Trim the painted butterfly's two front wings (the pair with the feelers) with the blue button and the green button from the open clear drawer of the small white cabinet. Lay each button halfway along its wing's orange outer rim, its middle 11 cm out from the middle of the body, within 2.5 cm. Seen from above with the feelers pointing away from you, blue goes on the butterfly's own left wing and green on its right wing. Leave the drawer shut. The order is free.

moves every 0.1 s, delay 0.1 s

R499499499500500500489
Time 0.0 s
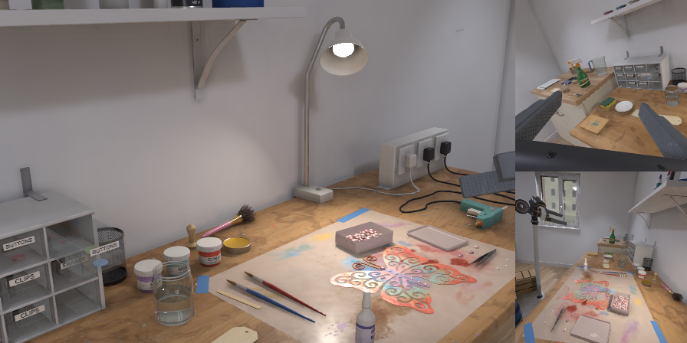C516 R557543379402518506513542590128

R493501502501501498500
R483505506502503495469
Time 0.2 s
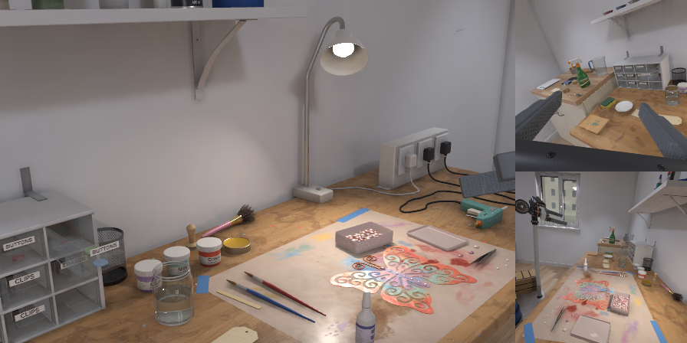C516 R557543379402518506513542590128

R469510513503506491500
R458514520504508487460
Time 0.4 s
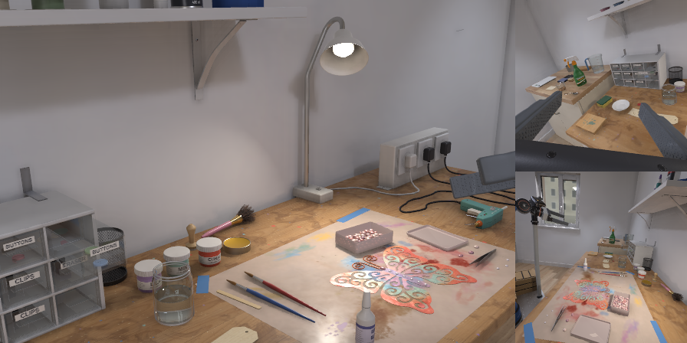C516 R553545381403522509517540590113

R451516524504509485482
R449517526504509485477
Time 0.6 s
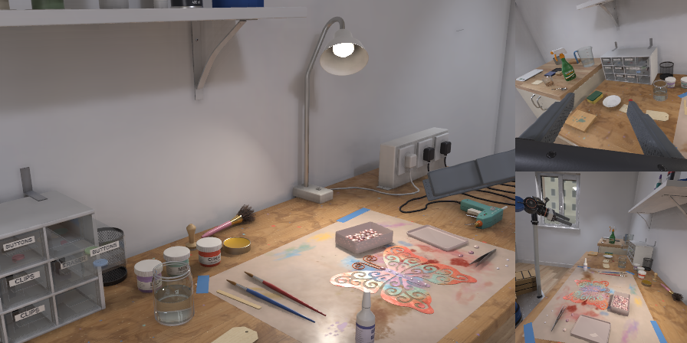C516 R544548386406531515526535590080

R449517526503509486500
R449517526503509486487
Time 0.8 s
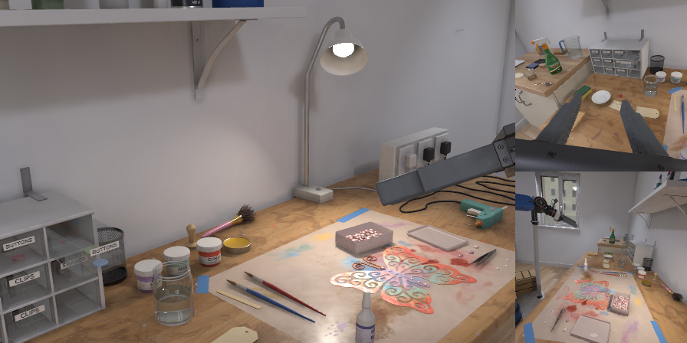C516 R534551391411541522535530589065

R449517526502508487500
R449516526502508488491
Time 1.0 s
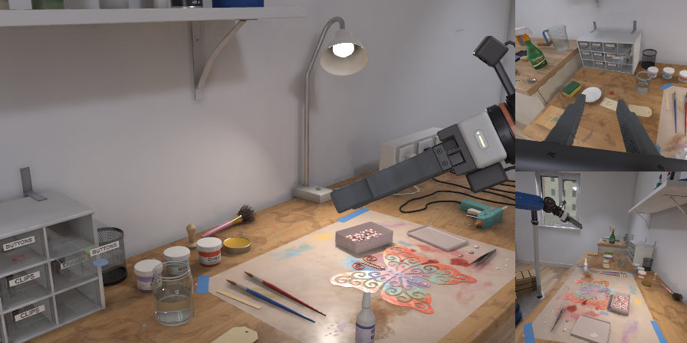C516 R524555397417549528543525587052

R450515526501507488500
R450515526501507489493
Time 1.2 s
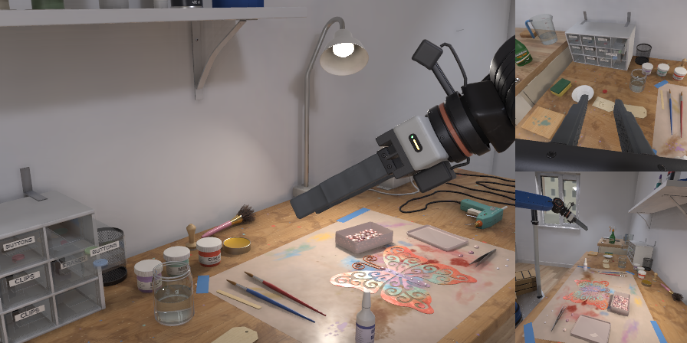C516 R513559402423556532550520584043

R451515527501506490500
R451516526500506490496
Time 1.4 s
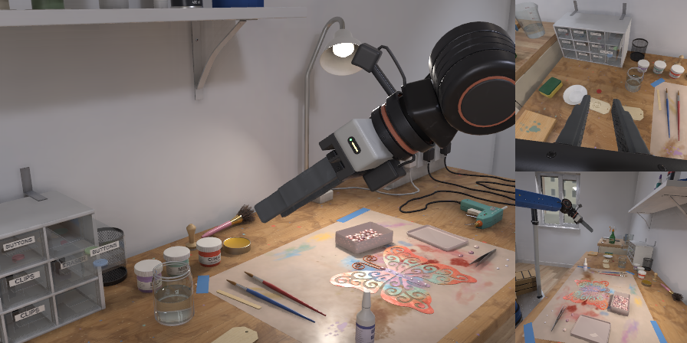C516 R503562408430562535555515582036

R451515526500506491500
R451514527500506492500
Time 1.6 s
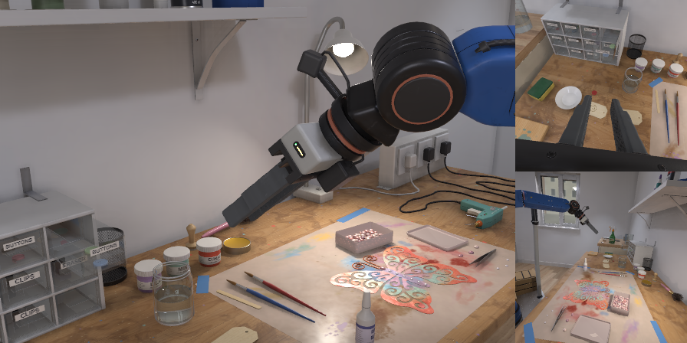C516 R493565414436567538559512580032

R452514527500505493500
R451514527500505494500
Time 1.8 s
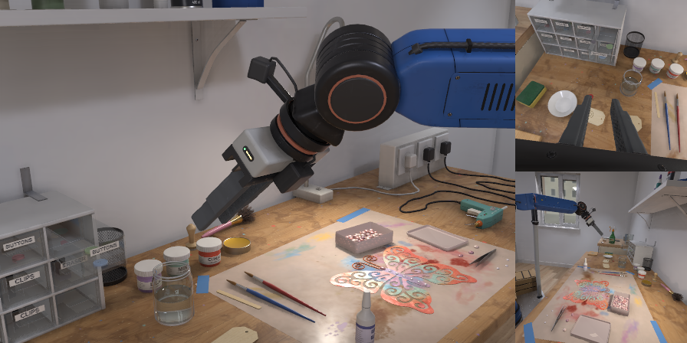C516 R483569419442571540563508577032

R452513527500505494500
R453512527500504495500
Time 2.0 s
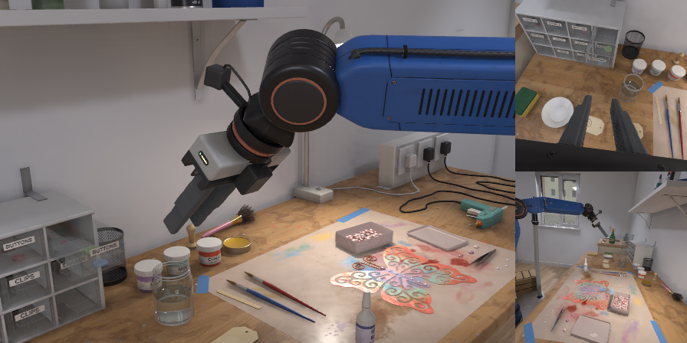C516 R473572425446574542566506575032

R455511527500504495500
R458509526500504496500
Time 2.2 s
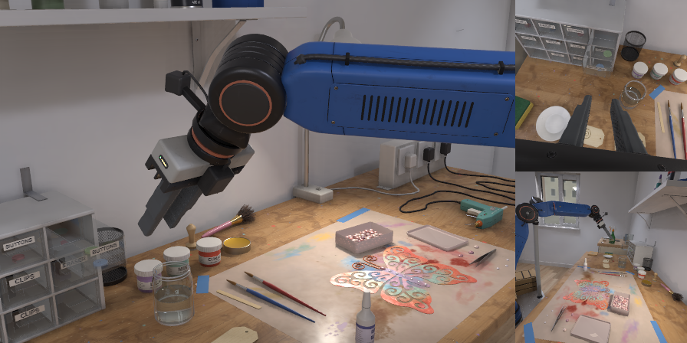C516 R463575431451576542568503573032

R465507522500503496500
R474503517500502498500
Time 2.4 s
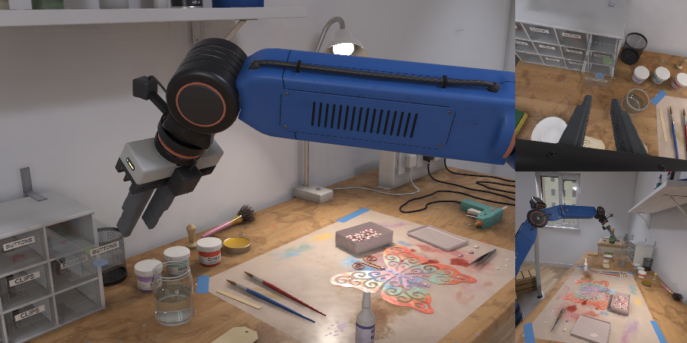C516 R454577436455578543570501571032

R484500509500501499500
R494499503
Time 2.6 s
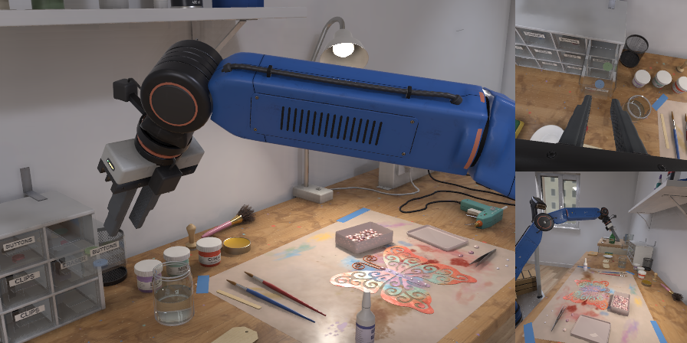C516 R449578440457579544571500570032

R500498500
hold
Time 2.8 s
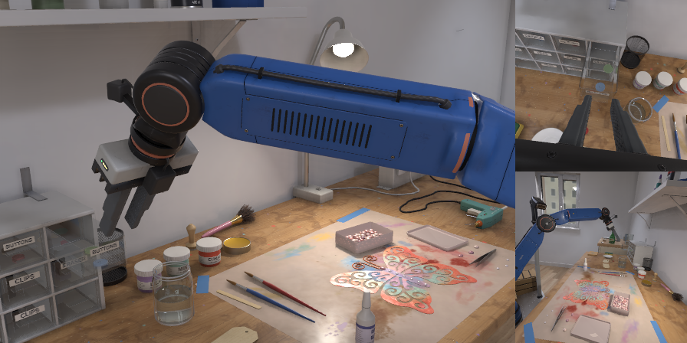C516 R449579440457579544571500570032

hold
hold
hold
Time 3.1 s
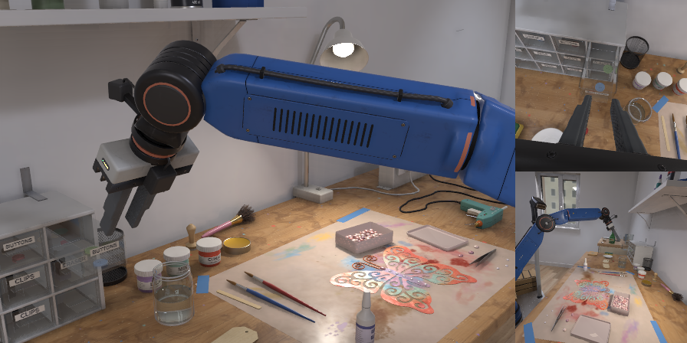C516 R449578440457579544571500570032

R501496498
R501495498
hold
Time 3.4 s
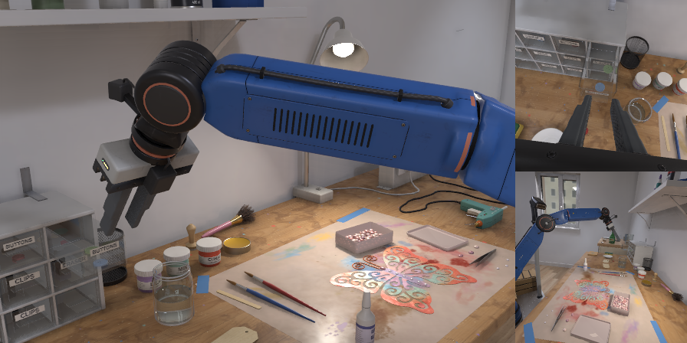C516 R449578440457579544571500570032

hold
R493500506
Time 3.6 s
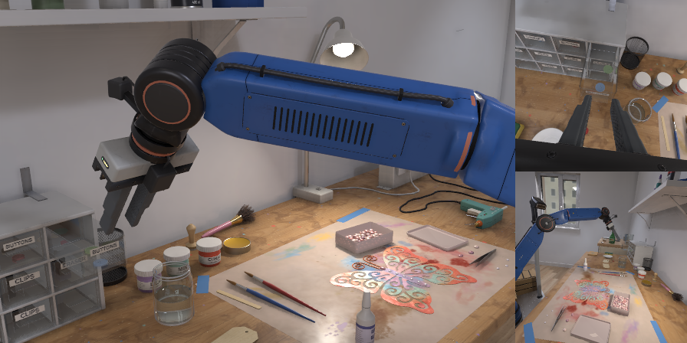C516 R449578440457579544571500570032

R483502513
R471507522500501499500
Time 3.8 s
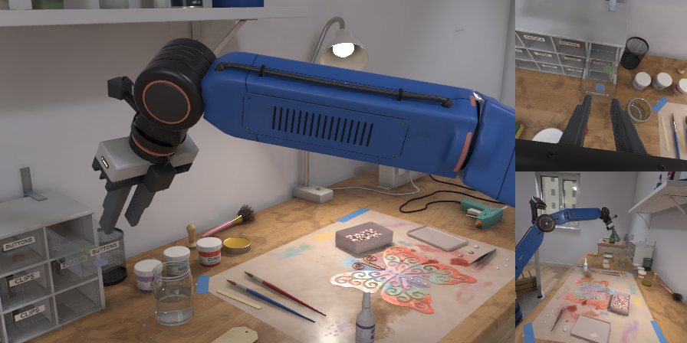C516 R448578441457579544571500570032

R467510525499501498500
R475518520496500496500
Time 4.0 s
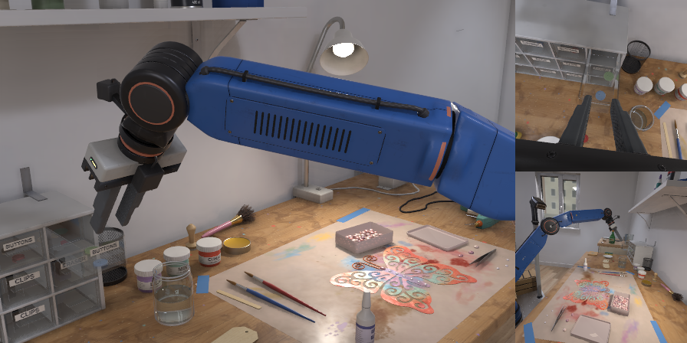C516 R442579445457579544571500570032

R487522511493500494500
R495523505492500493500
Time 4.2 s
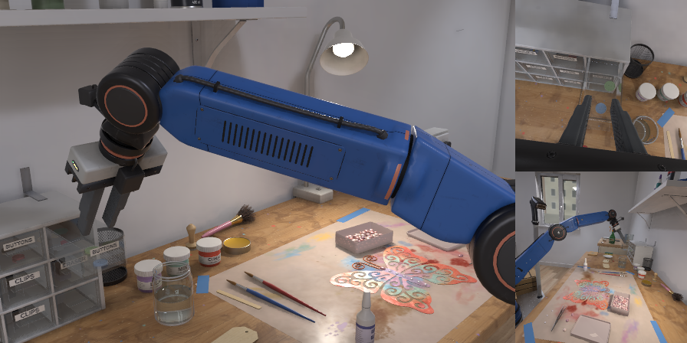C516 R436583450460582542572500570032

R496525503493500493500
R498520502495500494500
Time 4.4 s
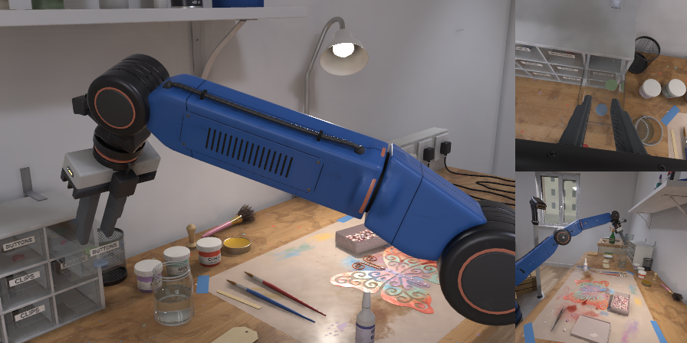C516 R435588451464586537572500570032

R500515501496500496500
R502509502
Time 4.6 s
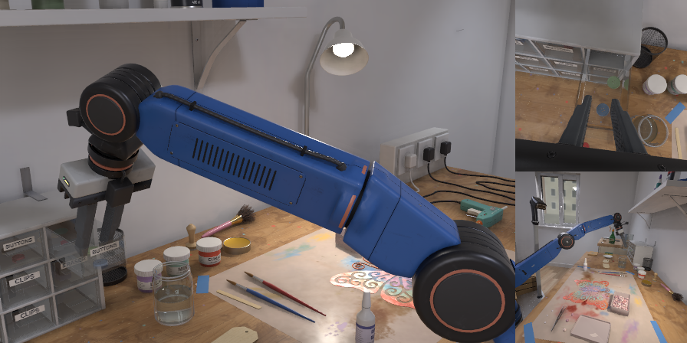C516 R434593452468589533572500570032

R504505502
R504503500
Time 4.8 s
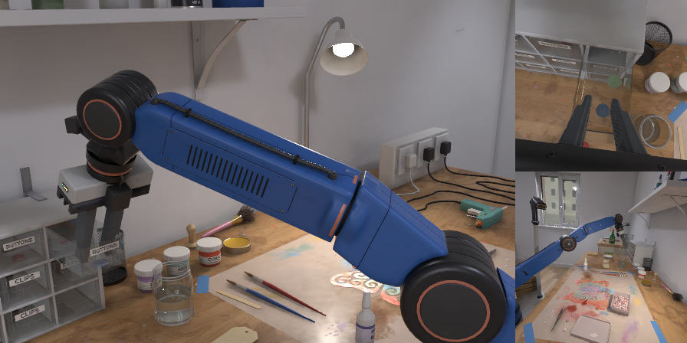C516 R434596452469590531572500570032

R502505499
R501502499
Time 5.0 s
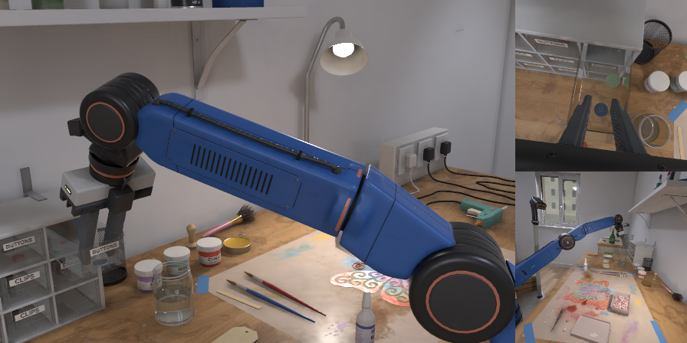C516 R435597453469590531572500570032

hold
hold
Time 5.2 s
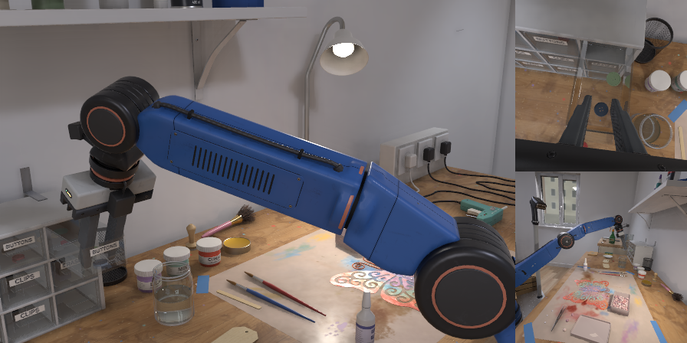C516 R435598452469590531572500570032

hold
R501499499500500500486
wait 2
R500499500
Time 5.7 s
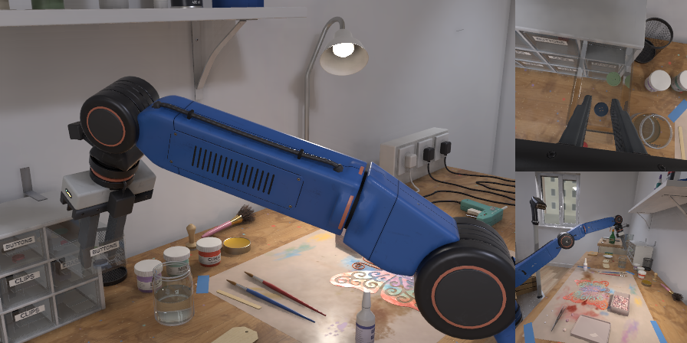C516 R435598452469590531572500570032

hold
hold
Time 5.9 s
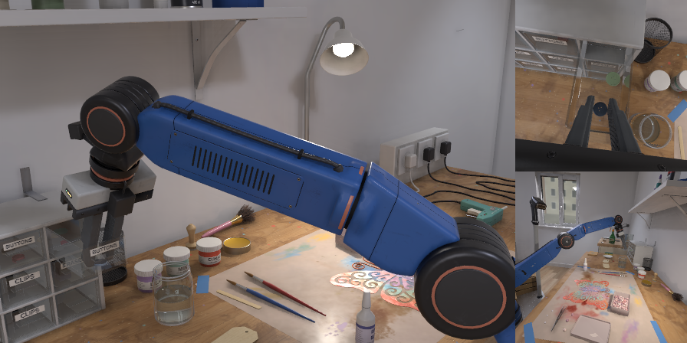C516 R435598453470590532572500570023

R501499499
hold
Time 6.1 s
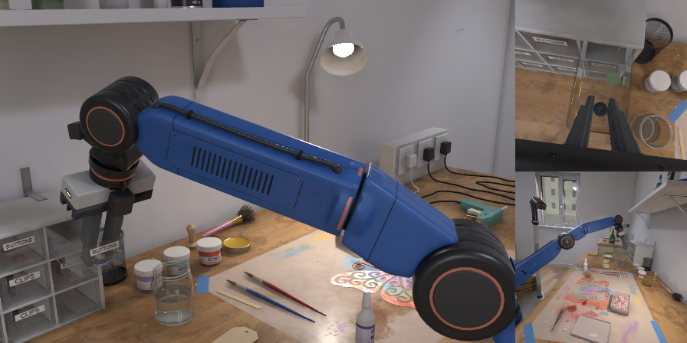C516 R435598453470590532572500570023

hold
R503488498502500502500
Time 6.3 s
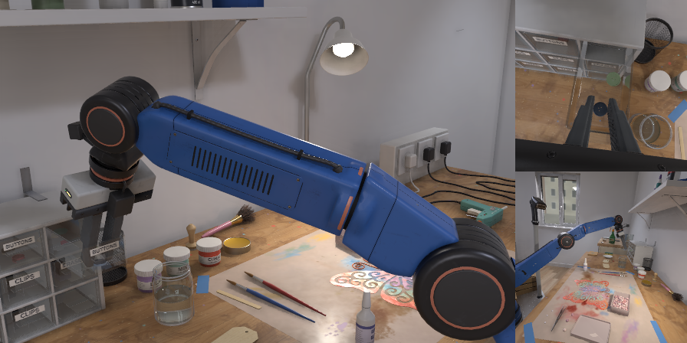C516 R435598453469590532572500570023

R504476496505500505500
R507461493508500508500
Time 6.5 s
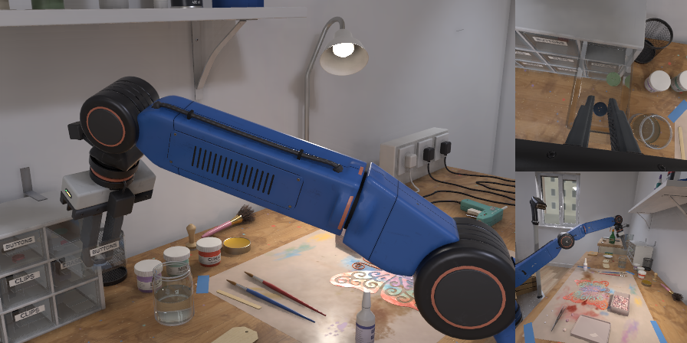C516 R435597453469589532572500570023

R509456493510500510500
R518457497511501511500
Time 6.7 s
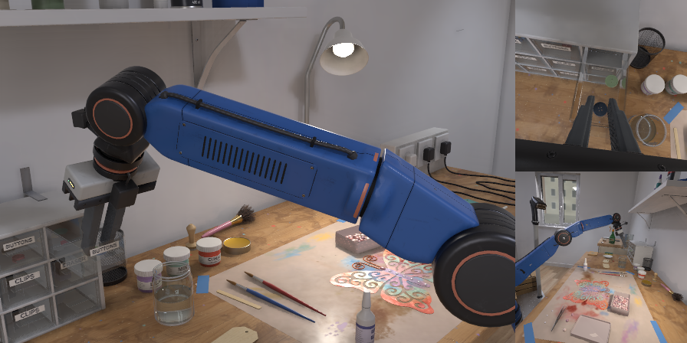C516 R436590452465586537572500570023

R530464502511503510500
R543480510508505508500
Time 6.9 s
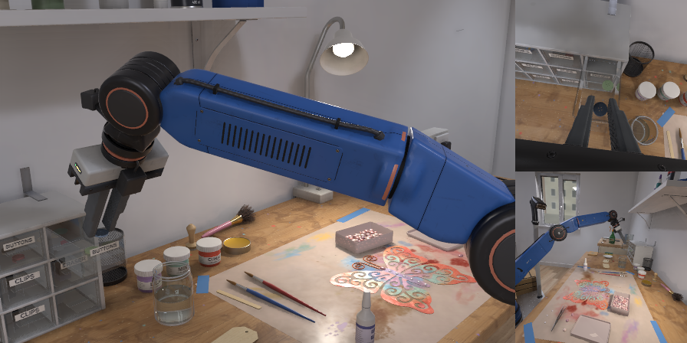C516 R438582451459580543572500569023

R551495516506506505500
R555504521504506503500
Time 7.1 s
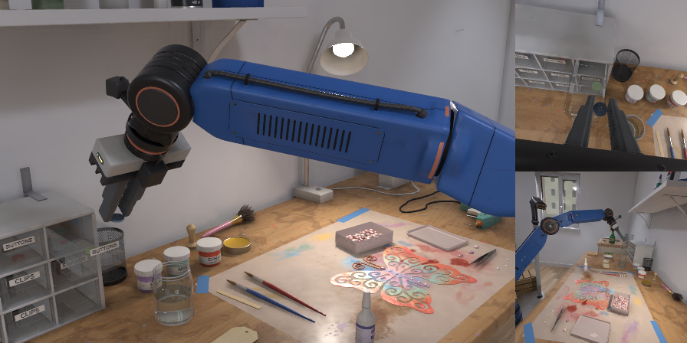C516 R446577452455575550574500567023

R555506520503506502500
R554508520502507501500
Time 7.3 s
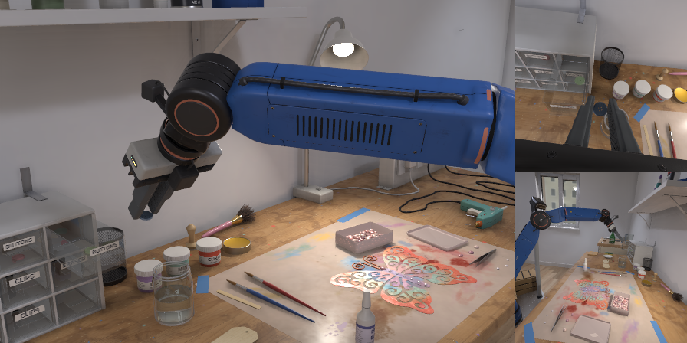C516 R457578457455572554577500564023

R554509521501507500500
R553510521500507500500
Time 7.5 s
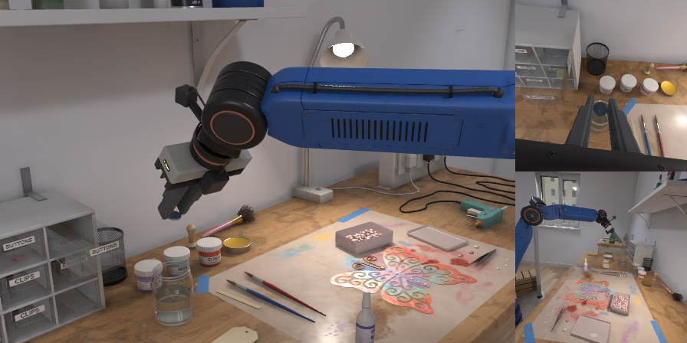C516 R468581461457570557580500560023

R553511522499507499500
R552513521499507499500
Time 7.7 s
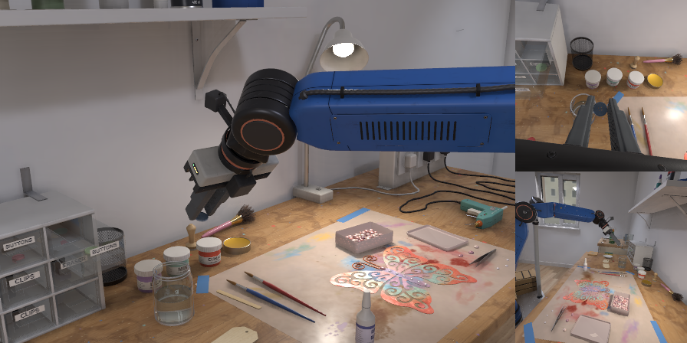C516 R479583466459570559582500557023

R552515522498506498500
R552516522497506497500
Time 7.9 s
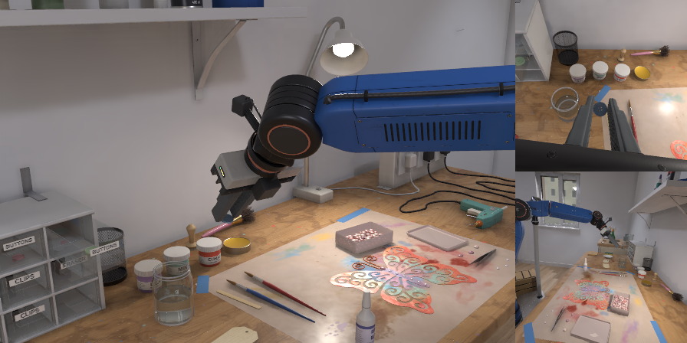C516 R490586470462570560585500553023

R551518523495506497500
R550519522495507497500
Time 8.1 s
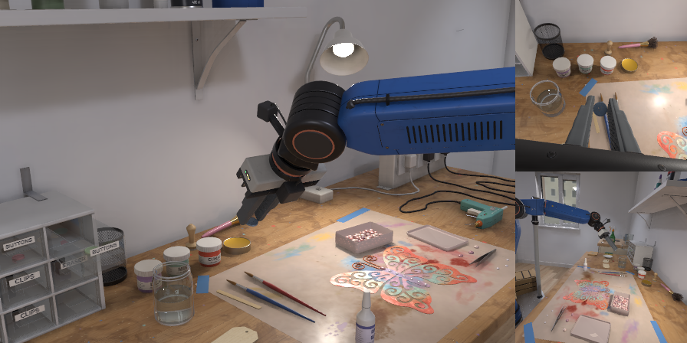C516 R500590475465572560587500550023

R550520522494507496500
R549521522493506495500
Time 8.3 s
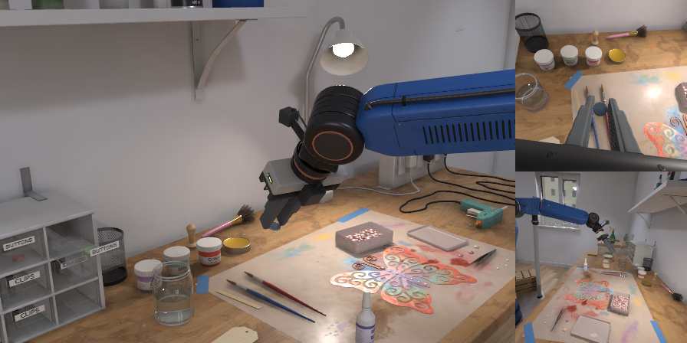C516 R510594480469575559589501546023

R547523523491506495500
R545526522490506496500
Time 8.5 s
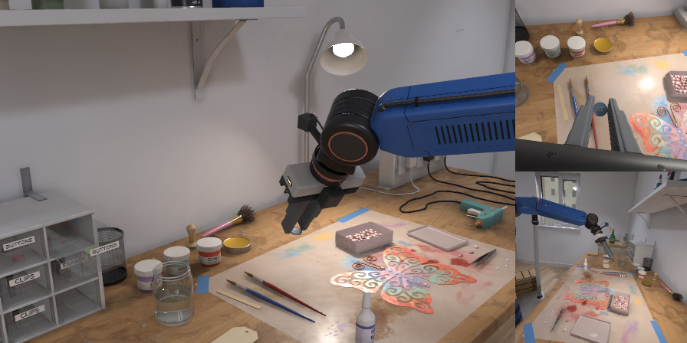C516 R520599485474578556591500542023

R543528521491506496500
R537532517492504496500
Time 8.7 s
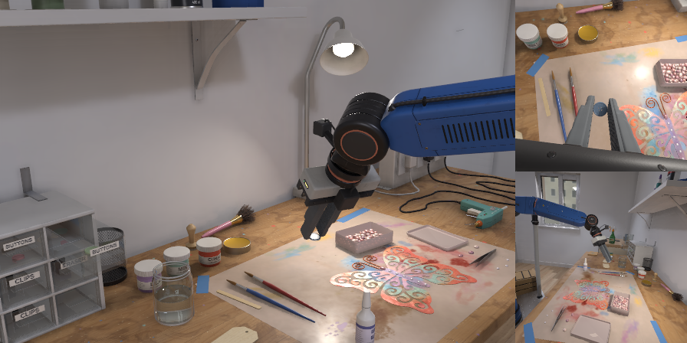C516 R529605489478583551592501538023

R528534513493503497500
R521536510495503497500
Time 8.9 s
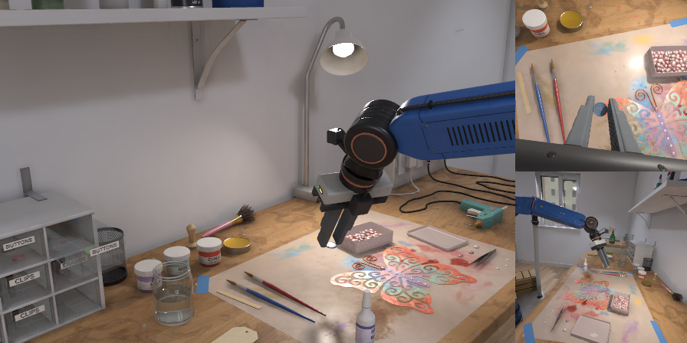C516 R537612493482586547594500535023

R516535507496503498500
R510530504
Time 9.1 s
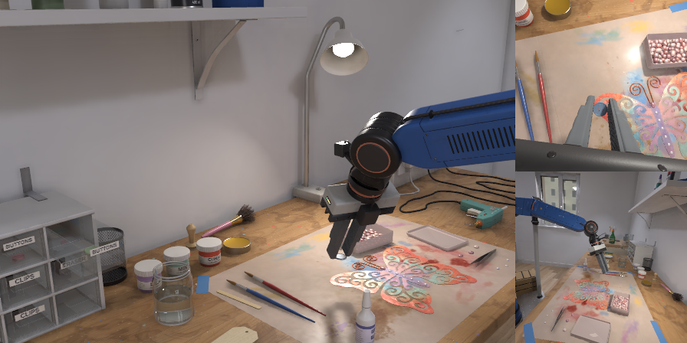C516 R542619496484589544594500533023

R507522502498501499500
R504511500
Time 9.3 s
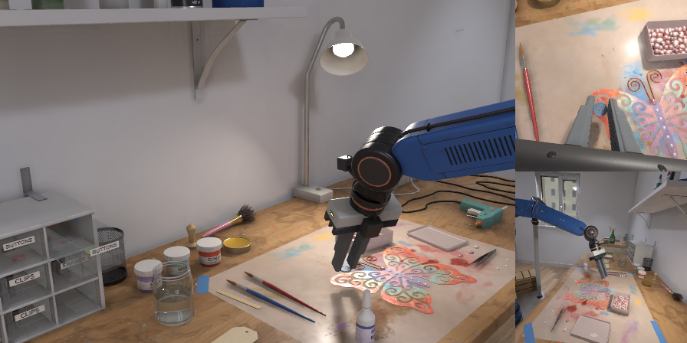C516 R544626497486590542595500532023

hold
hold
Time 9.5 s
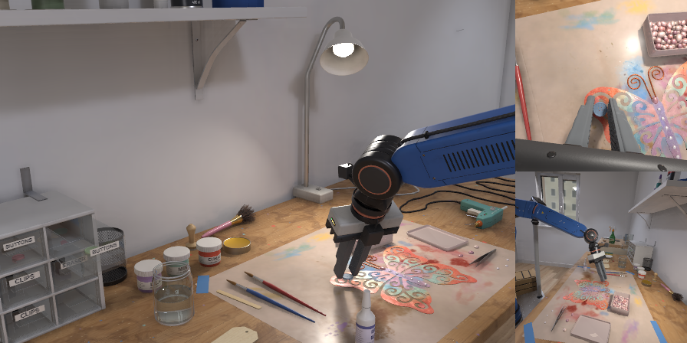C516 R545630497487590541595500532023

hold
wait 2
R499498499
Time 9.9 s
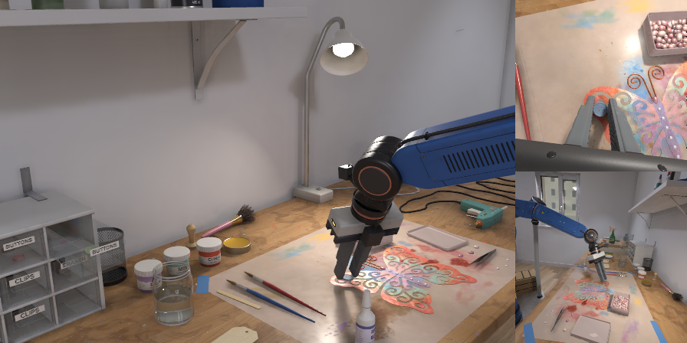C516 R545630497487590541595500532023

hold
hold
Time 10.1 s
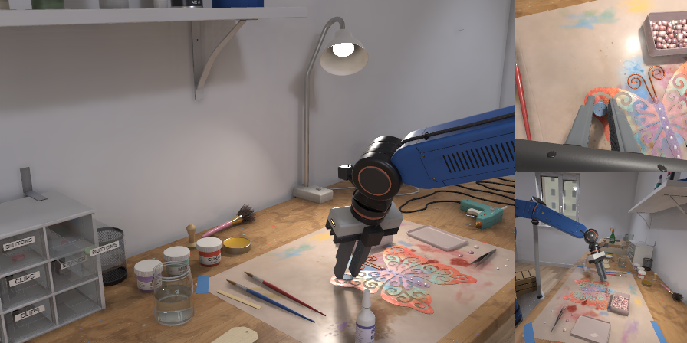C516 R545630497487590541595500532023

hold
R501499499
R501500497501500501500
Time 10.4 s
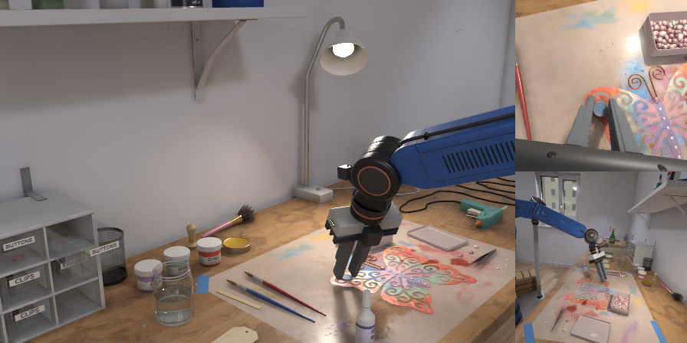C516 R545630497486590541595500532023

R501501496
R500501495
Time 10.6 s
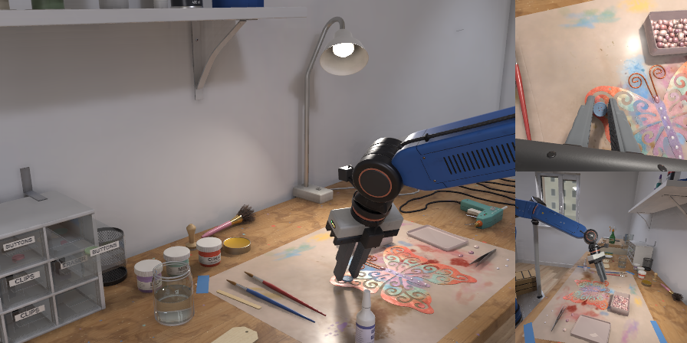C516 R545630496486590542595500532023

R500502497
R501502498
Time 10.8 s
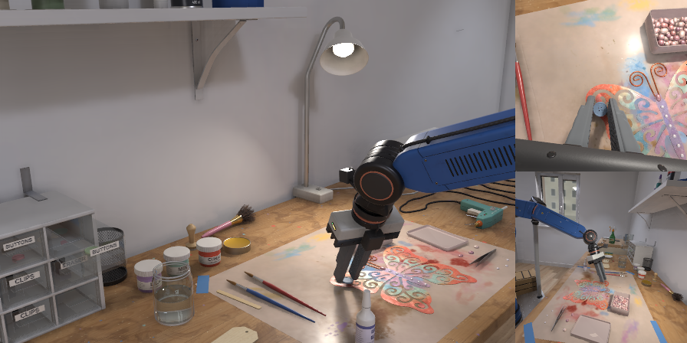C516 R545631496486590542595500532023

R501503499
R501503499
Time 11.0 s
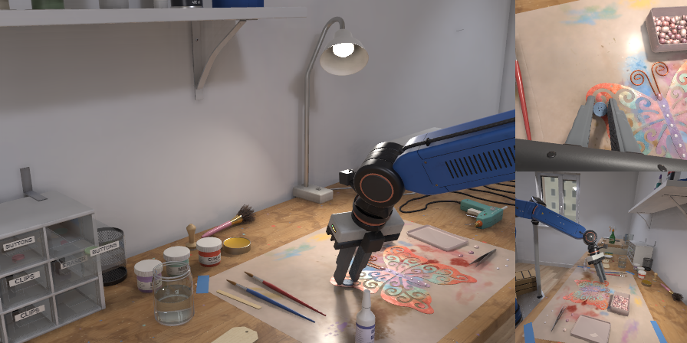C516 R545632495486590542595500532023

R500503499
R500498499
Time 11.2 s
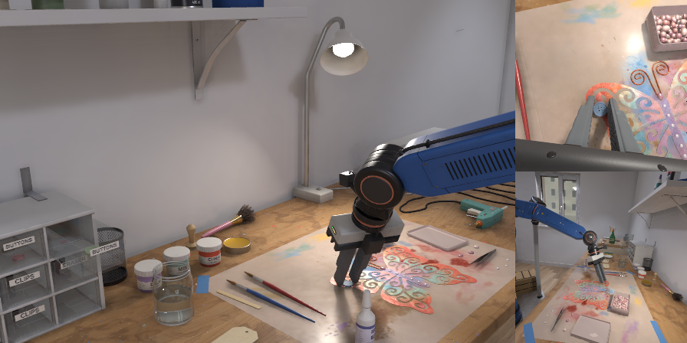C516 R545632495486590542595500532023

hold
hold
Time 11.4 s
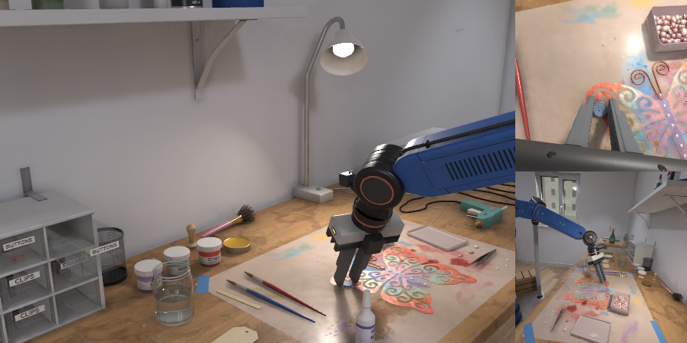C516 R545632495486590542595500532023

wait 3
R501498499500500500510
R501498499500500500507
hold
hold
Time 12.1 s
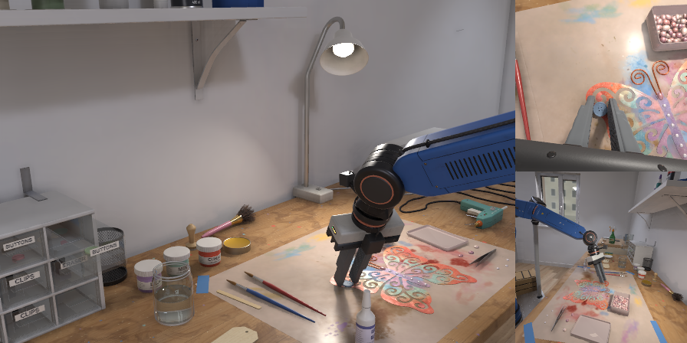C516 R545632495486590542595500532023

hold
hold
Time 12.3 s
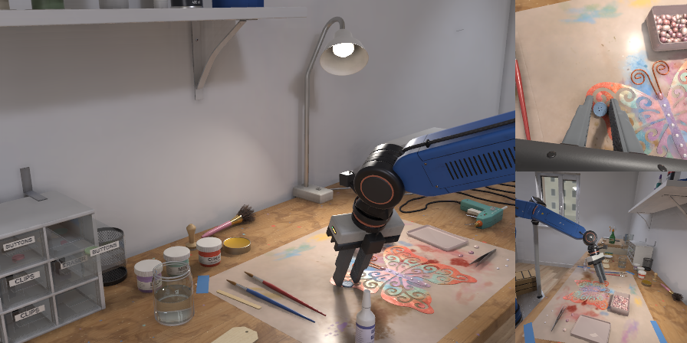C516 R545632495486590542595500532030

R500496499
R501487497
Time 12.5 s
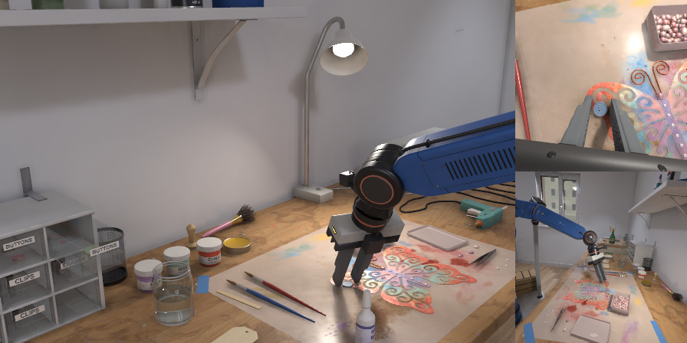C516 R545632495486590542595500532030

R500475494501500500497
R494461489503499501500
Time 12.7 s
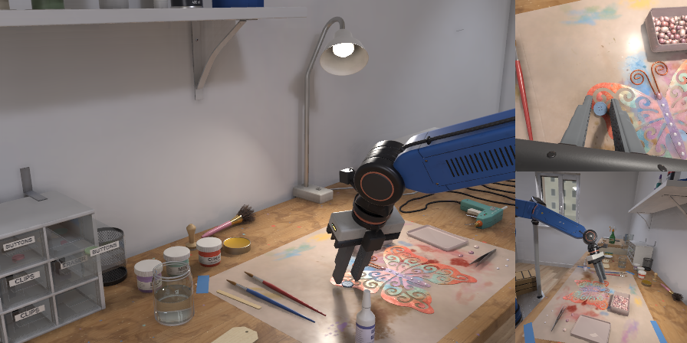C516 R545630495486590542595500532027

R486453484505497502495
R474453478508495503500
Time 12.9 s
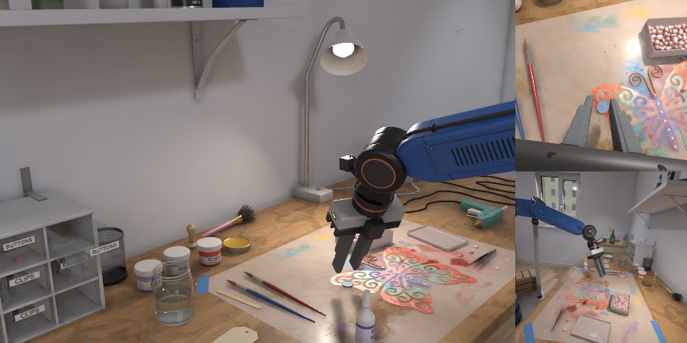C516 R543621492485588544595500533022

R465457475511494504494
R458462474512494505500
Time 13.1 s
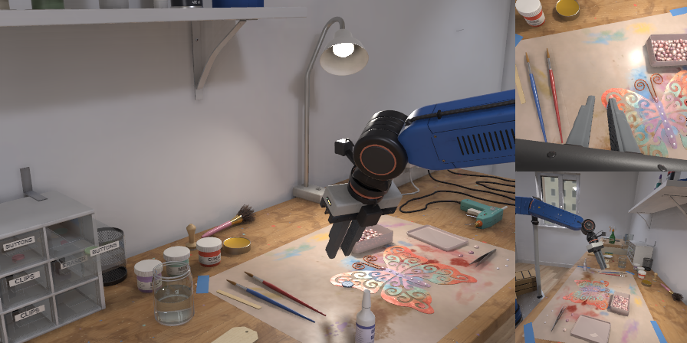C516 R537612488481585549593500536016

R457462475512493506496
R455464475511493506500
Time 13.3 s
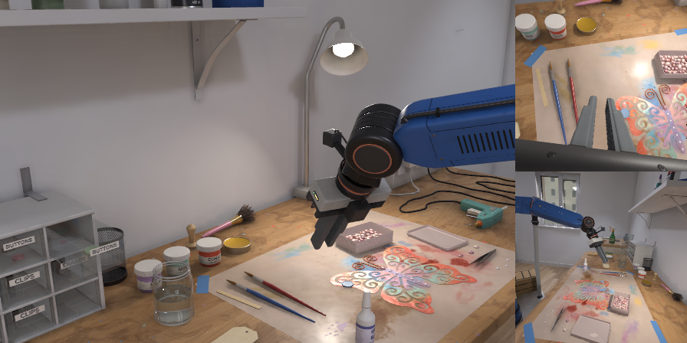C516 R529605483476580555592500540012

R454466474510493505497
R452468474509493505500
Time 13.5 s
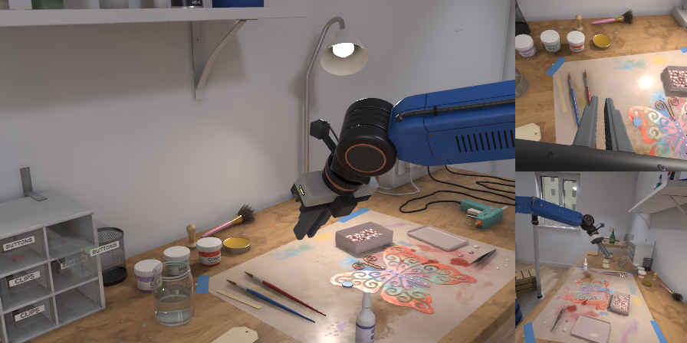C516 R519598478471575560590500544007

R452470474508493505500
R451472475507493505500
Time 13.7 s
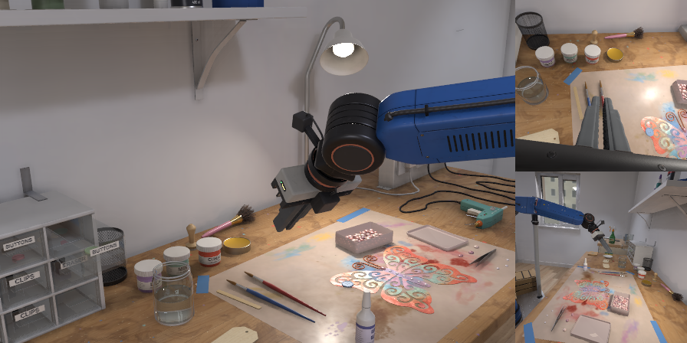C516 R509591473466570563587500549007

R449474475506493504500
R448477476505493504500
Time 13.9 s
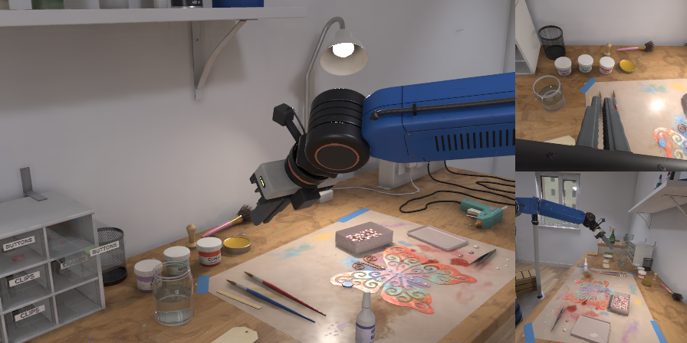C516 R499586468461566564585500553007

R446480476504493504493
R446482476503493503500
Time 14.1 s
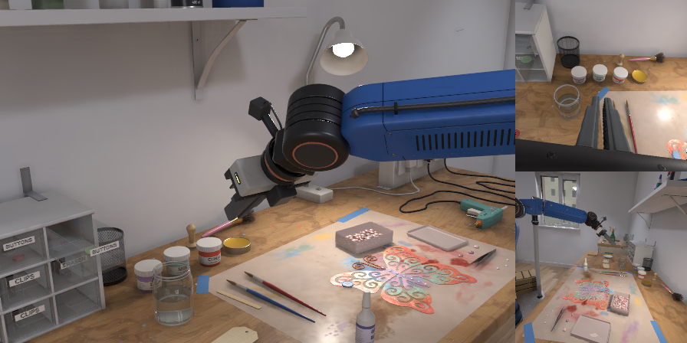C516 R488582463456563564583500556007

R445485477502493502500
R445490478501493501500
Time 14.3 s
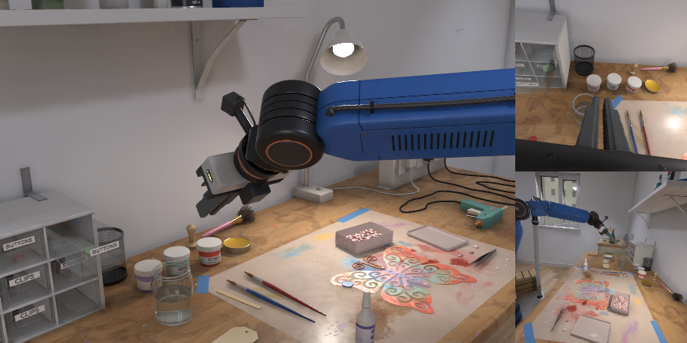C516 R477579458453562563580500560007

R444493480501493501500
R446498483500493501500
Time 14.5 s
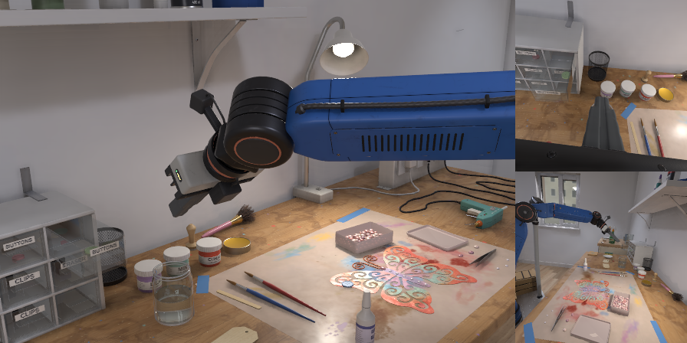C516 R465578454450561561577499564000

R450501486500494501500
R461503491500496501500
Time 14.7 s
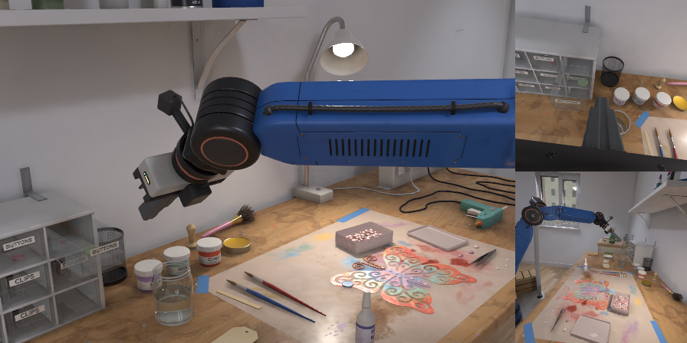C516 R454578451447562559574500567000

R473502494500497501500
R487500497
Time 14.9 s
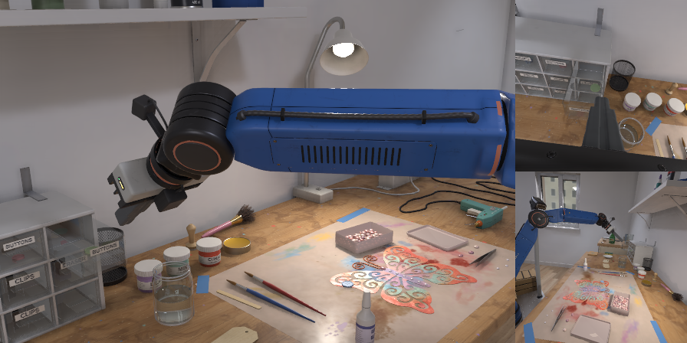C516 R447579449446562557573500569000

hold
hold
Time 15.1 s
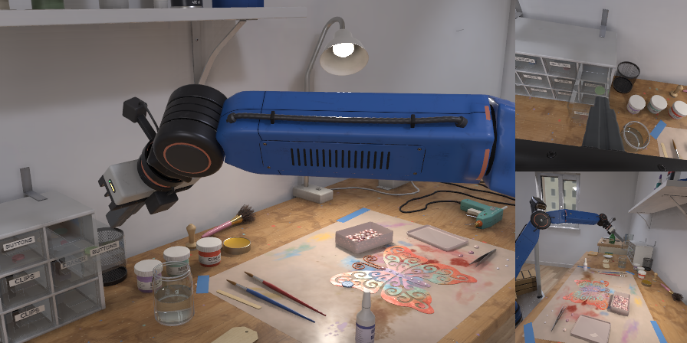C516 R444579449445561557572500569000

R501497499
R499498500
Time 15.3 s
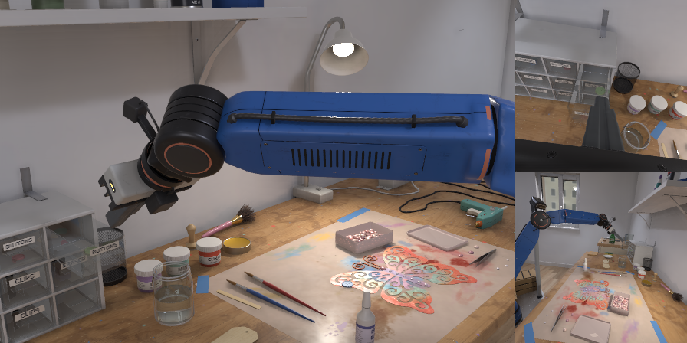C516 R444579449445561557572500570000

R492498504
R483499510
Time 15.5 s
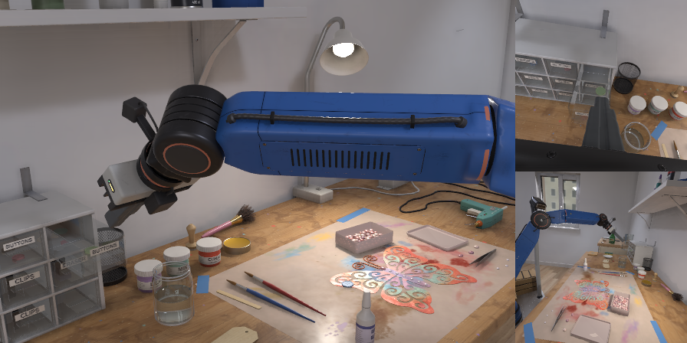C516 R444579449445561557572500570000

R471502516
R465506520
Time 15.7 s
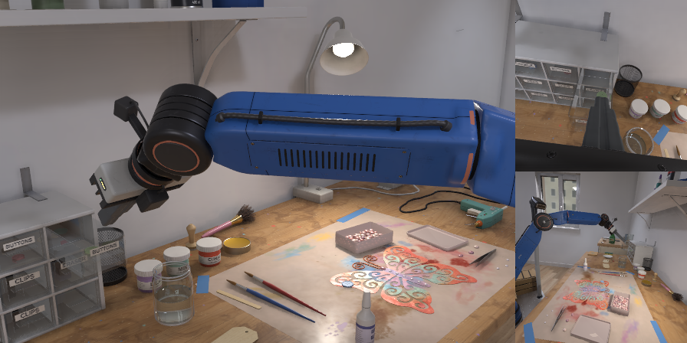C516 R439580452445561557572500570000

R470514519
R481520515
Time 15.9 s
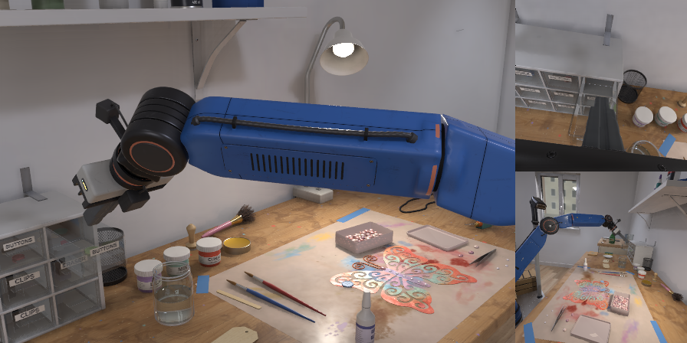C516 R432582456445562556572500569000

R488522512
R490524511
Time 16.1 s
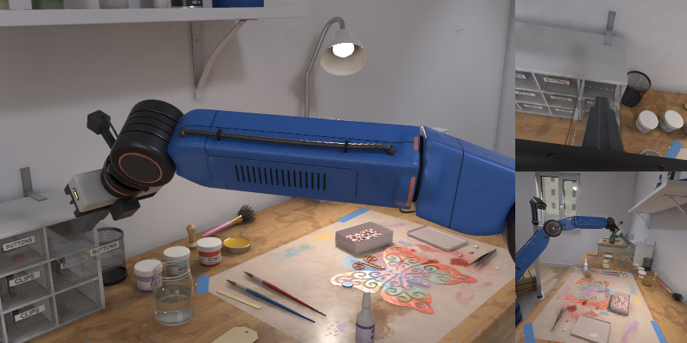C516 R428587459445562557572500569000

R492520508
R496515504
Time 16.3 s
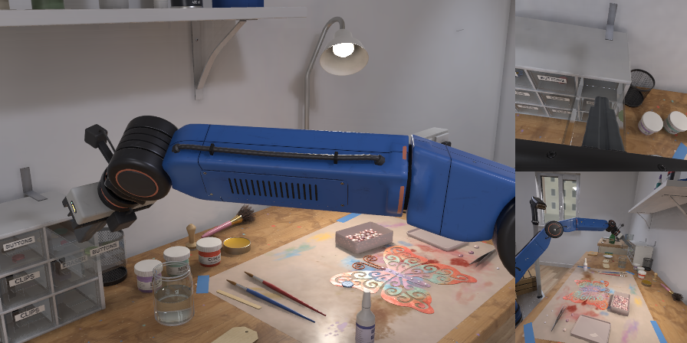C516 R426592462445561557572500569000

R499509501
R500506500
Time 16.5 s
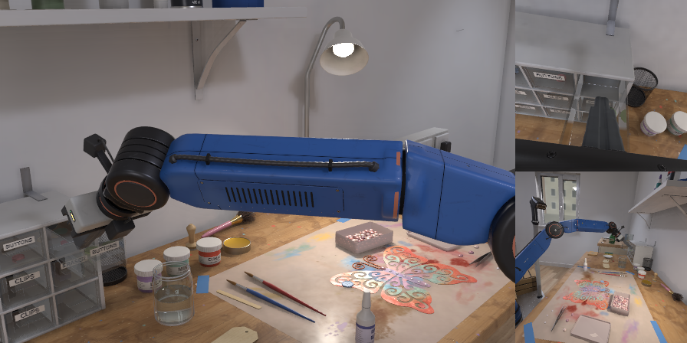C516 R425595462445561557572500570000

R501502499
hold
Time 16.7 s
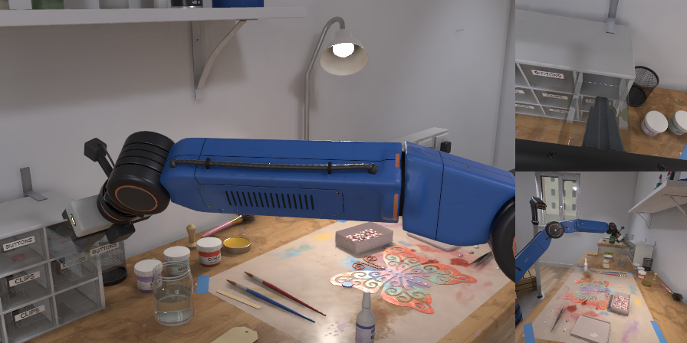C516 R425596462445561557572500570000

hold
hold
R497500496
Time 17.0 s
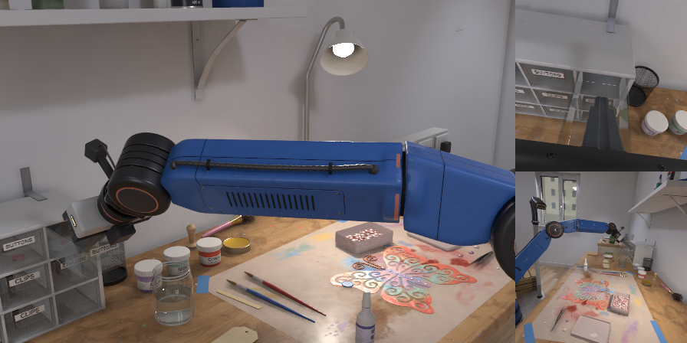C516 R425596462445561557572500570000

R494500493
R492500491
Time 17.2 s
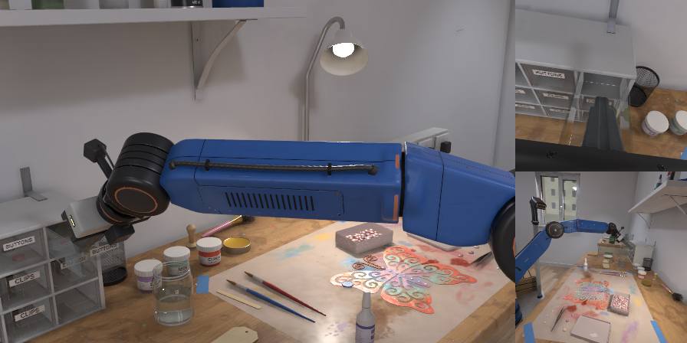C516 R424596462445561557572500570000

R493500492
R496500494
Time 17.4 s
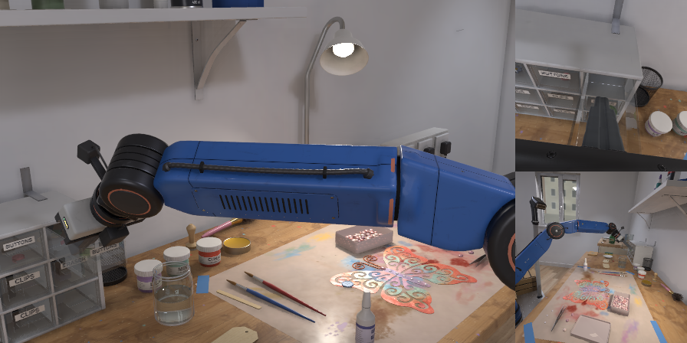C516 R423596460445561557572500570000

R498498497
R500495498
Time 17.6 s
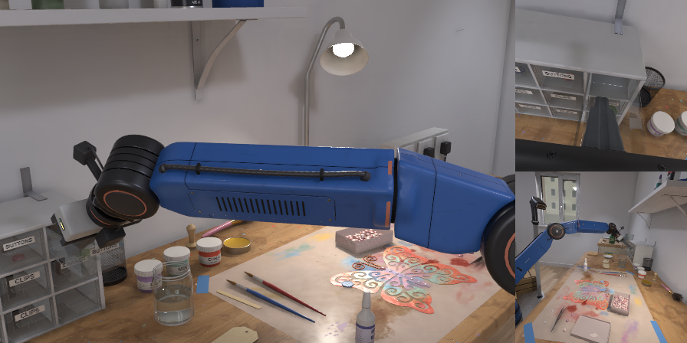C516 R422596459445561557572500569000

R501491500
R506491504
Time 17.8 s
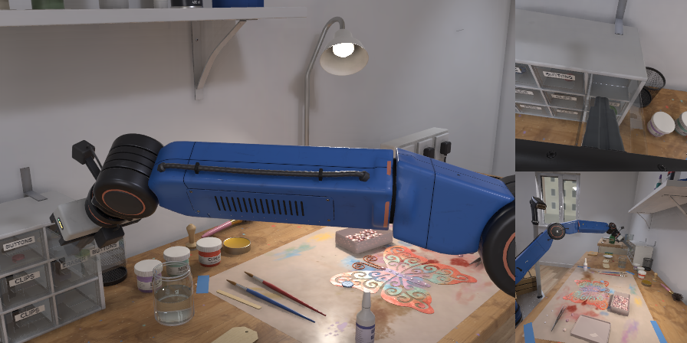C516 R422596459445561557572500570000

R510494509500500500533
R509497507
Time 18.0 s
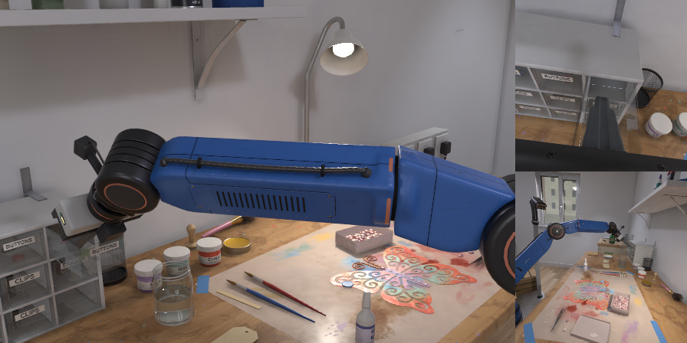C516 R423594461445561557572500570000

R504497503
hold
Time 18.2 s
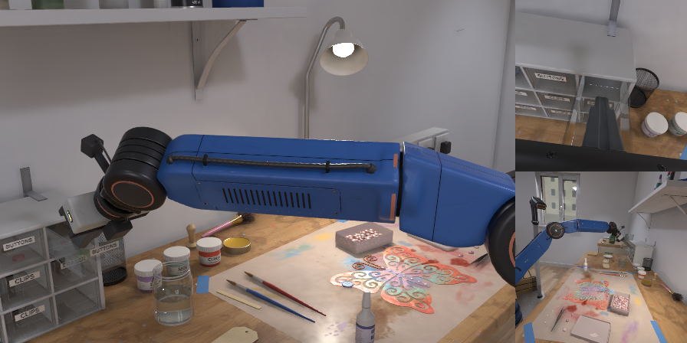C516 R424594462445561557572500570000

hold
R501497499
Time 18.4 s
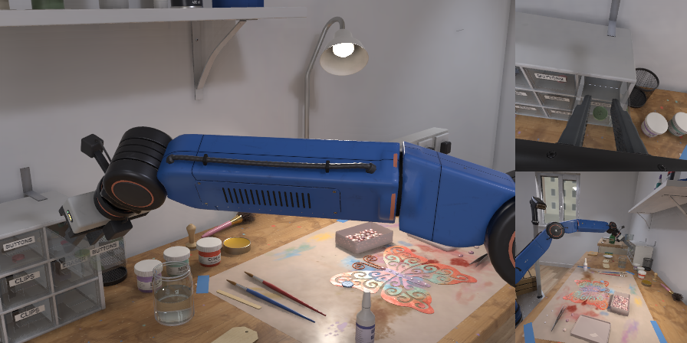C516 R424594462445561557572500570033

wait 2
R501501499
R502504499
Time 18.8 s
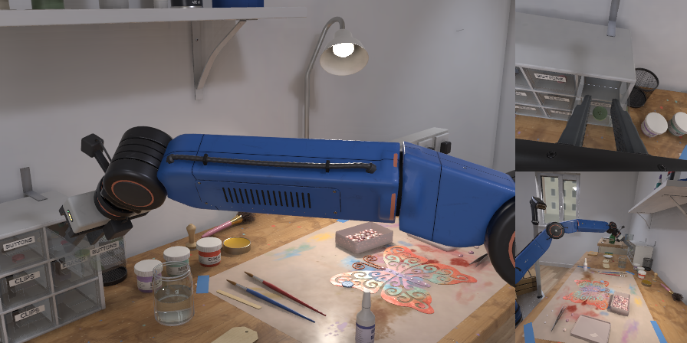C516 R424594462445561557572500570033

R502505500
R502503500
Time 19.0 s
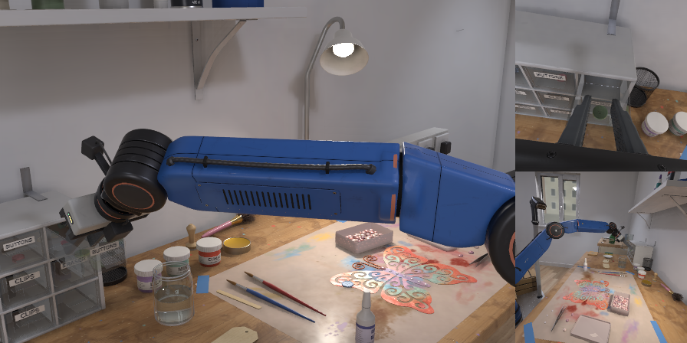C516 R425596462445561557572500570033

R501501499
hold
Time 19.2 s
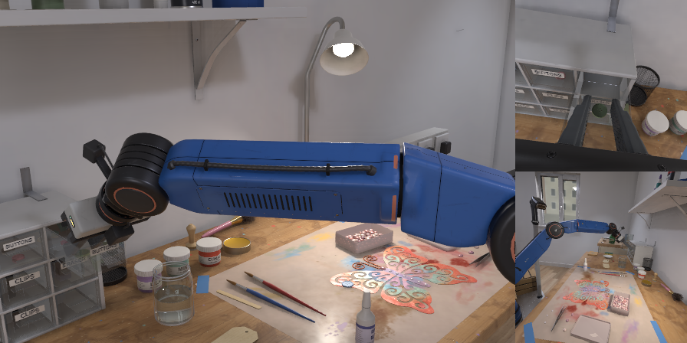C516 R425597462445561557572500570033

R500500499
hold
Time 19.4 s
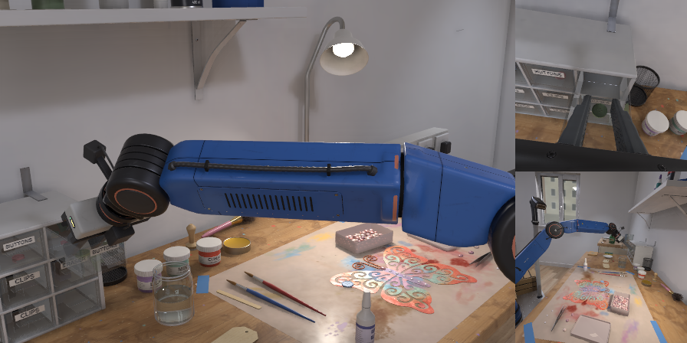C516 R425597462445561557572500570033

R500500499500500500487
hold
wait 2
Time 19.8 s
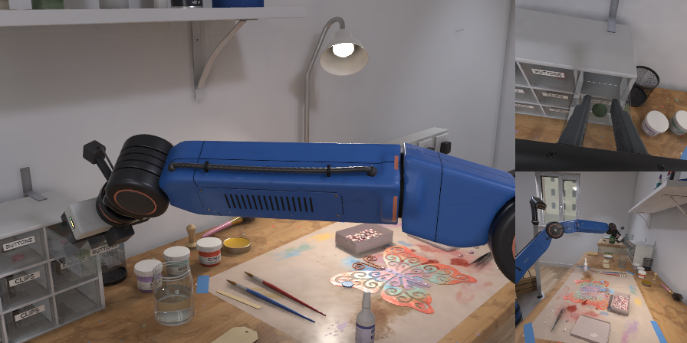C516 R425597462445561557572500569033

hold
hold
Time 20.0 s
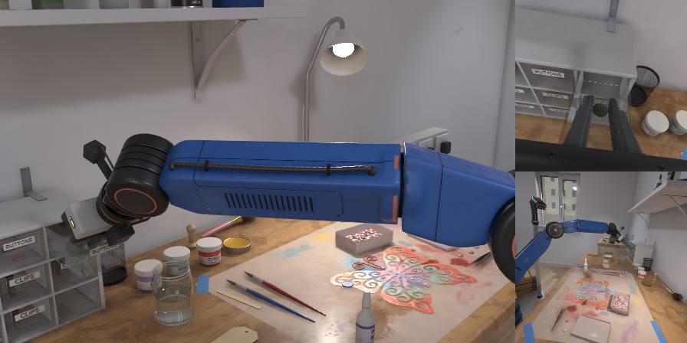C516 R425597462445561557572500569025

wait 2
R504490495
R509479490
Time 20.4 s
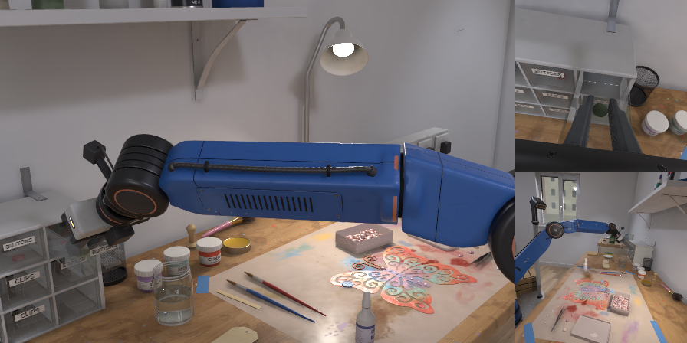C516 R425597462445561557572500569025

R514466485
R518461484
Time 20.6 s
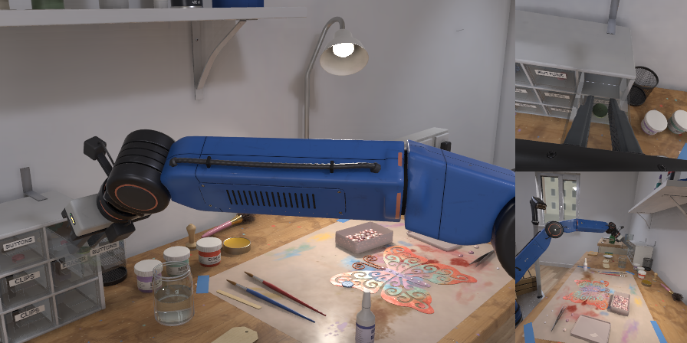C516 R426593461445561557572500570025

R524459485500501500500
R531463491500503500500
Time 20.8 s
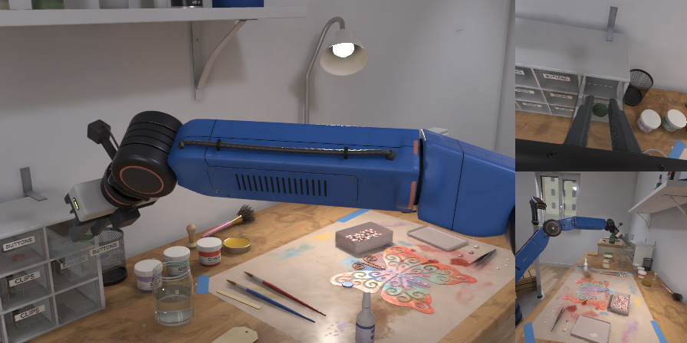C516 R429586457445561557572500570025

R541476503500505500500
R550491516500506500500
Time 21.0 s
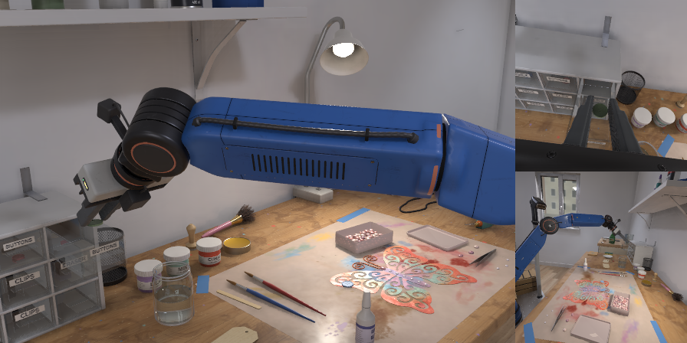C516 R435579455446561558573500568025

R555499524501507500500
R556501525501508500500
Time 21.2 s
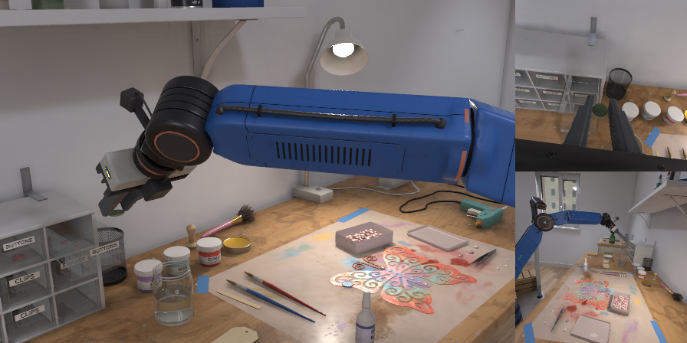C516 R445577458448560560576501565025

R556502525501508500500
R556503525501508500500
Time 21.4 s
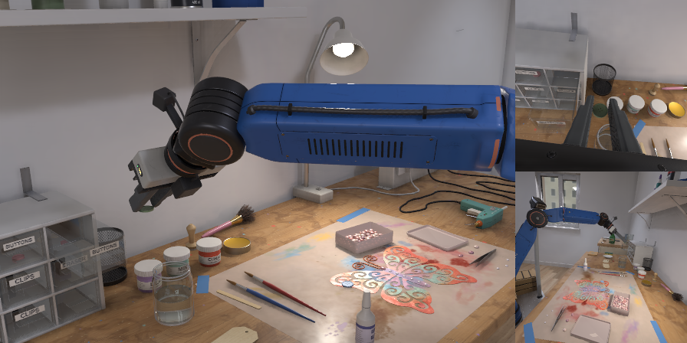C516 R456577464450560563579500561025

R555504526500508500500
R554505526500508500500
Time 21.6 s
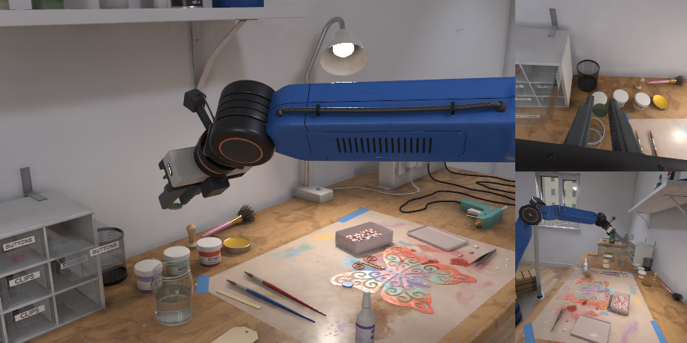C516 R468578469453559566582500557025

R555505526500508499500
R555505526501508499500
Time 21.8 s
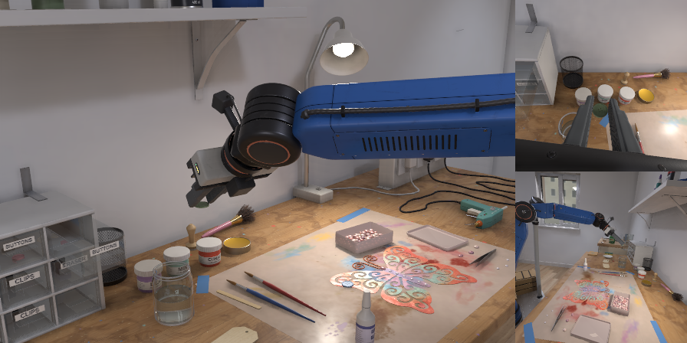C516 R479580475457559568585501553025

R554507526500508500500
R553508527500508500500
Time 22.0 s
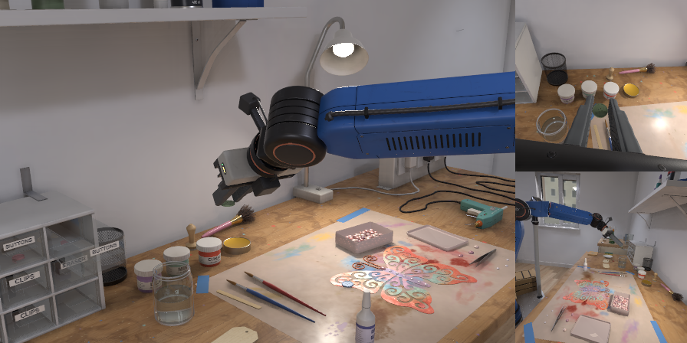C516 R490582480461559571588500548025

R553509526500507500500
R553510526500507499500
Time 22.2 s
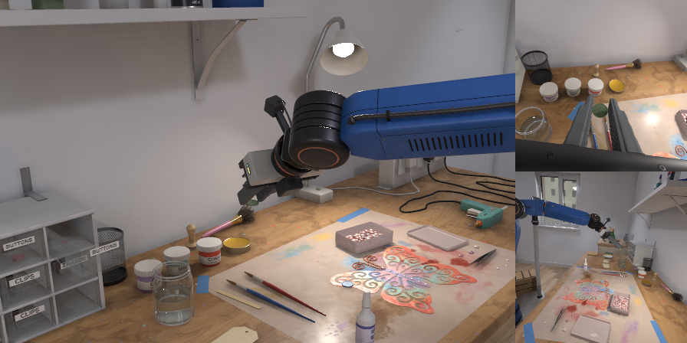C516 R500584486464559573590501544025

R554510527500508499500
R553511527500508499500
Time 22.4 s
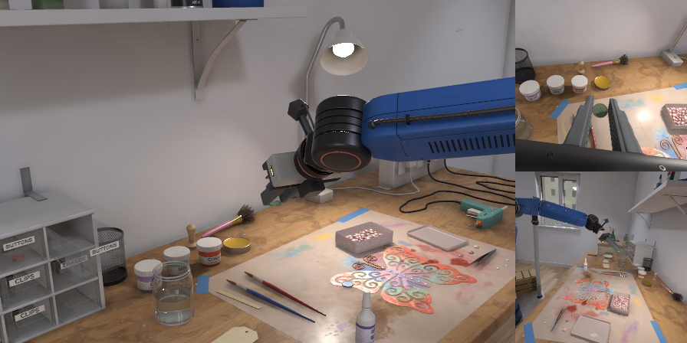C516 R511586491467559574592501540025

R552512527500507500500
R552513527500507500500
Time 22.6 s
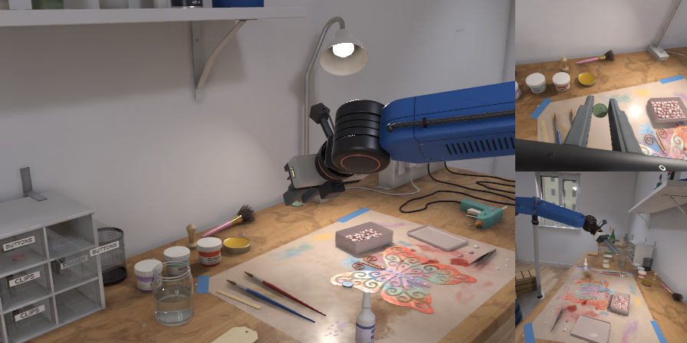C516 R522589497472559576594500535025

R552514527500508499500
R551515527500508499500
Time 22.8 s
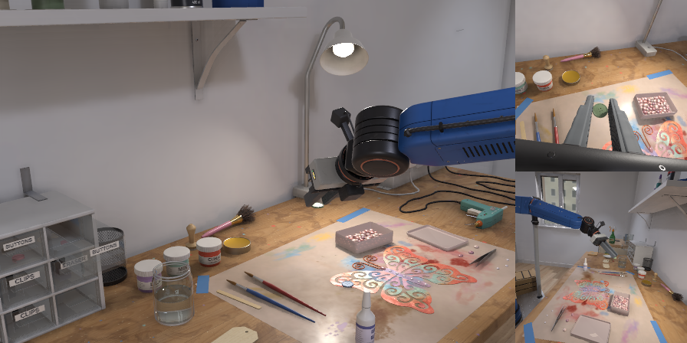C516 R533592503475559577595501531025

R550516527499507499500
R550516528499507500500
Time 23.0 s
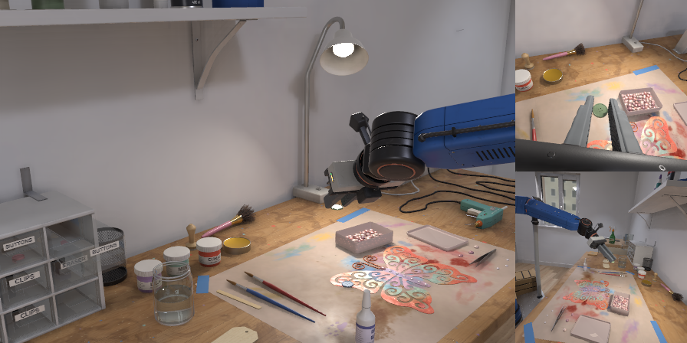C516 R543595508479559578597500525025

R550516528499507500500
R549518527500507499500
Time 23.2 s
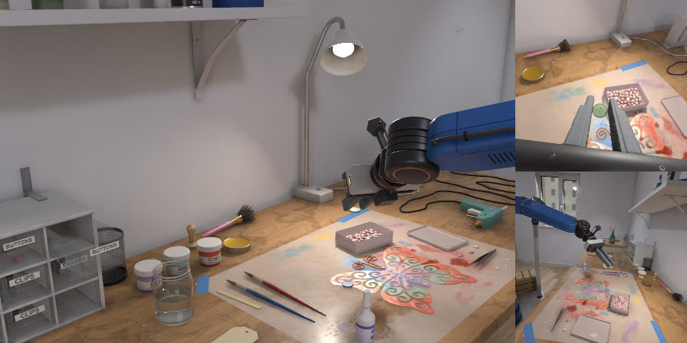C516 R553599514483560578598501521025

R548519527500507499500
R545522526499507499500
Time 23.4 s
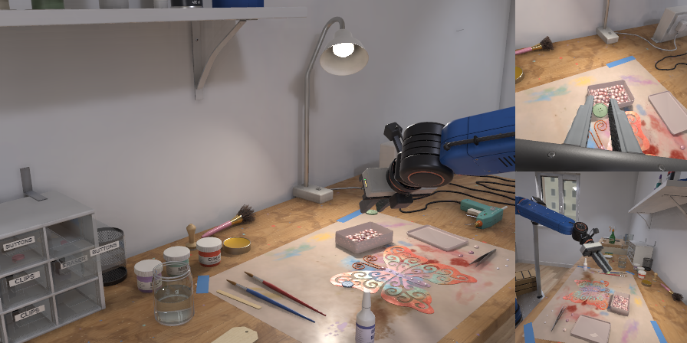C516 R563603520486560579599501517025

R540527522499506500500
R532532517500505499500
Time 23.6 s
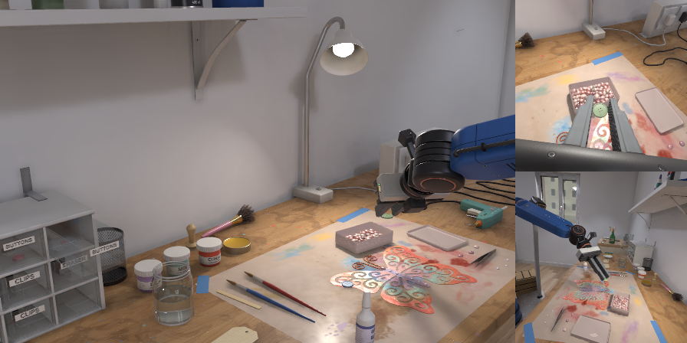C516 R573608526490561579599501512025

R524535512500504499500
R517535509500504500500
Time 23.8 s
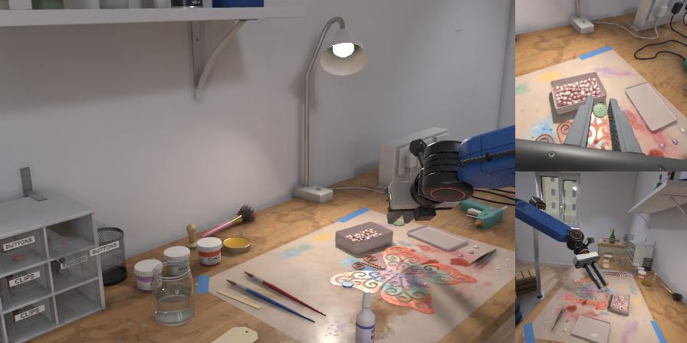C516 R580615529493561579600501509025

R511530505500503500500
R507523502
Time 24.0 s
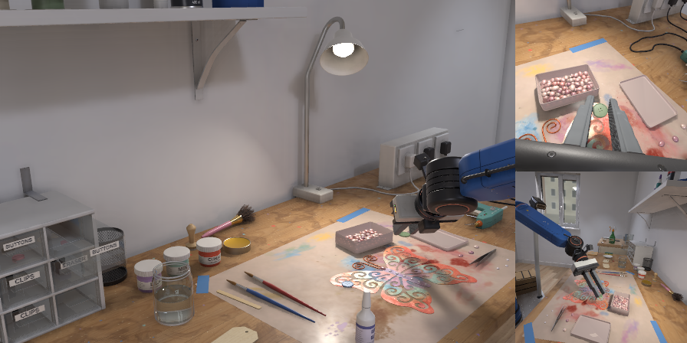C516 R583622532495561579600500506025

R504512501
R502503500
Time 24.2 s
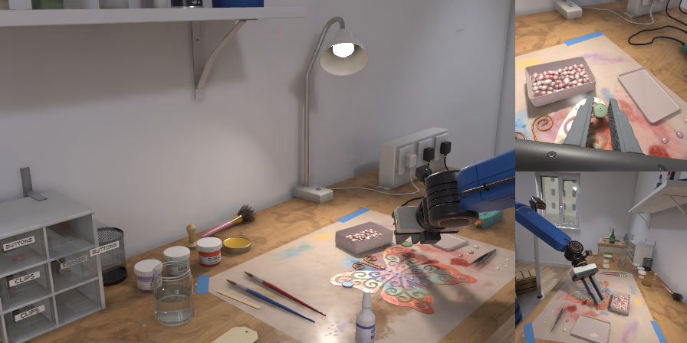C516 R585628532496561579600500505025

hold
hold
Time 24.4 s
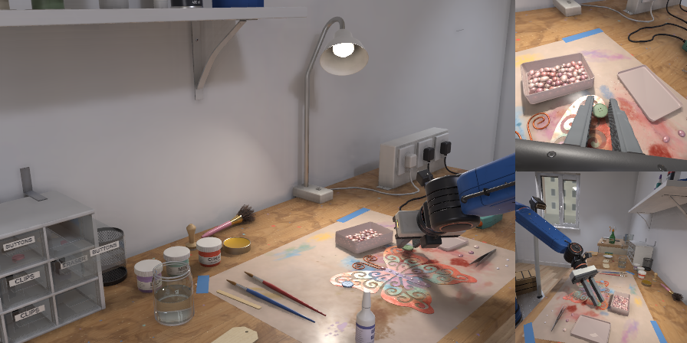C516 R585629533496561579600500505025

R500499499500501500500
R500501499
R500502499
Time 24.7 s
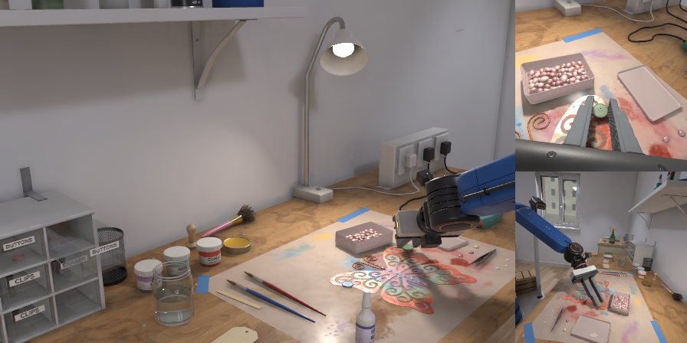C516 R585629533496561579600500504025

R500503499
R500503499
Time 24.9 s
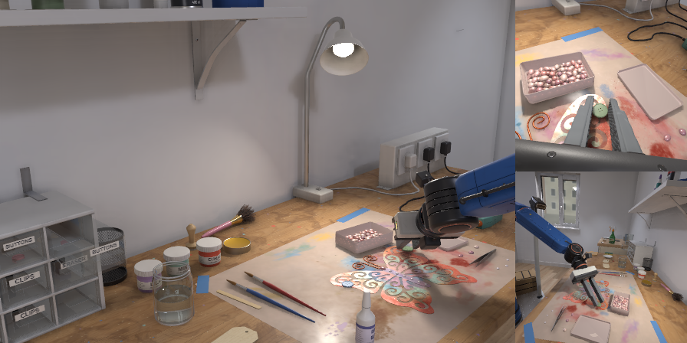C516 R585630533497561579600500504025

R500504500
R500503500
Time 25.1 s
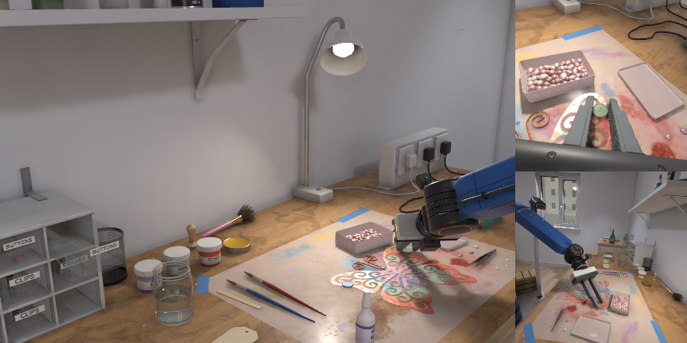C516 R585631533497561579600500504025

R500498499
hold
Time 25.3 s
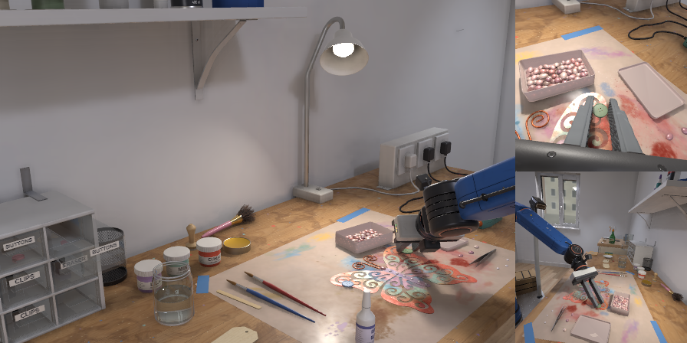C516 R585631533497561579600500504025

hold
hold
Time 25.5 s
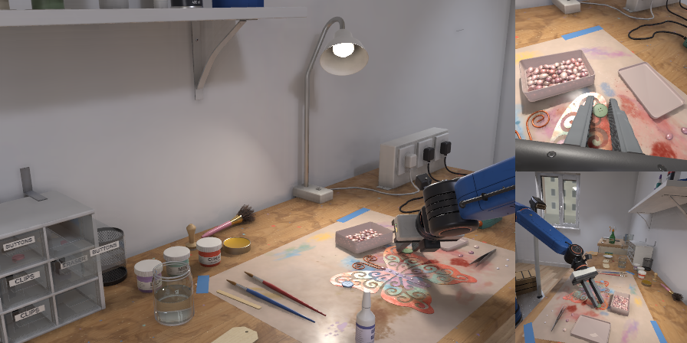C516 R585631532497561579600500504025

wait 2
R500498500500500500510
R500498500499500500507
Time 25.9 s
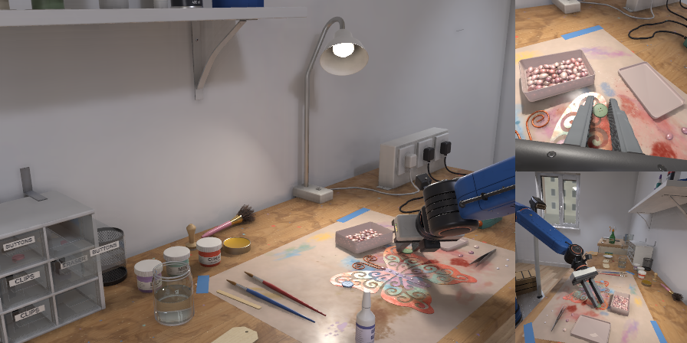C516 R585631533497561579600500504025

hold
R501498499500500500500
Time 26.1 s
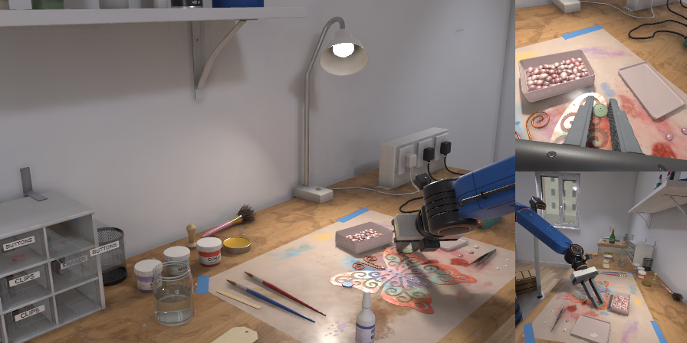C516 R585631533497562578600500504027

R501497499
R500488497
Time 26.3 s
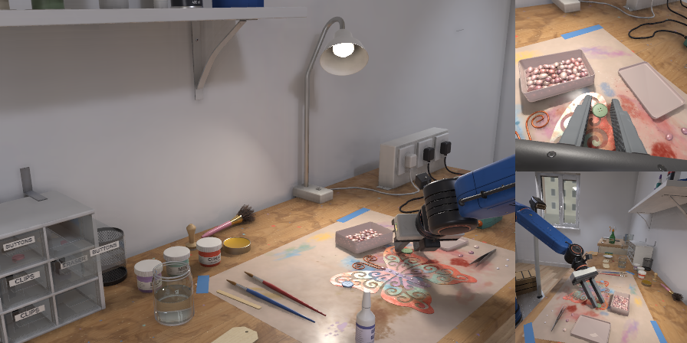C516 R585631533497562579600500504032

R498477494
R490464486500499500500
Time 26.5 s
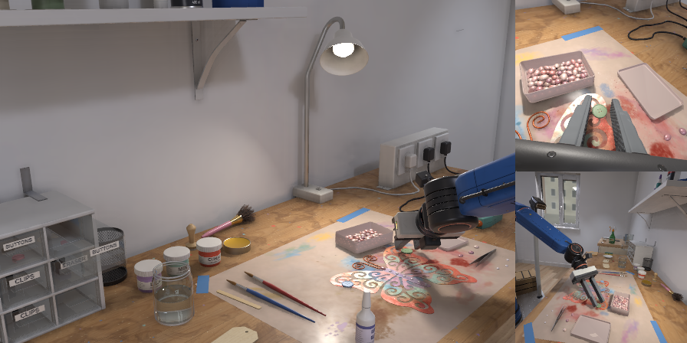C516 R585629532497562579600500504032

R480459478501497500496
R468463471501495500500
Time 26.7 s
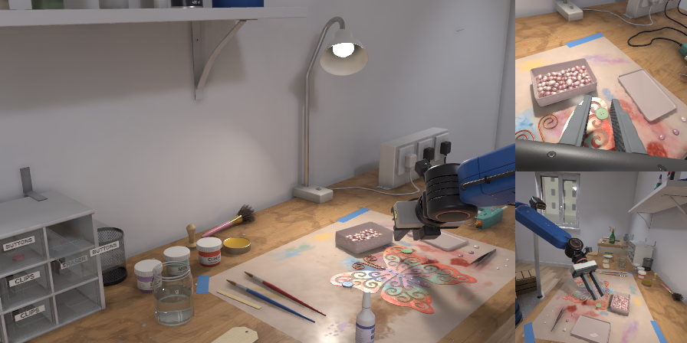C516 R583622529496562579600500505028

R460471468501493500500
R454476466501492500500
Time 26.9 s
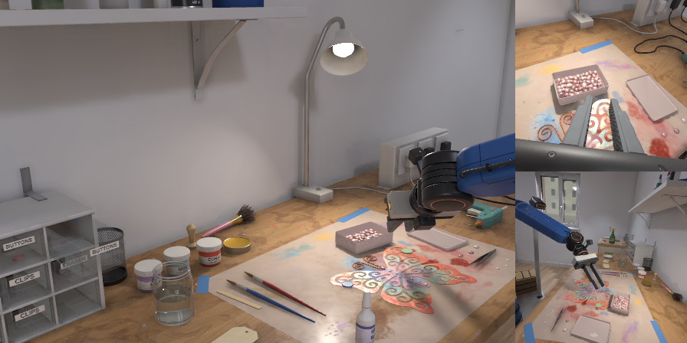C516 R576615523493561579600500509028

R454477465501492501495
R453479465501492501500
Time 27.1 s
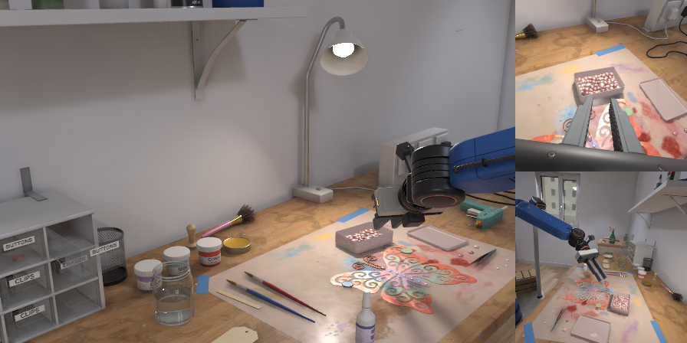C516 R566610516489560579599500514023

R453480465501492501500
R452481464501492500500
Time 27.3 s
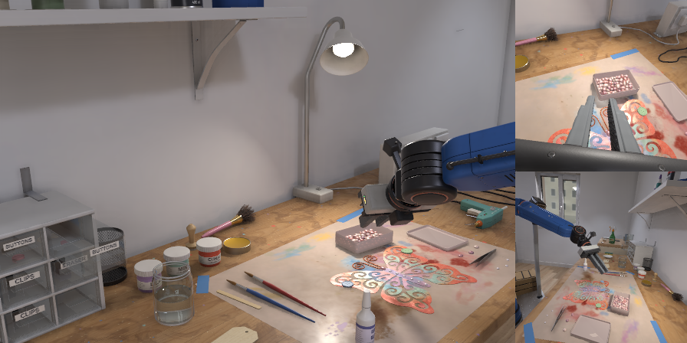C516 R557606509484560579598500519023

R452481464501492500496
R452482464500492501500
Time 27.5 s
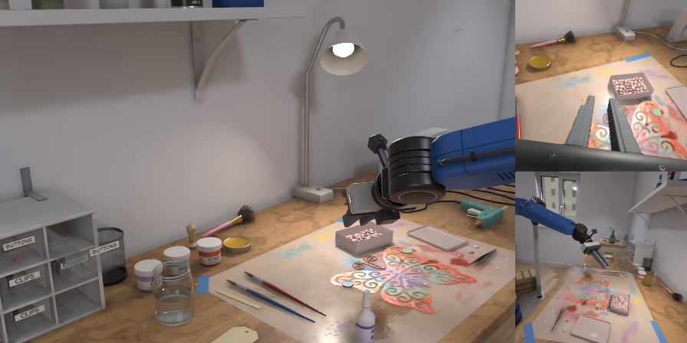C516 R547603502481559578597499524019

R452484464500492501500
R452485464500492501500
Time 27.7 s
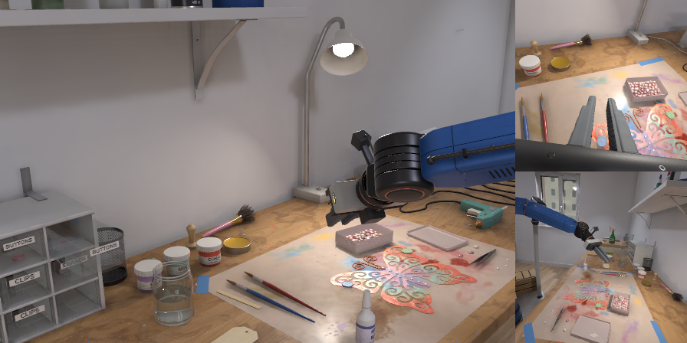C516 R537599495476559577596500529019

R451487464501491501500
R452487463501491501500
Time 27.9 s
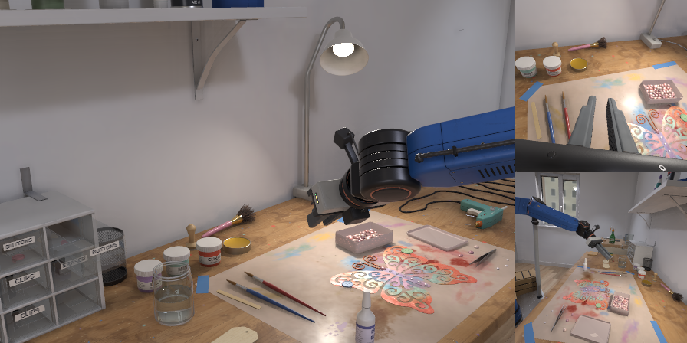C516 R527597487472559576594500535019

R451488463500492501497
R451489463500492500500
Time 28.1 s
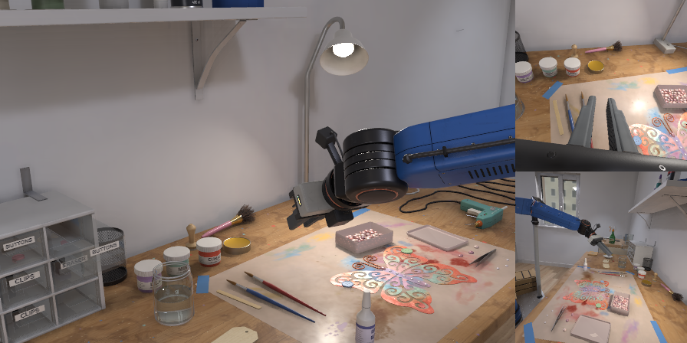C516 R517594480467558575592500540019

R451491463500491500500
R451492463501491501500
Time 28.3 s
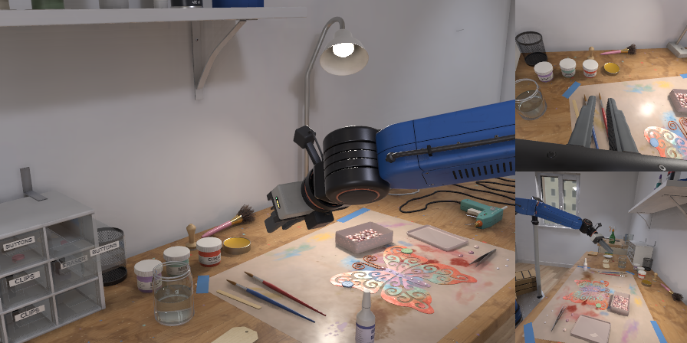C516 R507593472464558573589499545018

R451493463500492501500
R451494463500492501500
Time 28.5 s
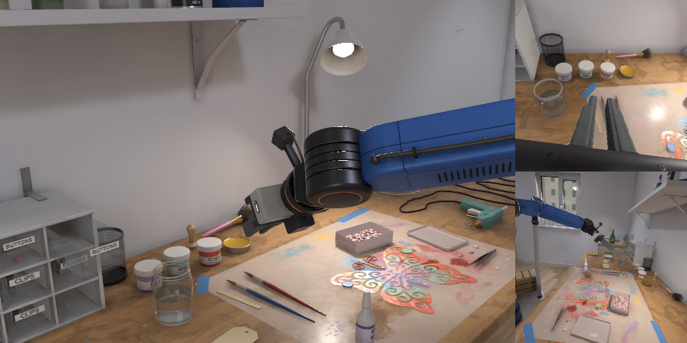C516 R497591465459558571587500550016

R451495463500491501500
R451496463500491501500
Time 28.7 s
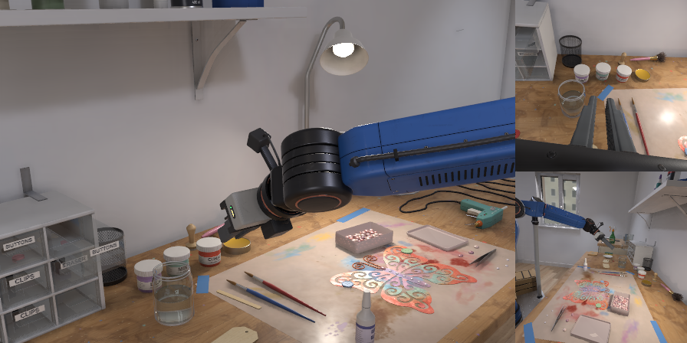C516 R486590458456558569584500554016

R451497463500491501500
R450498464500492501500
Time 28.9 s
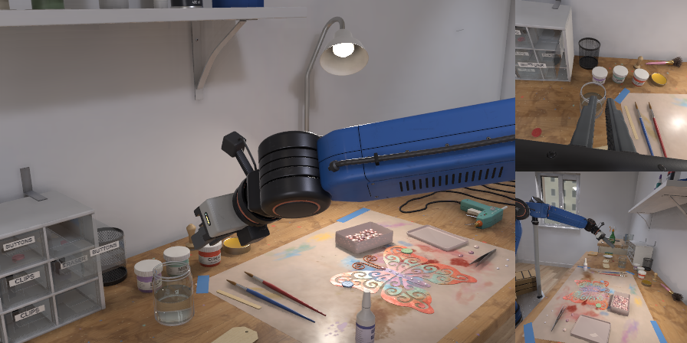C516 R476590450451558566580500559016

R450499467500492501500
R450500477500493500500
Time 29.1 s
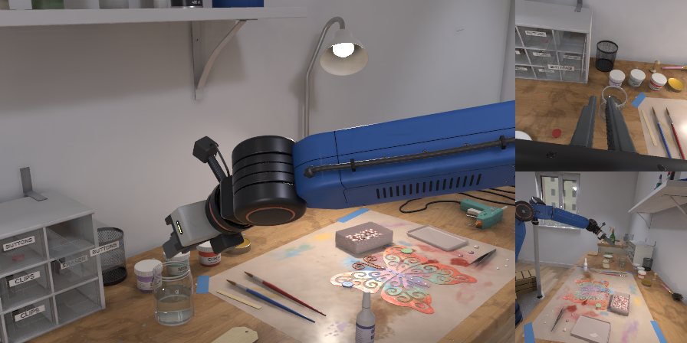C516 R466590443448558563577500564016

R451500489501494500500
R460501500
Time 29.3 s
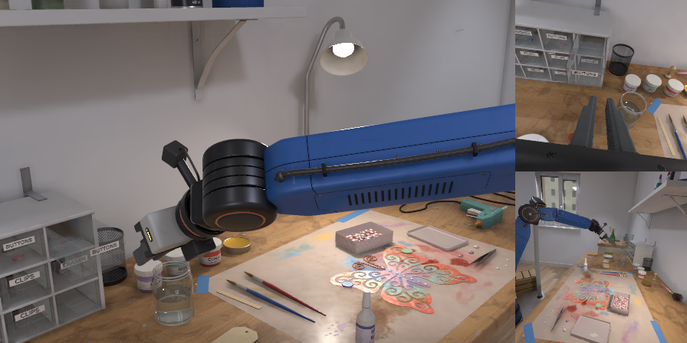C516 R455591439446558561574500567016

R472500505500498501500
R486498505
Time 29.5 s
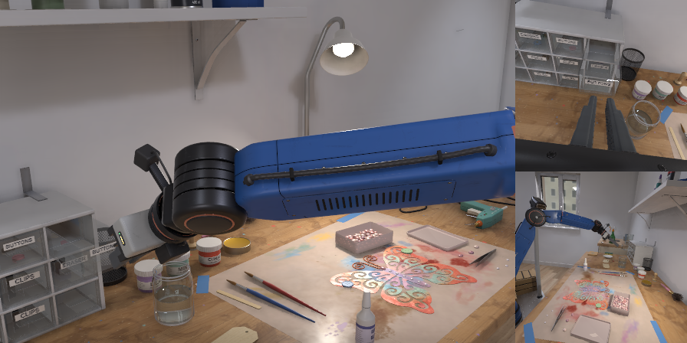C516 R447592440445558560573499568016

hold
hold
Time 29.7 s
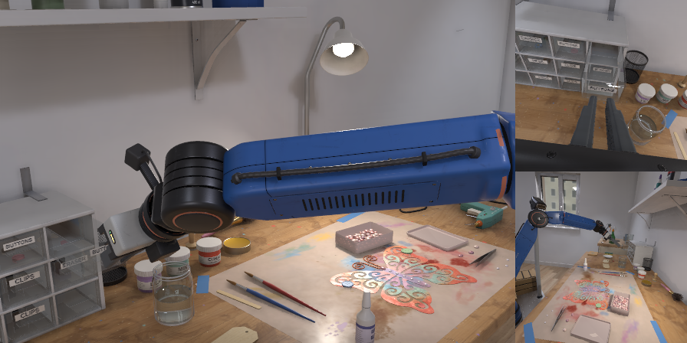C516 R445592441444558559573500569016

hold
hold
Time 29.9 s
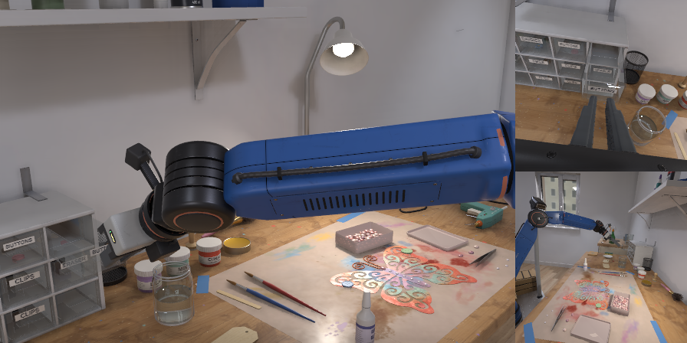C516 R445592441444558559573500569016

hold
hold
R502497500
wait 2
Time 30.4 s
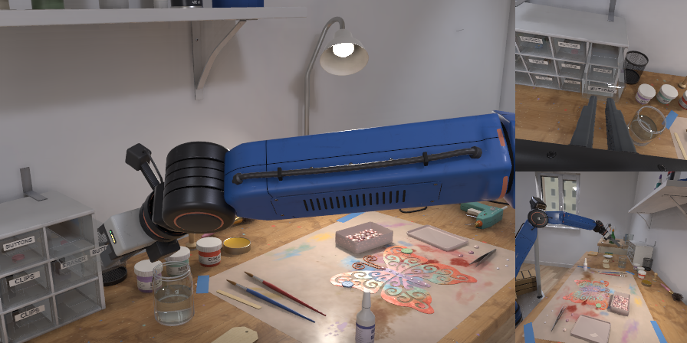C516 R445592441444558559573500569016

hold
R496498504
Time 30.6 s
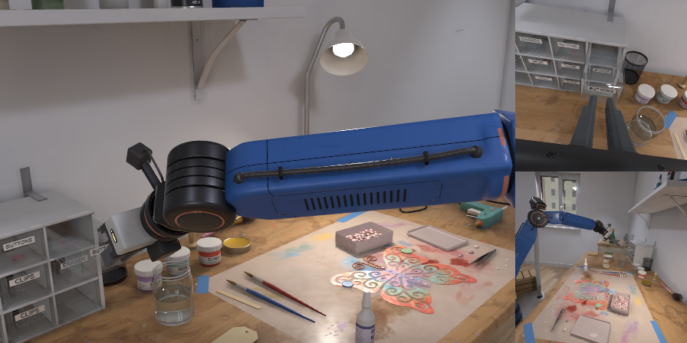C516 R445591441444558559573500569016

R491498510
R485499516
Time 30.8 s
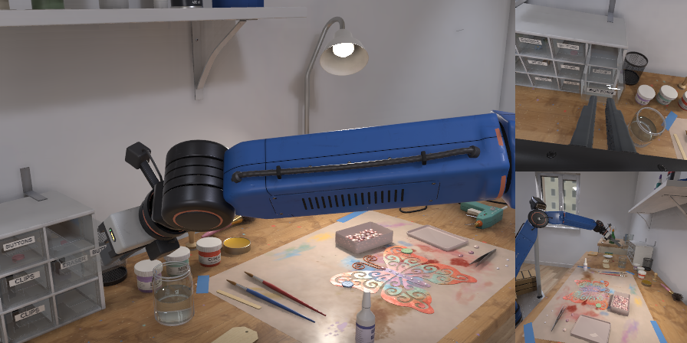C516 R444591442444558559573500569016

R481498519
R477498524
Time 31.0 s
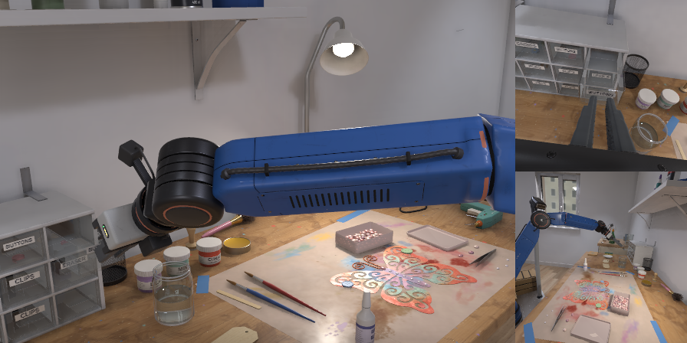C516 R441591446444558559573500569016

R475498527
R474498527
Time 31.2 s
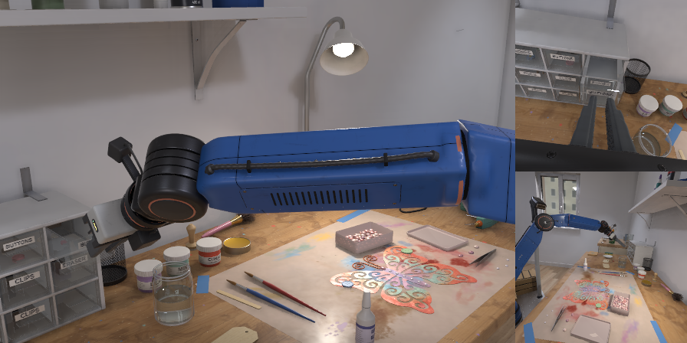C516 R436591451444558559573500569016

R475498527
R478498523
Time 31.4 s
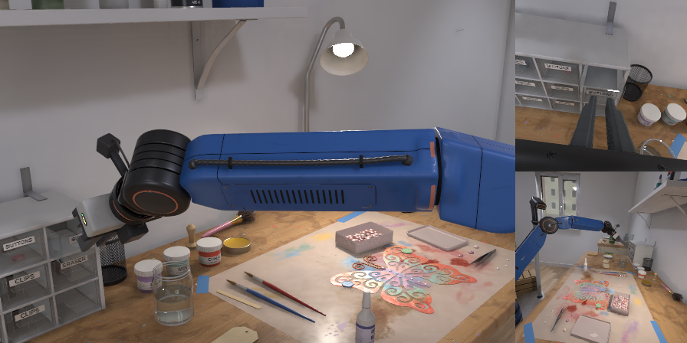C516 R430591457444558559573500569016

R483498518
R489498511
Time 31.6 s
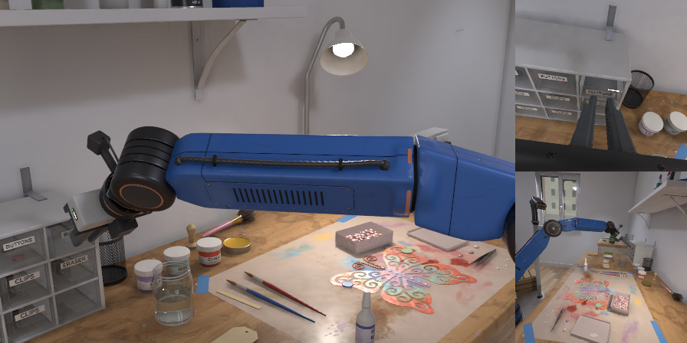C516 R426591461444558559573500569016

R493498507
R496498505
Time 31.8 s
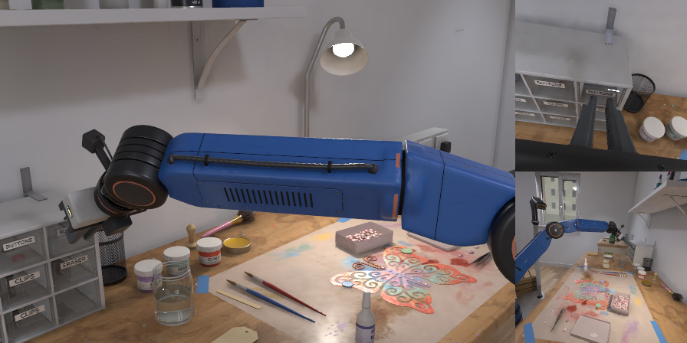C516 R424591463444558559573500569016

R496497505
hold
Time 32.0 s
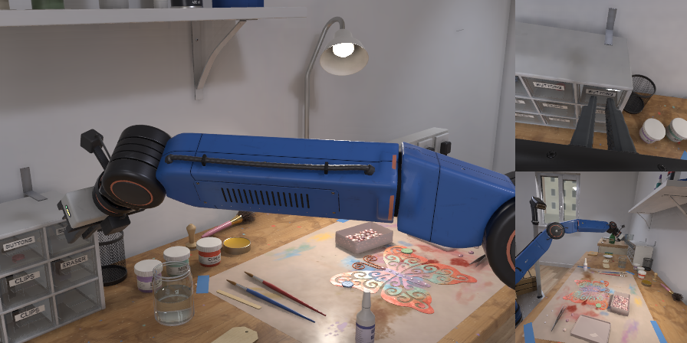C516 R423591464444558559572500569016

hold
hold
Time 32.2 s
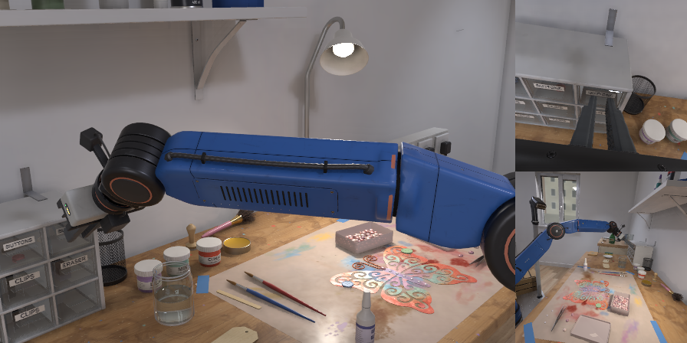C516 R423591464444558559572500569016

hold
R505498495501501501511
R513495487501500501540
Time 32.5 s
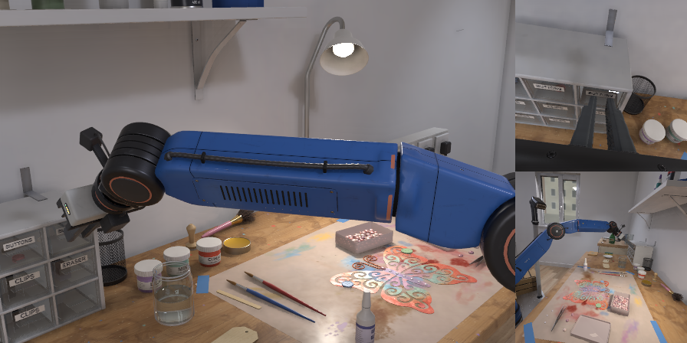C516 R423591464444558559572500569016

R524486475501500501540
R531477469500500501540
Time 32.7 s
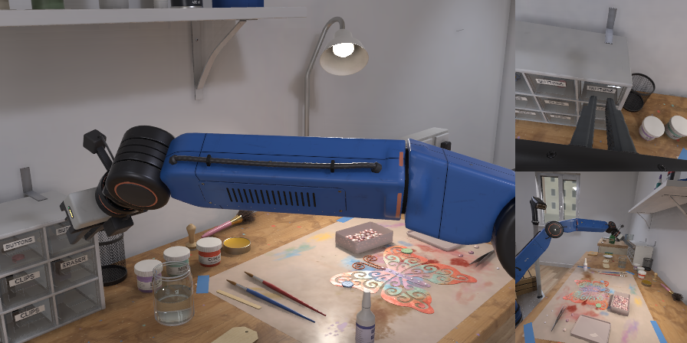C516 R426591461443557559572500569024

R533474466500500500540
R530476468500500499540
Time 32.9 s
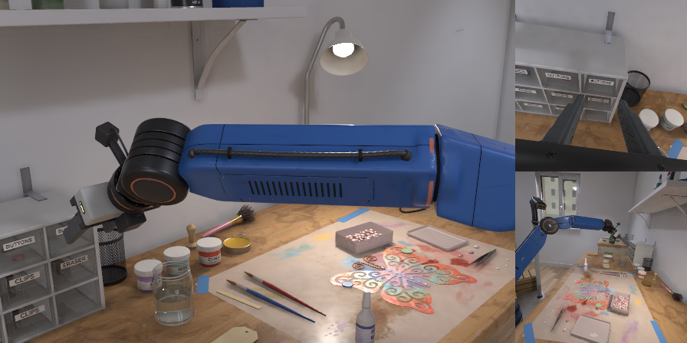C516 R432586455443557559572501569056

R524480475500500499540
R517485482499500500540
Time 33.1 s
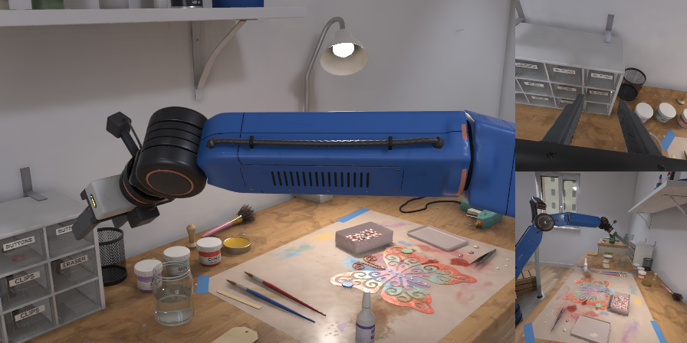C516 R438581448443557559572500569056

R509491491499501500540
R504496496500501500540
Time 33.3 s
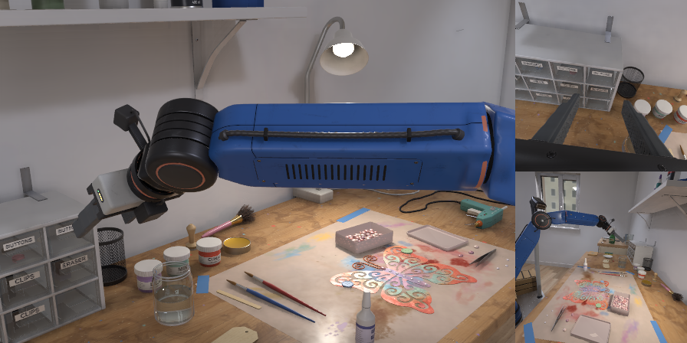C516 R441579445443557559572501569086

R501498499500500499532
hold
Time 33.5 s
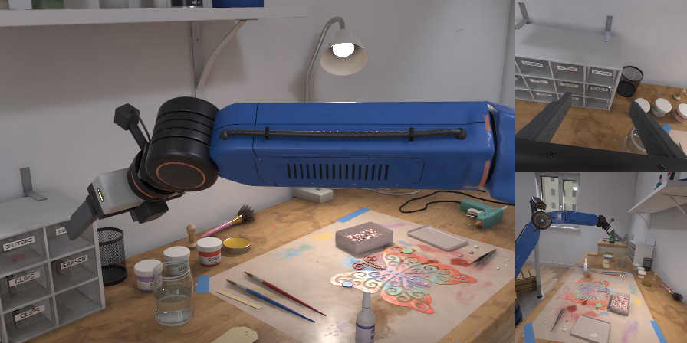C516 R441579445444557560573500569096

R501497499500500500500
hold
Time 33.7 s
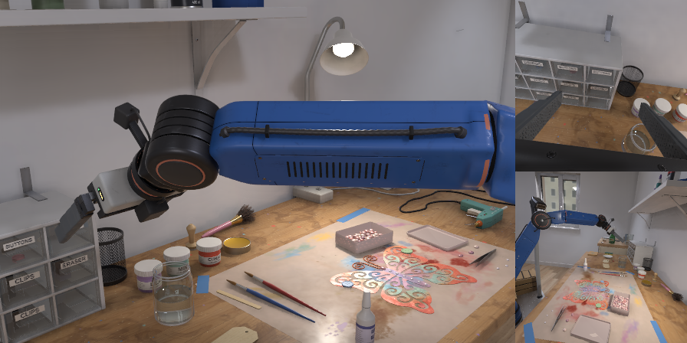C516 R441579445444558559573500569128

hold
hold
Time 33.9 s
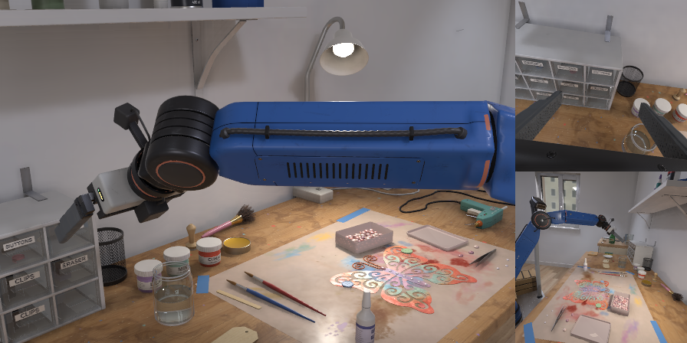C516 R441579445444557559573500569128

hold
hold
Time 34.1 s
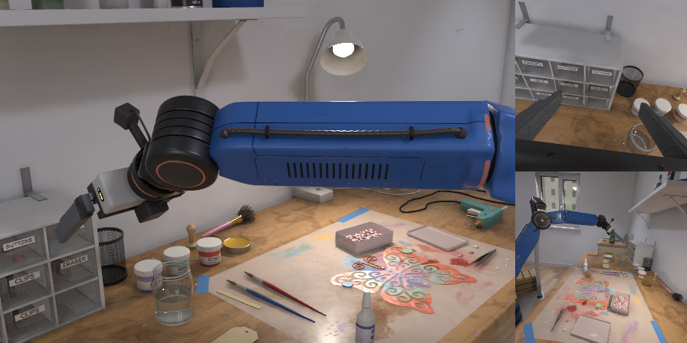C516 R441579445444557559573500569128

hold
hold
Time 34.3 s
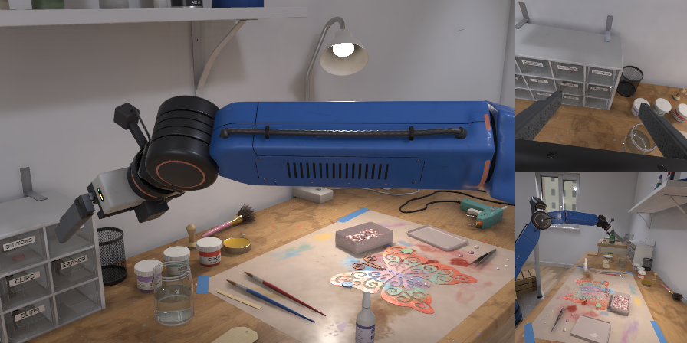C516 R441579445444557559573500569128

hold
hold
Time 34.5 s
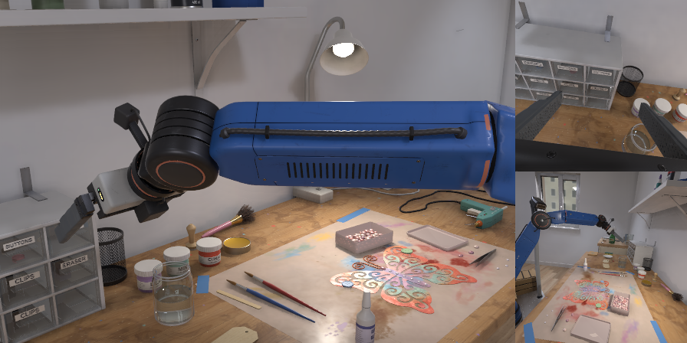C516 R441579445444557559573500569128

done
